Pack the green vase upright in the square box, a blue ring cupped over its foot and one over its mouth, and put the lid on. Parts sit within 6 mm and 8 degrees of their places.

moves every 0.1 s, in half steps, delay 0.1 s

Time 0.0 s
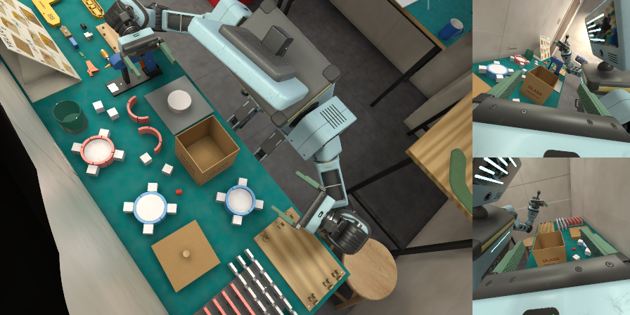C566 R477692400560507420420495440110e465738499 L572694311420507560556472578110e648754308

hold
R500496500 L500496500
R500488500e500492497 L500488500e503488500
R501476501e502484496 L501478501e503476500
R501466501e503474494 L501468501e501466501
R500458500e502464493 L500458500e503458500
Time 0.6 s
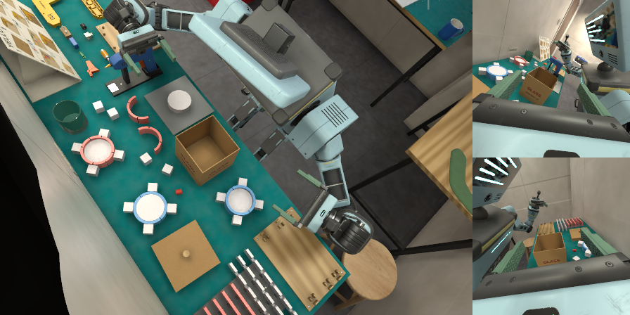C566 R477688400560507420420495440110e464736498 L573691311420507560556472578110e649751308

R500448500499500501500e499456493 L500448500499500501500e503450497
R500446500e497456491 L500446500e503448494
R501450501e500458494 L501450501e503452497
R501456501e503458497 L501456501e503456500
R500458500e503458497 L500458500e501458501
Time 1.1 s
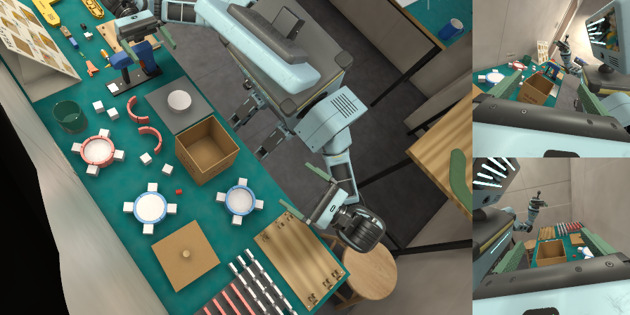C566 R477674400560507420420494440110e464725496 L573677312420507560556473578110e649738307

R500456500e503458497 L500456500e501458501
R500458500e504458499 L500458500e500458503
R501458501499500501500e506458500 L503458500e501458504
R501456501e506458497 L503456500499500501500e501458504
R500454500e506454497 L500456500e501454504
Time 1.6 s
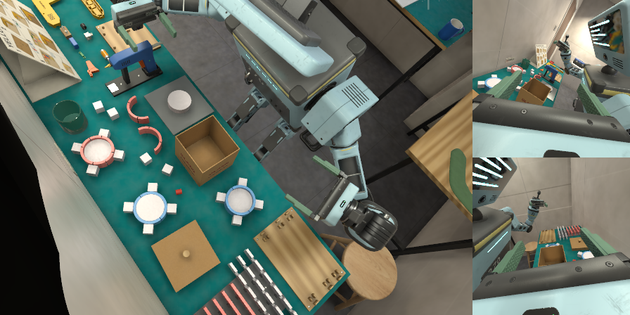C566 R477662401560507420420493440110e466713496 L573665312420507560556474578110e650726307

R501456499e508452500 L500456500e503454506
R503458500e510454502 L501458501e503456509
R501458501e511454500 L501458501e504456507
R499458501e511454500 L500456500e504454507
R500458500e513452499 L500458500e505452509
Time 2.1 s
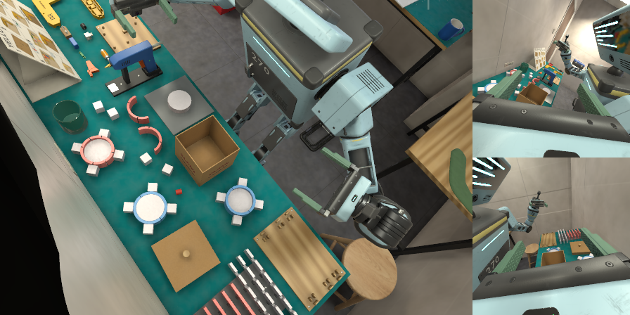C566 R478650401560507420420493440110e468701495 L573653312420506560556474579110e650714308

R500462500e516454499 L500462500e507454510
R499464499e518456499 L499464499e508454512
R497474497e521460499 L497472497501500499500e508460514
R496486496501500499500e520470501 L496484496e508468514
R493500495503500497500e513486499 L495498494503500497500e508482509
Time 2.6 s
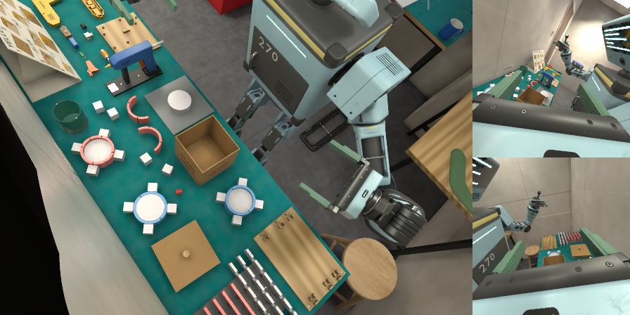C566 R477640401560507420420493440110e472688495 L573643312420506560556474578110e652701311

R496508496e503500497 L494506497e506496503
hold
hold
R503492503
hold
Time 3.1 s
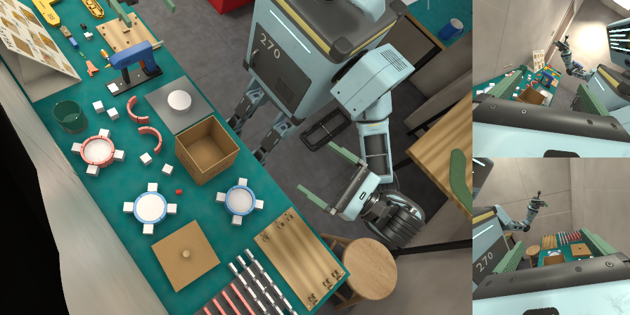C566 R477641400560507420420495440110e474687495 L572644311420507560556472578110e653699312

B501502500
B504508500
B509516500
B513523500
B515528500
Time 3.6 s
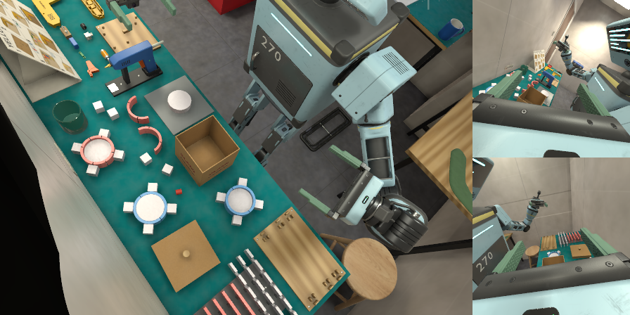C566 R477641396560507420420495440110e474687491 L573644307420507560556472578110e653699308

B517531500
B518532500
B517530499
B515527499
B512522500
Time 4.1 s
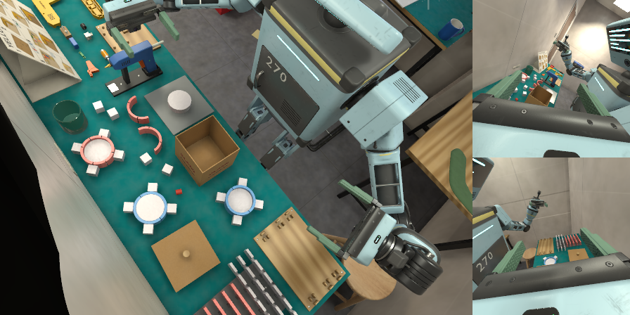C566 R481641376560507420420495440110e478687473 L576644287420507560556472578110e656699290

B508516500
B504508500
hold
hold
hold
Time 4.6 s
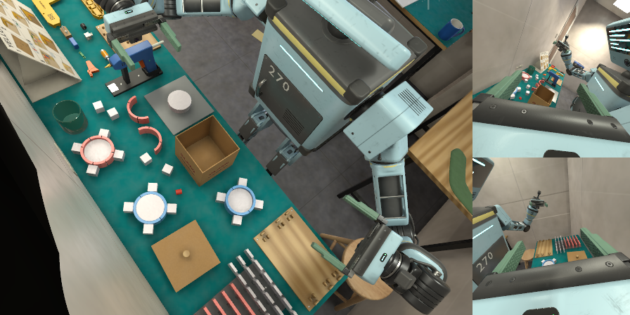C566 R482641370560507420420495440110e479687464 L577644281420507560556472578110e658699282

L501500499
hold
hold
hold
L499504501499500499460
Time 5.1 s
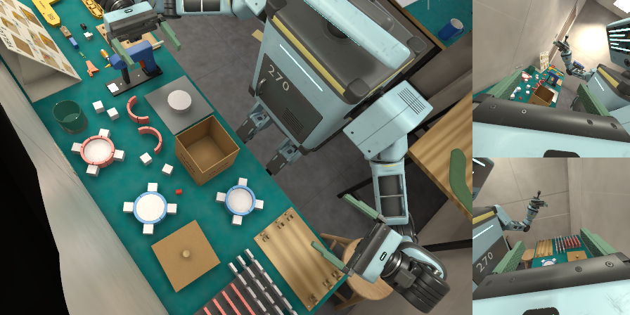C566 R482641370560507420420495440110e479687465 L577644281420507560556472578110e658699282

R500500500 L493522507497494491460
L484544512498490483460
L477564519497486476466
L472576523495482472500
L472584526494480467500
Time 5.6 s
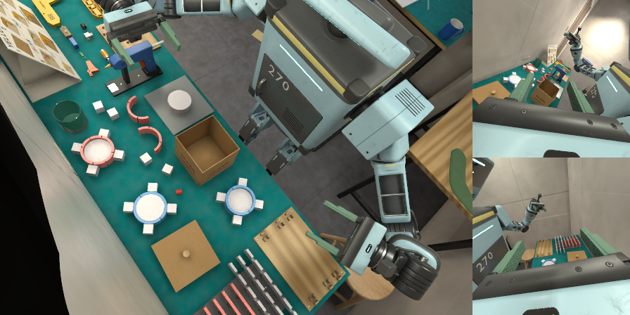C566 R482641370560507420420495440110e479687465 L573655284417520553545467583061e662700284

L475584526494480467500
L476582525494480467500
L476582525495480469500
L476582525495480469500
L479584525494480467500
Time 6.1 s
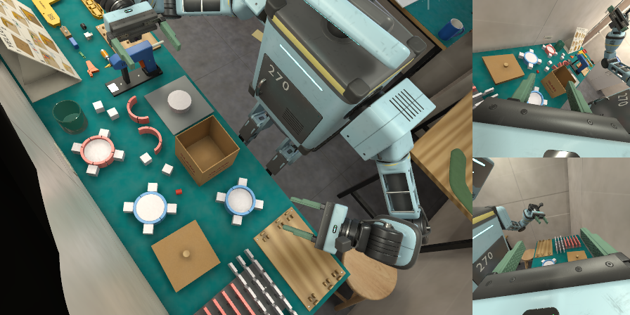C566 R482641370560507420420495440110e479687465 L567678291419547536518461591061e671698288

L481582526494480467500e505472485
L482582528494480467500e491474478
L482580525495480469500e480478475
L483580526495480469500e463496477
L485582528494480467500e443524482
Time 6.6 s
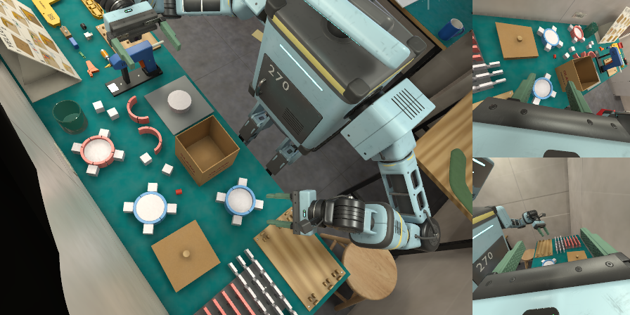C566 R482641370560507420420495440110e479687465 L561701299433572519489465593061e670691283

L485582528494482467500e430546492
L485582528494482467500
L486580529494480467500
L489578529495480469500
L489580532494480467500
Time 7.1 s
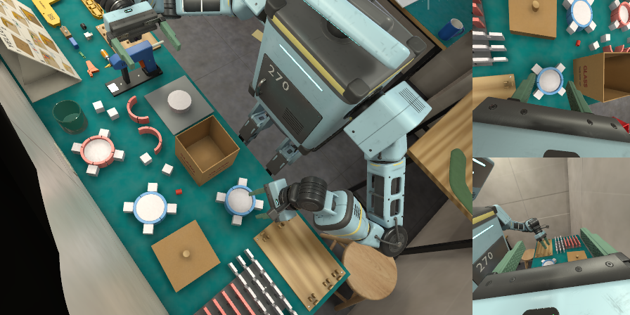C566 R482641370560507420420495440110e479687465 L558723307456590505463477590061e652702282

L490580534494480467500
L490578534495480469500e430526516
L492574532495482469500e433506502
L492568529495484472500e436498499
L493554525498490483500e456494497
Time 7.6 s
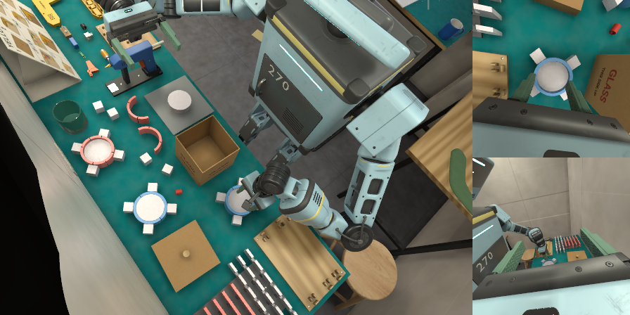C566 R482641370560507420420495440110e479687465 L555744316485599494444496582061e632711287

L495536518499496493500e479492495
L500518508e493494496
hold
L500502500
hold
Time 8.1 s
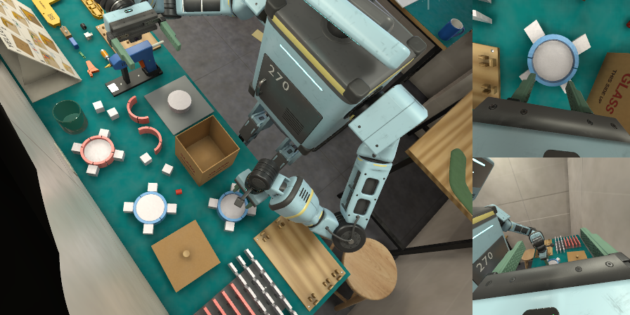C566 R482641370560507420420495440110e479687465 L554751319490599493441500581061e626710286

hold
hold
L490508493
L482518487
L478526482
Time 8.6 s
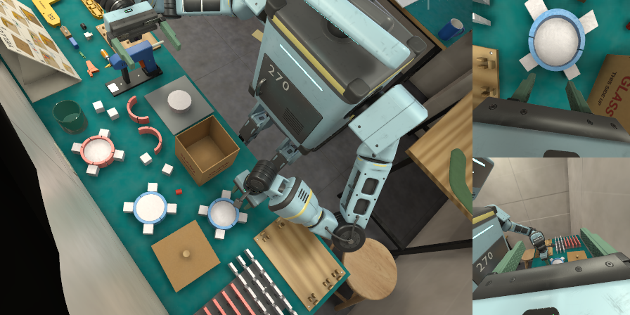C566 R482641370560507420420495440110e479687465 L553752318490599493441500581061e625710286

L479528484
L488526490
L493522496
L499518499
L500516500
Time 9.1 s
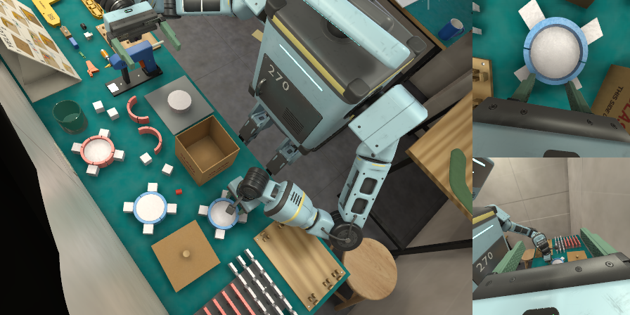C566 R482641370560507420420494440110e479687465 L549759315490599493441500581061e624711287

L500516500
L500514500503500500514
hold
hold
hold
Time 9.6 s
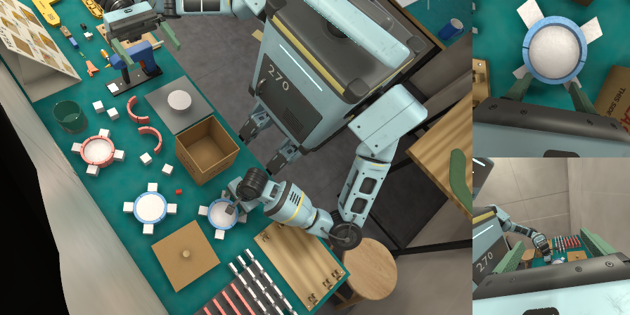C566 R482641370560507420420495440110e479687465 L549761315490599493441500581075e624711287

hold
hold
L499484496500500500486
L493466493
L474466478
L457478463500502500500
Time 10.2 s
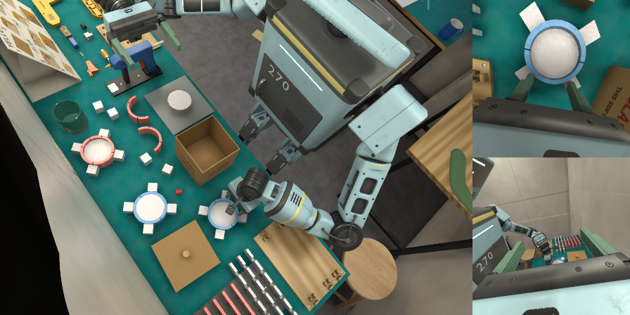C566 R482641370560507420420495440110e479687465 L549757314490599493441500581060e624710286

L457488463
L470496473
L485500487
hold
hold
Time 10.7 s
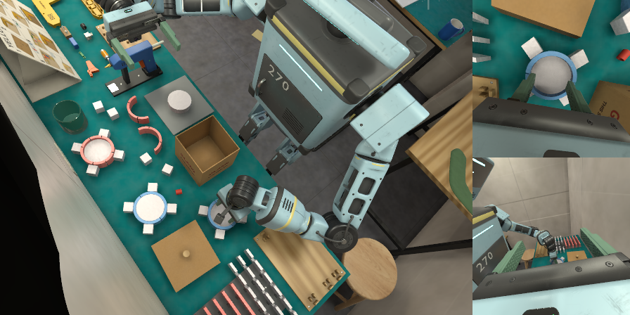C566 R482641370560507420420495440110e479687465 L540754307490599493442500581061e618708285

hold
hold
L500512500
L500524500
L501526501
L500522500500498500500
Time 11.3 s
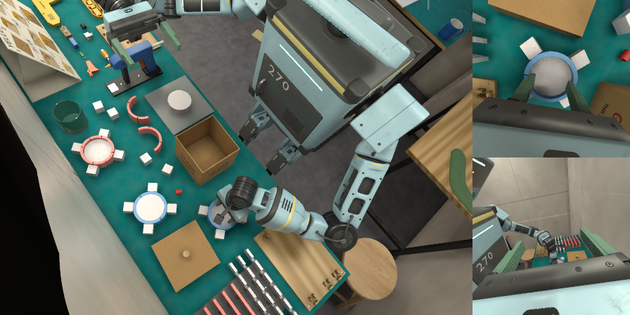C566 R482641370560507420420495440110e479687465 L540757307490599493442500581061e618708286

L500518500
L500516500
L500510500
L500504500500500500515
hold
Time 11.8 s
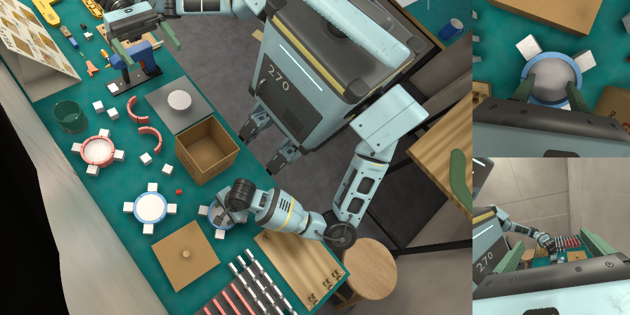C566 R482641370560507420420495440110e479687465 L540761307490599493441500581061e618710287

hold
hold
hold
hold
L501482501
L501458501
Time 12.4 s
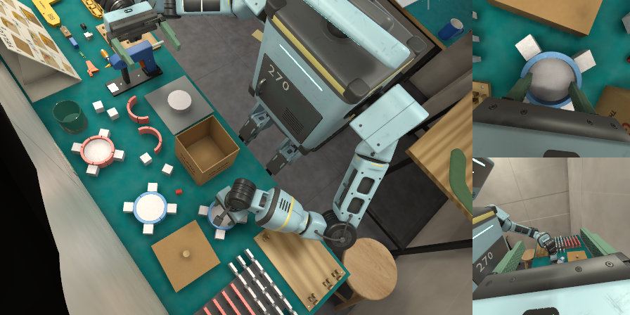C566 R482641370560507420420495440110e479687465 L540761307490599493441500581072e619710287

L500430500
L500410500
L499398501e476446465
L498396504e469420452
L498396507e466408452
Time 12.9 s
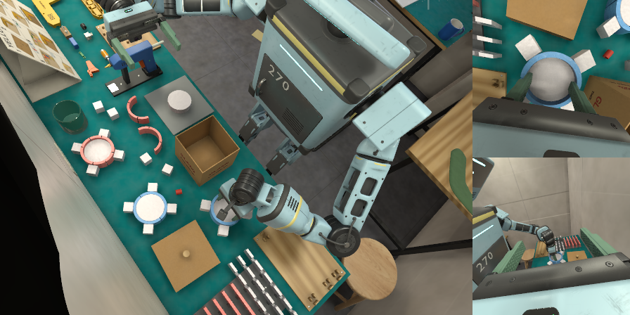C566 R482641370560507420420494440110e479687465 L540739307490599493441500581072e615702282

L495400515e463408463
L487412534e451410477
L481432556e439416491
L473466577501498499500e428436507
L466492592e418464527
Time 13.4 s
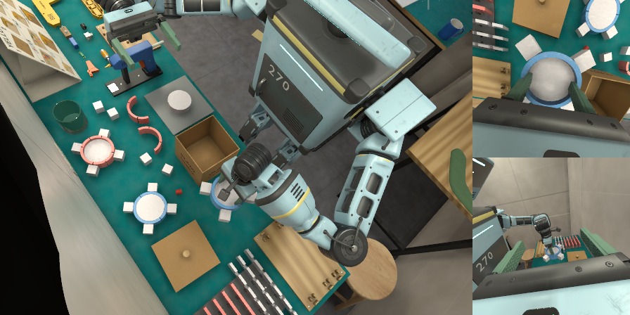C566 R482641370560507420420495440110e479687465 L536716316490599492440500580072e603678273

L464504599e414474539
L464506599500498500500e416484548
L464508596
L465510595
L467508588
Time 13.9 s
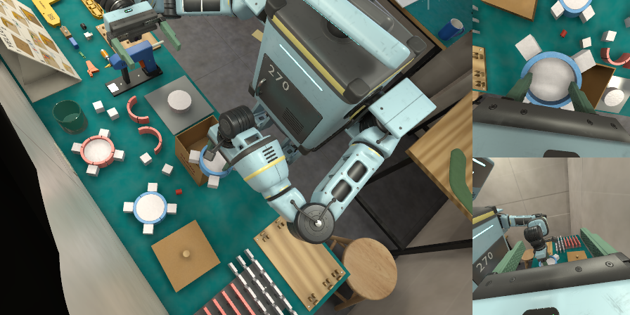C566 R482641370560507420420495440110e479687465 L527718343491599492439501579072e580672285

L472506575
L480504554
L487504536
L494502517
L497500506
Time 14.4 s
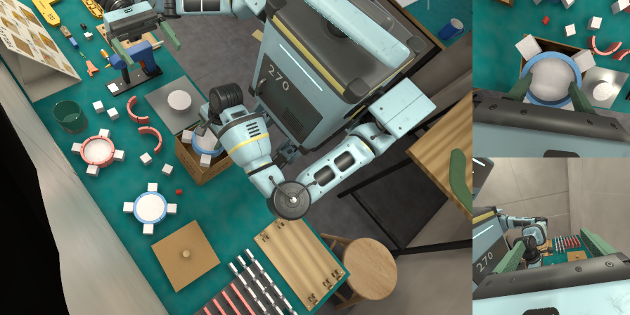C566 R482641370560507420420495440110e479687465 L521719359491599492439500579072e568673298

hold
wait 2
L503508503
L503518506
L503524506
L500526503
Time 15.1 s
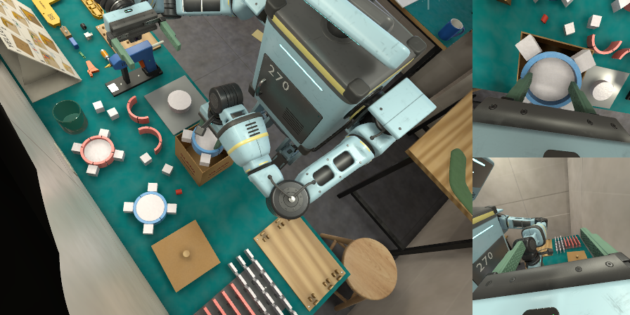C566 R482641370560507420420495440110e479687465 L521721360490599492439500579072e567675299

L500534500
L500546500
L500560500
L499570499
L499574499
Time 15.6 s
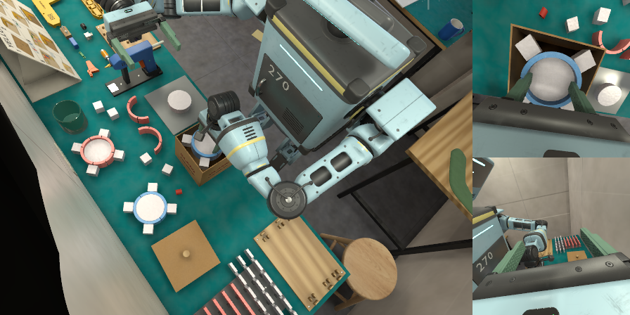C566 R482641370560507420420495440110e479687465 L521732360490599492439500579072e569680300

L500576500
L500574500501500501500
L500572500
L500562500
L500548500
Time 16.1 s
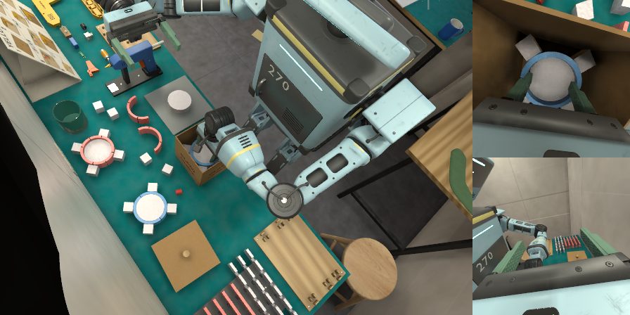C566 R482641370560507420420495440110e479687465 L521752360490599493439500580072e572690302

L500532500
L500522500
hold
L500504500
hold
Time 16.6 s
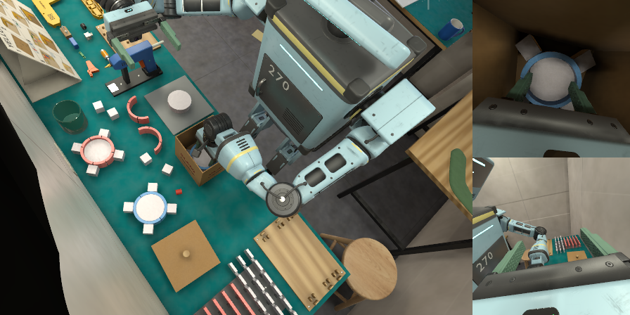C566 R482641370560507420420494440110e479687465 L521760360490599493439500580072e573694304

hold
L500504500500500500492
hold
hold
hold
hold
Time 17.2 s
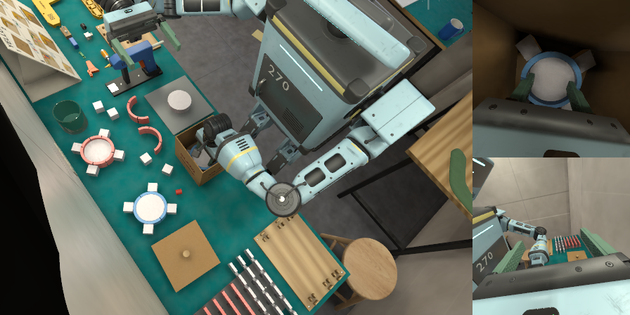C566 R482641370560507420420495440110e479687465 L521761360490599493439500580064e573694304

hold
hold
R484518501507508499500 L501482499
R467536503513518496500 L501460499
R455550504517524495500 L499432501
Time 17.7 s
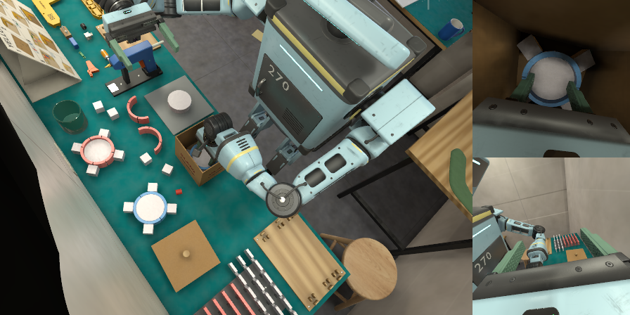C566 R479644370556509418418497443110e479687466 L521758360490599493439500580064e573693303

R446560504520528495500 L499414501
R443564504523530495500 L500402500e484448485
R445564505524530494500 L501398499
R446564507523528495500 L502396493
R443564506523528495500 L503400483499502501500
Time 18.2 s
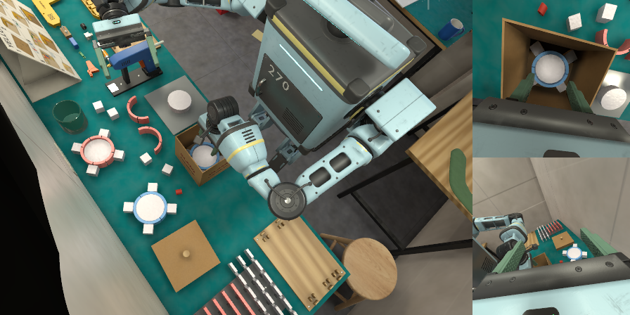C566 R465660372534524409406511467110e482685477 L521733360490599493439500579064e569682300

R443564506523530495500 L506410459496504507500
R446562507523530495500 L509424437493506510500
R446564507523530495500 L511436421493506510500
R445564508523530495500 L514446413493506510500
R444564511523530495500 L515454407493506510500
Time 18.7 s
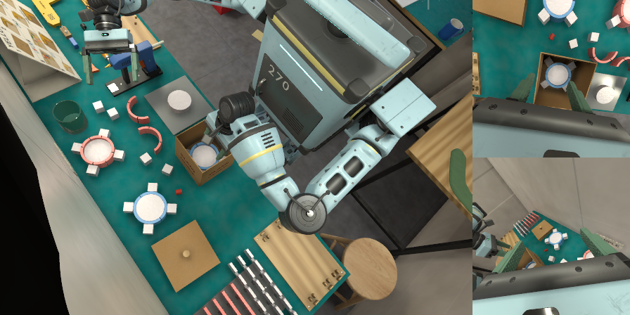C566 R450678374511543410402519498110e484681483 L523711345482598488443499582064e574669289

R444564511523530495500 L515458404493506510500
R446564509523530495500 L515462404494506511500
R446562509523530495500 L515464404494506511500
R444562511523528495500 L516466403491506511500
R446564512523528492500 L516468403491506511500
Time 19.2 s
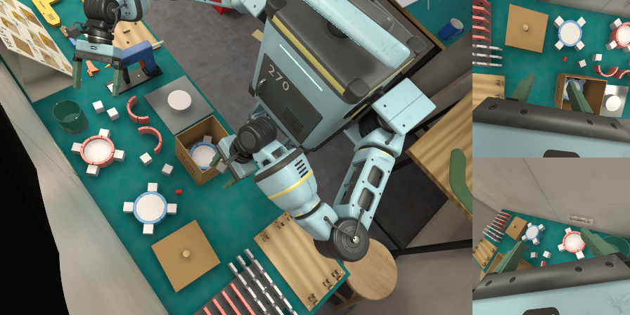C566 R435695377489561422407521529110e483680482 L527700318471594484448499585064e594662274

R447564514523530492500 L515474404493506510500
R446564512523530495500 L513480411494506508500
R447562514524530497500 L511490430496504507500
R447562514523530495500 L508496449
R447562514523530495500 L505498473
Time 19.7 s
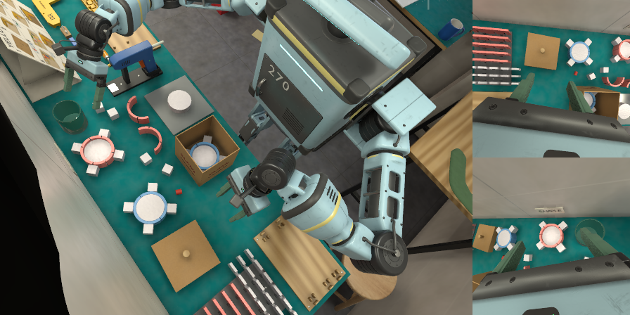C566 R420713381474577442420517558110e480682475 L531695296463591480452500588064e614660266

R447564514523530495500
R449562515523530495500 L500500500
R450562517523528495500
R451558515523528495500
R454556512520526495500
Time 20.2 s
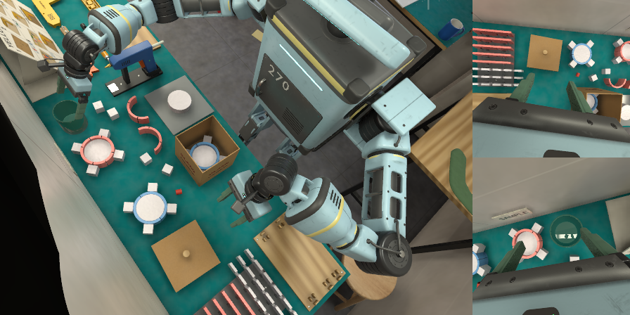C566 R406730385466589468440506580110e477684461 L532695294463591480452500588064e617660266

R461544509511516498500
R473532506506506500500
R487516504 L500500500
hold
hold
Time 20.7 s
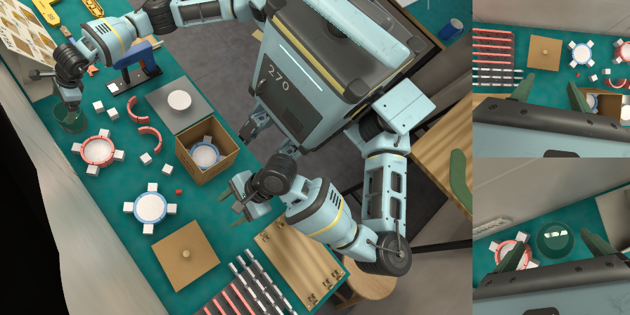C566 R399739387465591479448500586110e476685449 L532695294463591480452500588064e617660266

hold
hold
R504518507
R508536512
R505542509
R497536500
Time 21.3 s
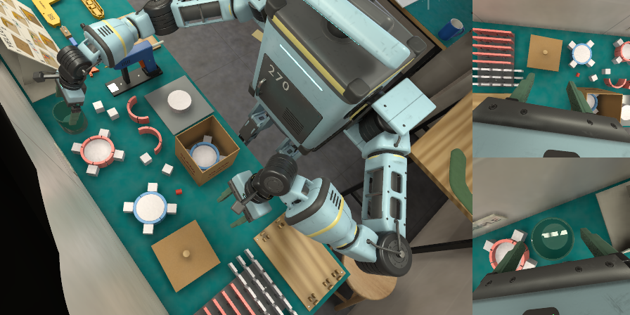C566 R400744389465591479448500586110e477687450 L532695293463591480452500588064e617660266

R496532496
R497524497
R499514499
hold
R500500500
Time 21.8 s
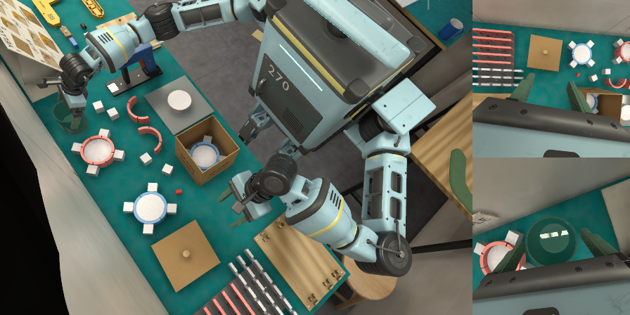C566 R399750388465591479448500585110e478689447 L532695293463591480452500588064e617660266

R500498500500500500470
hold
hold
hold
hold
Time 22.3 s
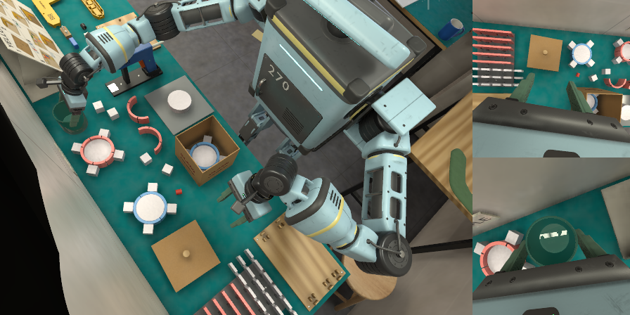C566 R399750388465591479448500585090e478689447 L532695293463591480452500588064e617660266

hold
R500480500
R500456500
R501424499499496501500
R511406498500492500500
R531402493500486500500
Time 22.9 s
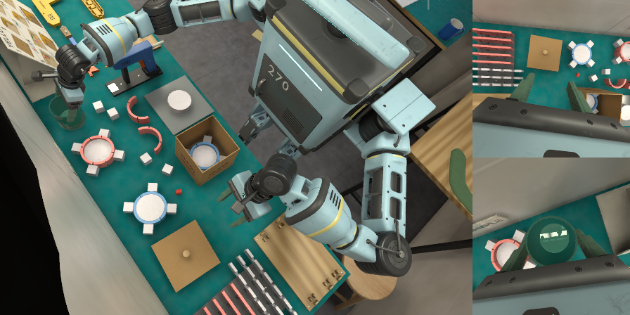C566 R399739388465591478446500584090e477686450 L532695293463591480452500588064e617660266

R556412486500482500500
R576430482500480500500
R590442479500478500500
R597456478499478499500
R603462475499478499500
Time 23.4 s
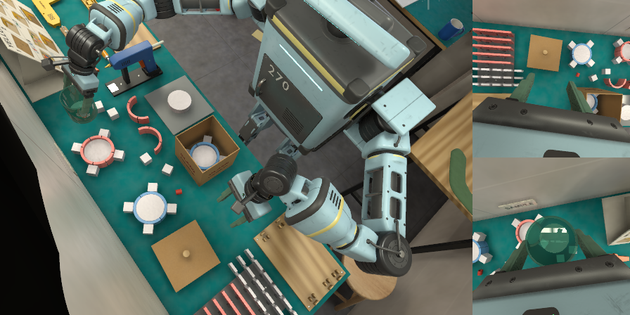C566 R417718383469591473433499574090e476680461 L532695293463591480452500588064e617660266

R603466475500478500500
R604466474500478500500
R603470475500480500500
R606472476500480500500
R607478474499478499500
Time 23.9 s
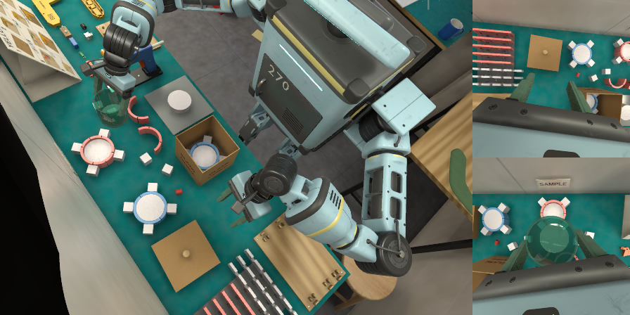C566 R445710377475591467420499559090e477679467 L532695293463591480452500588064e617660266

R607480474499478499500
R608486476500478500500
R609488473500478500500
R607494474500478497500
R608498476500480497500
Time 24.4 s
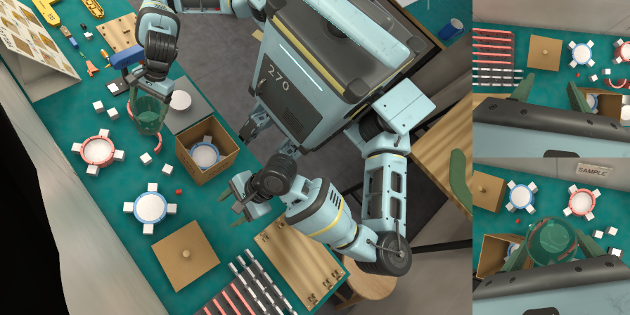C566 R474705370482591463409499542090e476681463 L532695293463591480452500588064e617660266

R606502476500480500500
R607502474500478500500
R608502476500478500500
R604504477500480500500
R594504478499482499500
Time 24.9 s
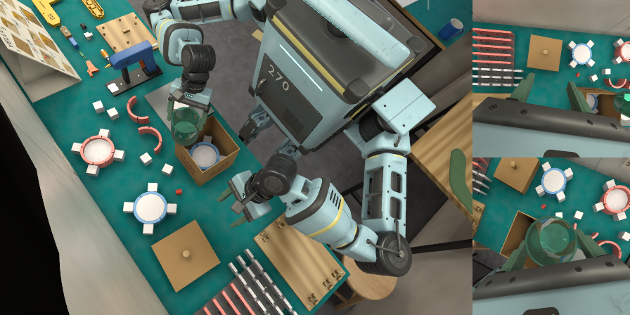C566 R503706363490591460403500523090e476686450 L532695293463591480452500588064e617660266

R581502482499484499500
R561500487500490500500
R539500491500496500500
R520498495
hold
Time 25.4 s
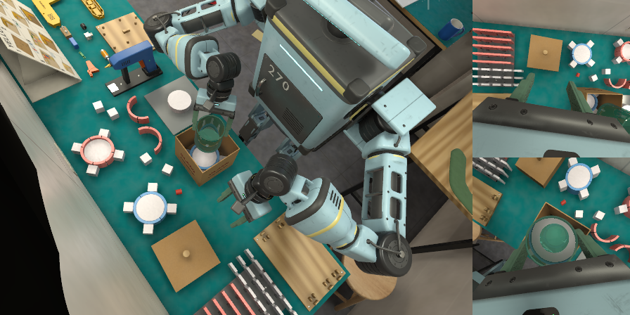C566 R520707359494591459401500514090e479689436 L532695293463591480452500588064e617660266

hold
hold
hold
R500518500
R497540500
R497560500
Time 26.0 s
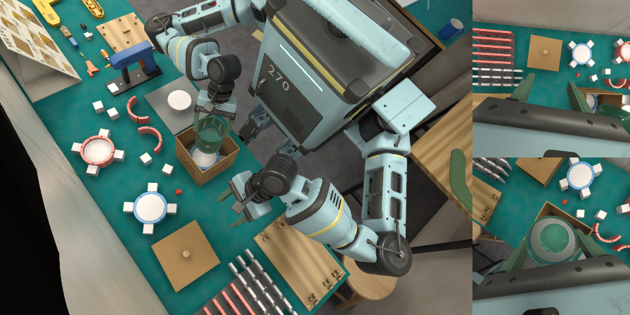C566 R521710359494591459401500514090e479690436 L532695293463591480452500588064e617660266

R500572500
R503580500
R500578500
R499570501
R500556500
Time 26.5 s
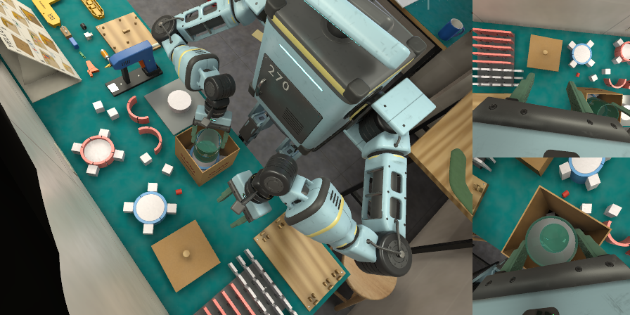C566 R520731359494591459401500514090e484700444 L532695293463591480452500588064e617660266

R501542501
R501528501
R500520500
R500516500
R500510500
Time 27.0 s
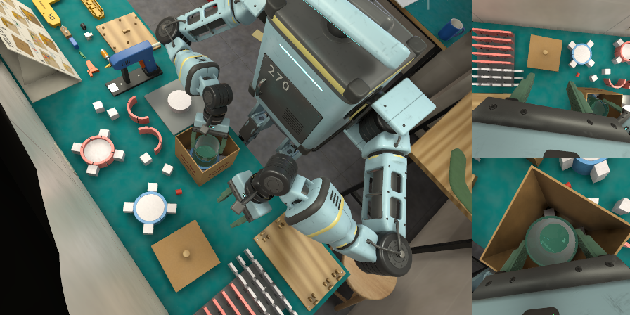C566 R520741359494591459401500513090e487704447 L532695293463591480452500588064e617660266

hold
hold
hold
R500498500500500500510
R500498500500500500508
hold
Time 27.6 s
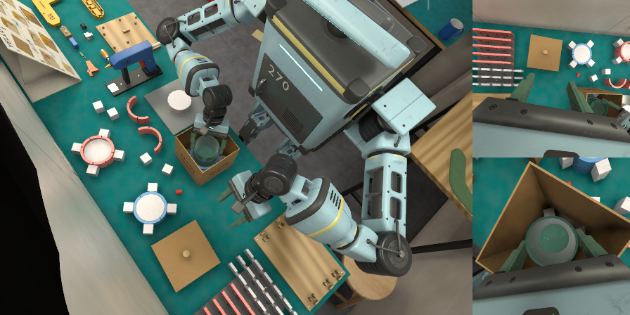C566 R520742359494591459401500513099e487704448 L532695293463591480452500588064e617660266

hold
hold
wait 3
R500482500 L488516505500504500475e493500501
R500460500 L476534509500510500500
R499434499 L464554514500514497500
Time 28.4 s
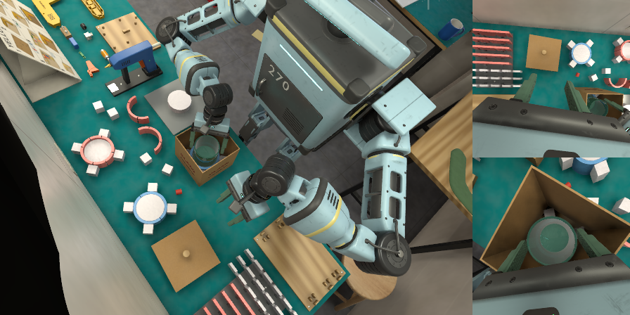C566 R520739359494591459401500514098e487704447 L530697294463591481454500589049e617660266

R494418497e476462471 L454570518502518496500
R471418481500508500500 L447578519502520496500
R449428463500518500500 L445580521500520497500
R431442452500522500500 L444580522500520497500
R423452449500524500500 L447580522500520497500
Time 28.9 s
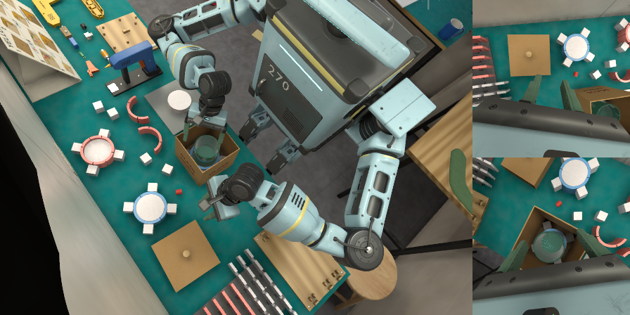C566 R513719353491591460402500522098e481695439 L517717299464592488470501595039e607669270

R415460450500524500500 L447582522502522496500
R411464454500526500500 L445580521502522496500
R408464463500526500500 L445580521500520497500
R406464473499524501500 L447578522501520499500e453528535
R405460492499524501500 L453570520501518499500
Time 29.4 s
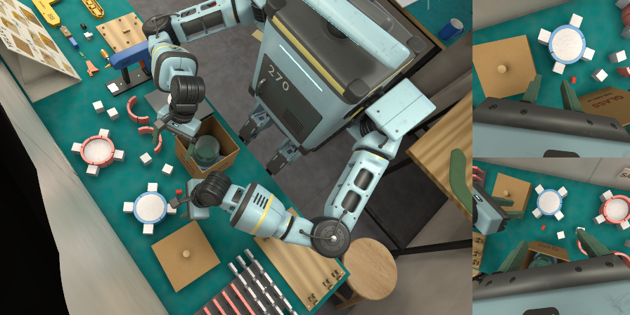C566 R489708341482591463410500544098e478687431 L502739305466594496490500599039e594679278

R409460514499526501500 L460558516501514499500
R422462545499526501500 L470544512501510499500
R441468574500526500500 L480528508
R463472592500526500500 L491512505
R478478600500524500500 L499502501499500501500
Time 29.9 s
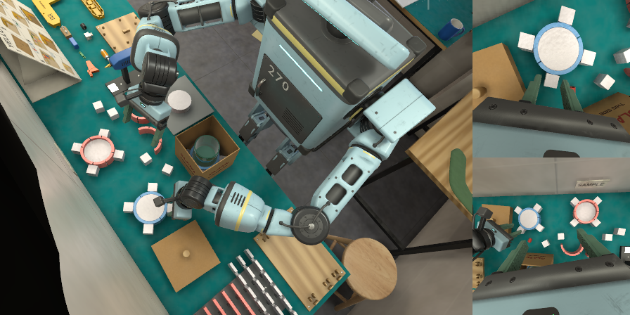C566 R468698352473591468424500565098e475680438 L494752309467594500499499600039e585685286

R491486604501524501500e495480592
R499492605501526501500e499470596
R505494599500524500500e505474591 L500500500
R508496591500520500500
R509498571500514500500
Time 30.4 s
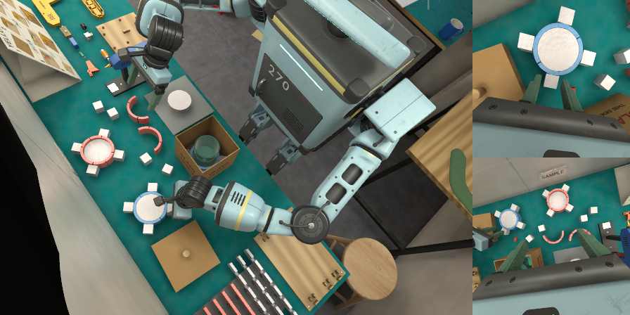C566 R467695380466591474440500580098e474675462 L494752309467594500499500600039e585685286

R508498553501508499500
R505502528
hold
hold
hold
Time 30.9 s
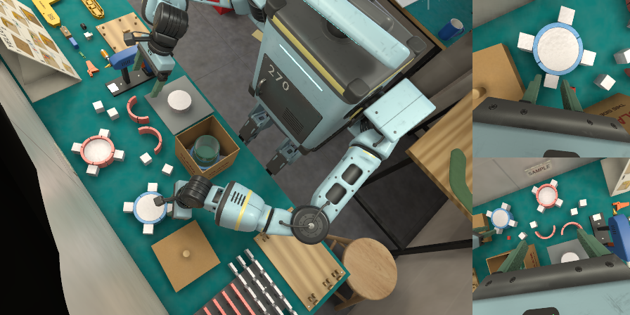C566 R468695390465591477445500583098e477673473 L494752309466594500499500600039e585685286

L501520501
L501538504499502499500
L500544506
L496536501
L497532500
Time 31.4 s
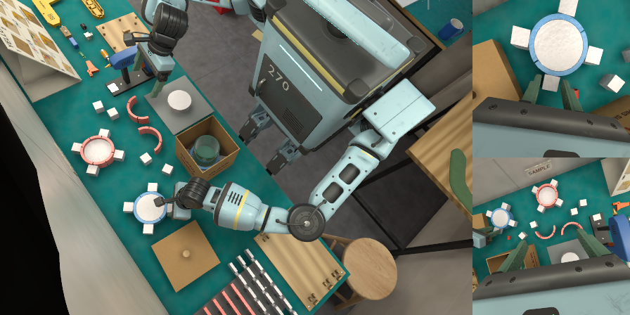C566 R468695389465591477444500583098e477673473 L494759309467594500500500600039e584688288

L496524501
L497512500
hold
hold
L500500500500500500497
L500500500500500500496
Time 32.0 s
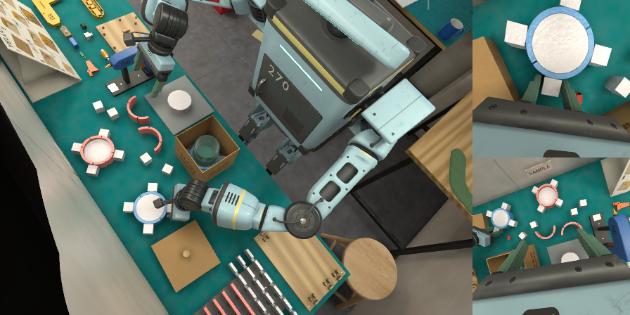C566 R468694389465591477444500583098e477673473 L493763309467594500500500600039e583690290

L500500500501500499497
hold
L500500500500500500497
hold
hold
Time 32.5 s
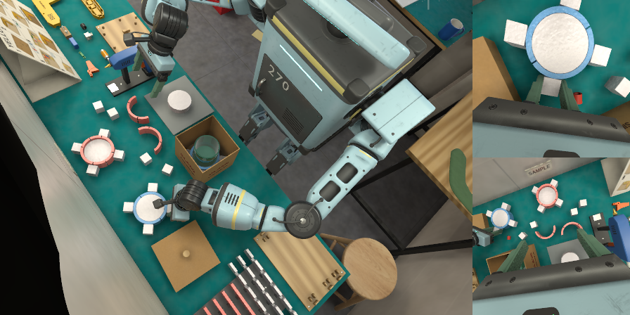C566 R468695389465591477444500583098e477673473 L493764309468595500500500600031e583690290

L500500500500500500497
hold
L500500500500500500496
L500500500500500500509
L500500500500500500509
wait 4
L500478500
L500454500
L500424500500500500509
L504406504500502500500
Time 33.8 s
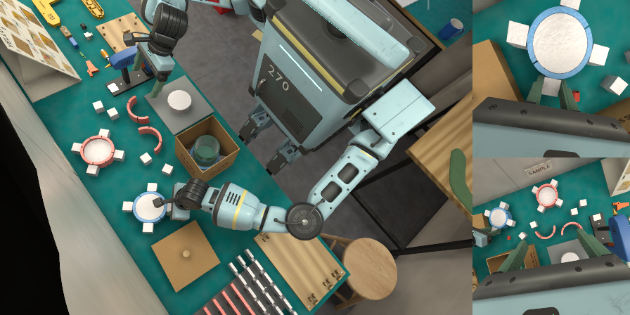C566 R468695389465591477444500583098e477673473 L493759309467594500500500600029e583688289

L510394510500504500500
R500500500 L515396519499506499500
L527400532499506499500
L538410547501506499500
L550432560501506499500e510466485
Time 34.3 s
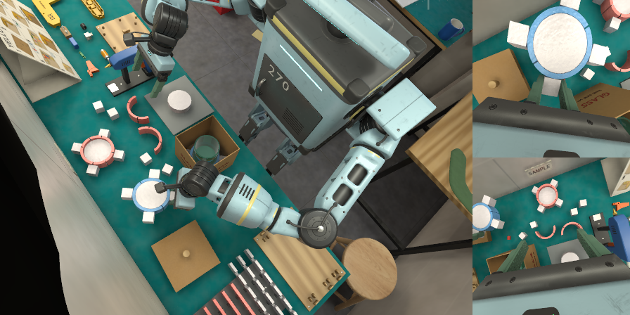C566 R468695389465591477444500583098e477673473 L497731314467594500504501600029e585676282

L560452573500506500509
L566474583500506500500
L569490586501504499500
L569500586500504497500
L569504586499506499500
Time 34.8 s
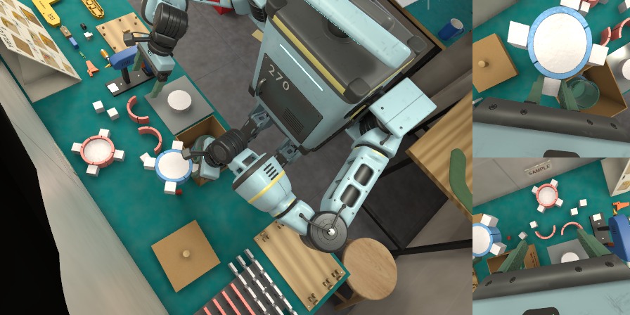C566 R468695389465591477444500583098e477673473 L513719333467594503509500600029e587671279

L564508577500506500500
L556510569501504499500
L542508551501504499509
L527504535e487502509
L514502517
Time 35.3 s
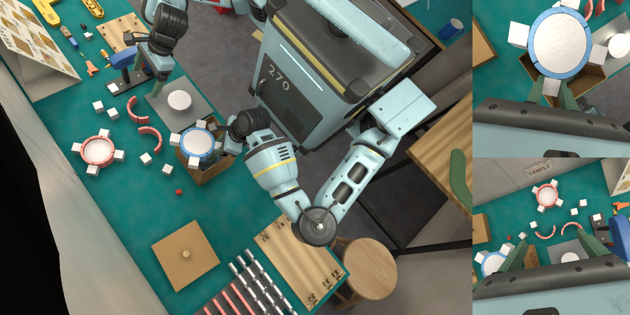C566 R468694389465591477444500583098e477672473 L529721353468595504513501599029e583675283

hold
hold
hold
hold
L513502505
L526506511500498500509
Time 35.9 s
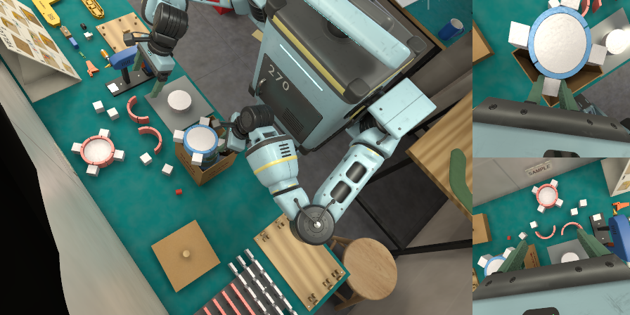C566 R468694389465591477444500583098e477673473 L530721355468595504514500599028e582675284

L531508512
L528510510
L517514506
L508520503
L503528500
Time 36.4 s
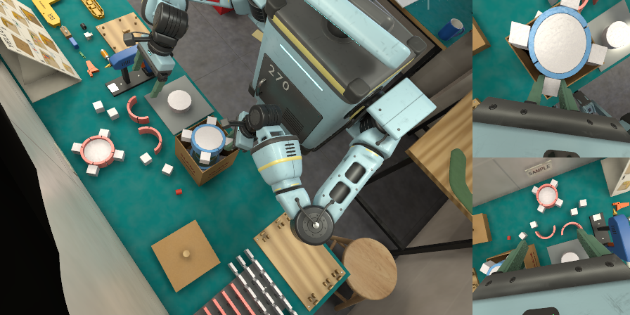C566 R468694389465591477444500583098e477673473 L537723358468595504513500599028e583678284

L500534500
L500530500
L500522500501500501509
L500512500
L500504500
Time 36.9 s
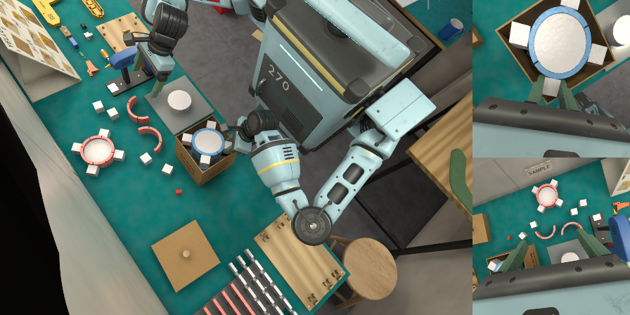C566 R468694389465591477444500583098e477673473 L537731358468595504513500599028e585682284

hold
hold
hold
hold
L500500500500500500510
L500500500500500500506
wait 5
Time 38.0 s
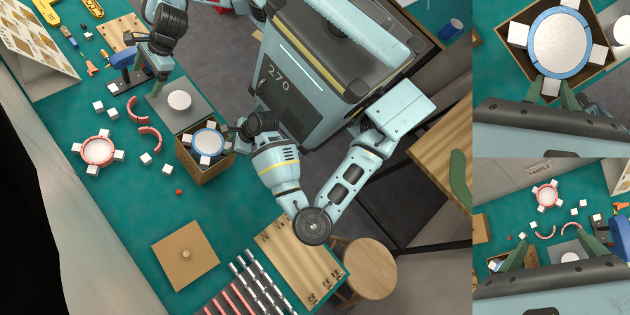C566 R468694389465591477444500583098e477673473 L537731358467594505513500599034e586682284

hold
hold
hold
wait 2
L499482499
L497462494500500500514
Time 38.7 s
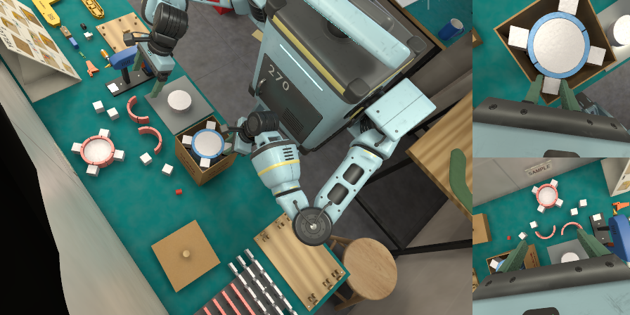C566 R468695389465591477444500583098e477673473 L537731358468595505513500599034e586682284

L492446474499496501500
L485442451499494501500
L477456426500492503500e538458462
L471474410500490503500
L470492403500490503500
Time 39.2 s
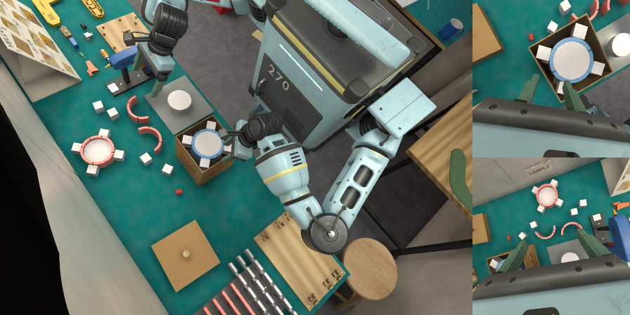C566 R468695389465591477444500583098e477673473 L533718345466594502508500600048e590674279

L468502401500490503500
L467514403500490503500
L468522404501490504500
L469528405500490506500
L469532405498488504500e533504491
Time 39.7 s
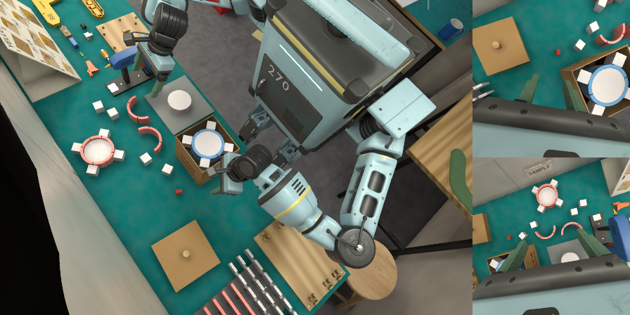C566 R468694389465591477444500583098e477673473 L525721318463593499498500600048e604672271

L471538410498488504500e524504494
L472544411500490503500
L473550413500490503500
L472548414498490504500
L473552418498490504500
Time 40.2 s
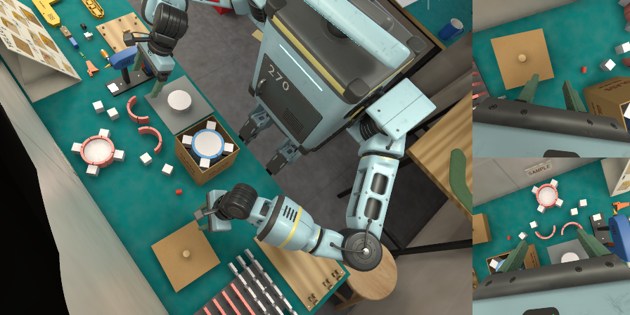C566 R468695389465591477444500583098e477673473 L517733293461592495488500599048e610675270

L473554421500490506500
L477552428501490504500
L480546440500492503500
L485532457
L490522471499498501500
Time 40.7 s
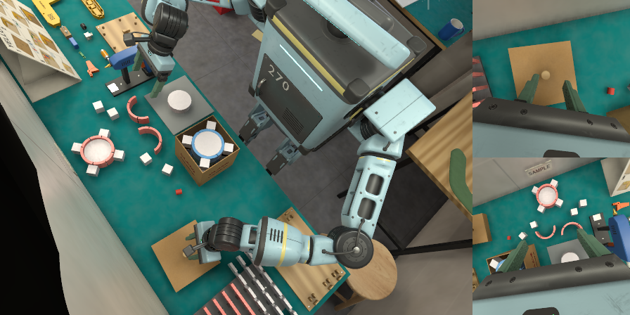C566 R468694389465591477444500583098e477673473 L511747274459591492480500598048e609680272

L495510486
hold
hold
hold
hold
L501520501
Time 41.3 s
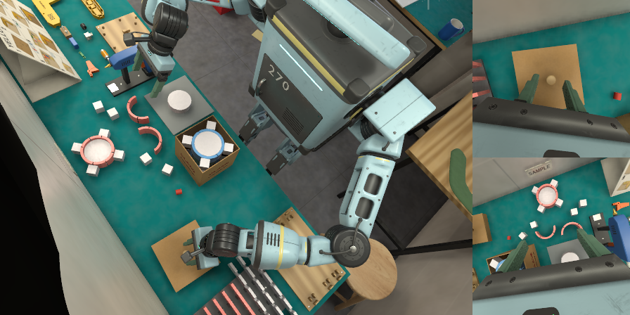C566 R468694389465591477444500583098e477673473 L510749272458590491480500598048e608682273

L503538503499500499500
L500542503500502497500
L493534501
L494530500
L496522498
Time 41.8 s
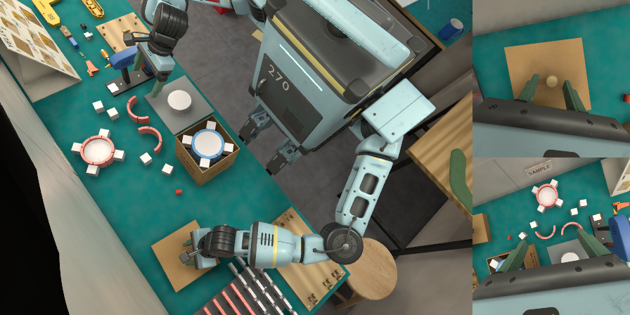C566 R468694389465591477444500583098e477673473 L509758272459591491481501598048e606685275

L497512500
hold
hold
L500500500500500500460
L500500500500500500460
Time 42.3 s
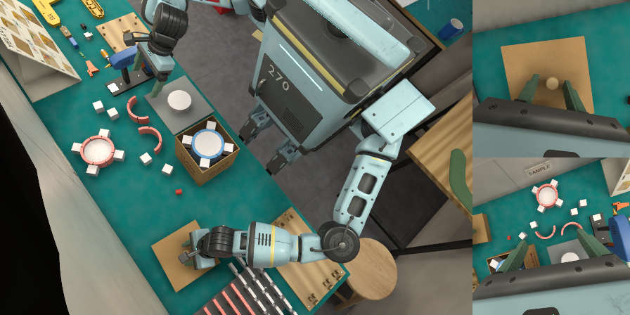C566 R468694389465591477444500583098e477673473 L509760272459591491481501598046e605687276

L500500500500500500461
hold
hold
hold
L500480500
L500458500e505474487
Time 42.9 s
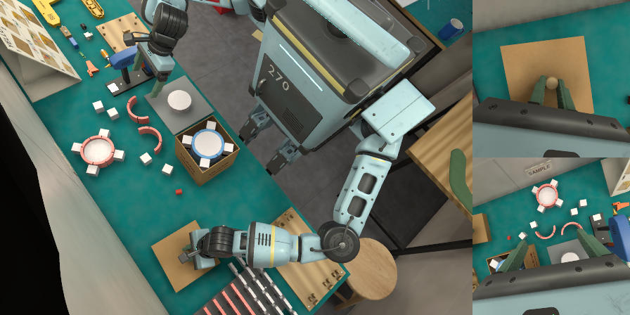C566 R468695389465591477444500583098e477673473 L509760272459591491481501598022e605687276

L500432500
L501416504
L503404509500498500500
L504402519
L507406534500496500500
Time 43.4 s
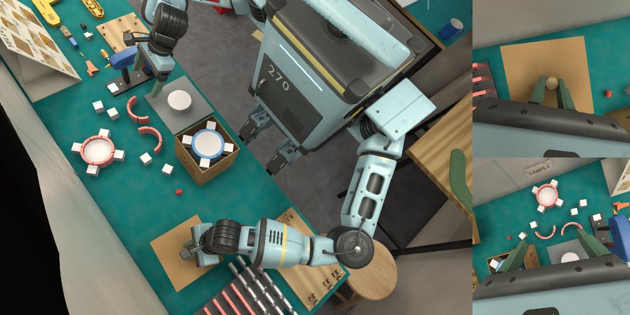C566 R468694389465591477444500583098e477673473 L509738273459591491480501598022e607678271

L511414550
L515428563
L516442576501498499500
L518458587500496500500e484480501
L519474594
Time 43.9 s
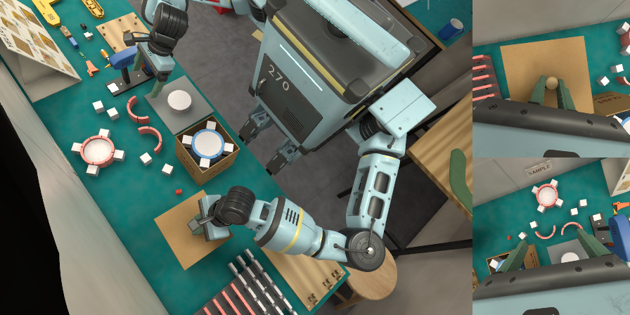C566 R468695389465591477444500583098e477673473 L513718290459591490477500597022e608670269

L519486597500498500500
L519494600501498499500
L520500598500498497500
L520504598499498499500
L520506598500498500500
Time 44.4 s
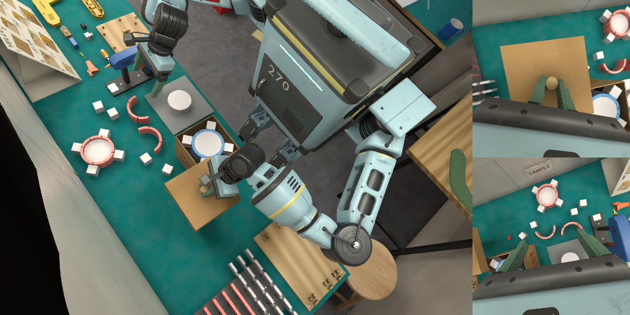C566 R468694389465591477444500583098e477673473 L518715316460591488475501597022e600669272

L519508597501498499500
L517506586501498499500e448508532
L514506571500498500500e455506531
L512504554e467506526
L507504537
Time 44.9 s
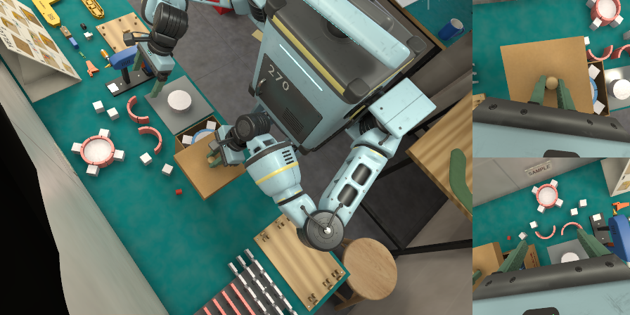C566 R468694389465591477444500583098e477673473 L523717340460591488473501596022e586672280

L504502519
hold
L500500500
hold
hold
L494502517504498499500
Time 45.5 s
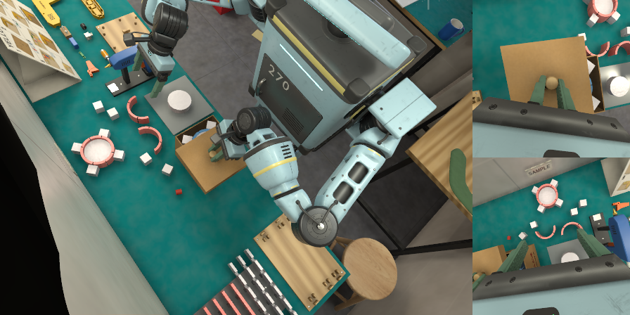C566 R468694389465591477444500583098e477673473 L523717343460591488473501596022e583673283

L490506536509498497500
L487508553510500499500
L485508560511500500500
L491508552508500500500
L499506540
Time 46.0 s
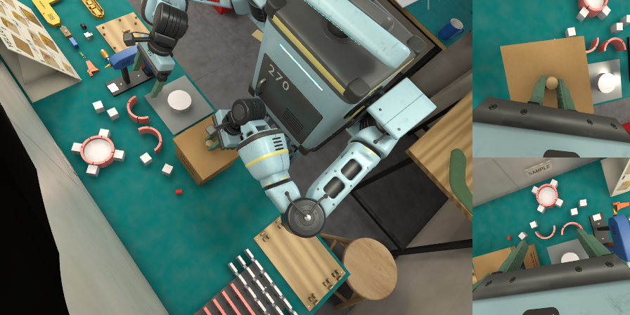C566 R468695389465591477445500583098e477672473 L520719355461592495472494596022e578677289

L500502527
L501502518
L501506510497500500500
L501508507493500501500
L500512506490500501500
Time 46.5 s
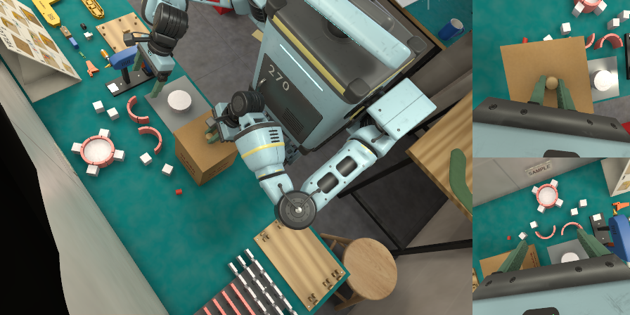C566 R468694389465591477444500583098e477672473 L521720360461592493472495596022e573678293

L501516504492500500500
L500520500496500501500
L500522497499500501500
L500518497
L500514497
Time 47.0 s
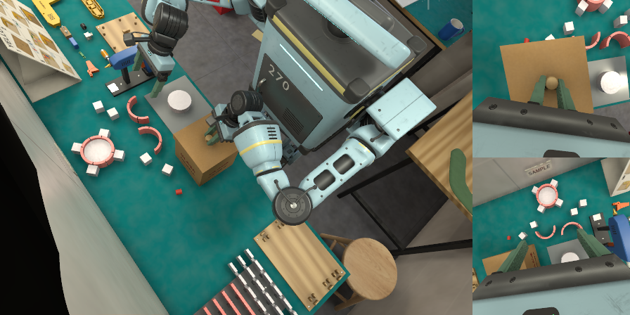C566 R468695389465591477444500583098e477673473 L521725360460591488472501596022e572679296

L499510499
L500506500
hold
hold
L500502500499500499526
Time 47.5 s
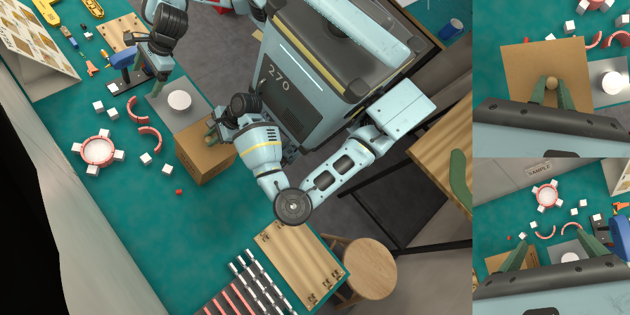C566 R468694389465591477444500583098e477672473 L521727360460591488472500596022e572681296

hold
hold
hold
L500496500
L501478499
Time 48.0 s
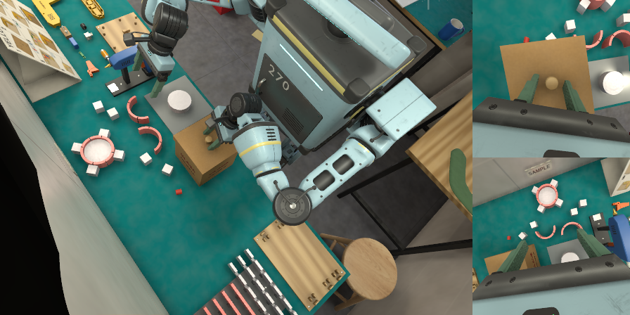C566 R468694389465591477444500583098e477673473 L521727360460591488472501596048e572681296

L504456493
L517436474
L529426454e524454456
L537430443
L539442442
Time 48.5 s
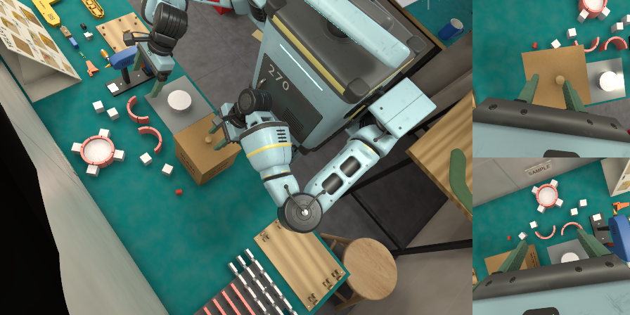C566 R468695389465591477444500583098e477673473 L525712353460591488472501596048e574673291

L531458452
L521472467
L509486483
L503496494
hold
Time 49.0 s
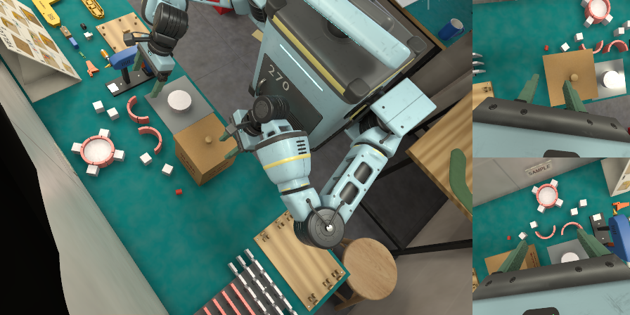C566 R468694389465591477444500583098e477673473 L531704344460591488472501596048e583667281

hold
hold
hold
hold
hold
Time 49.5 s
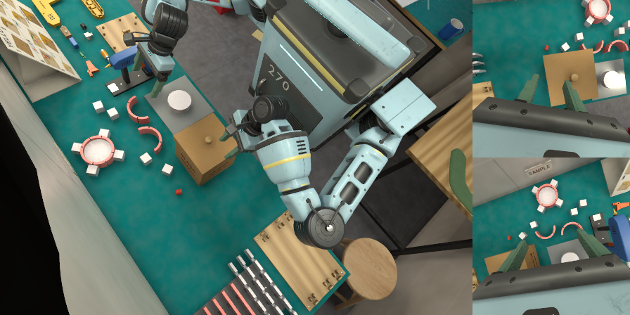C566 R468694389465591477444500583098e477673473 L531704344461591488472501596048e583667281

hold
hold
hold
hold
hold
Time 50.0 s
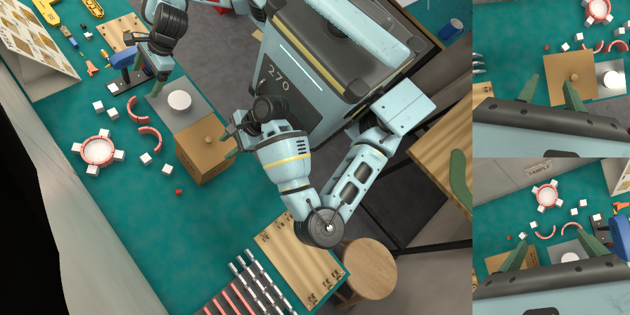C566 R468694389465591477444500583098e477673473 L531704344461591488472501596048e583667281

done
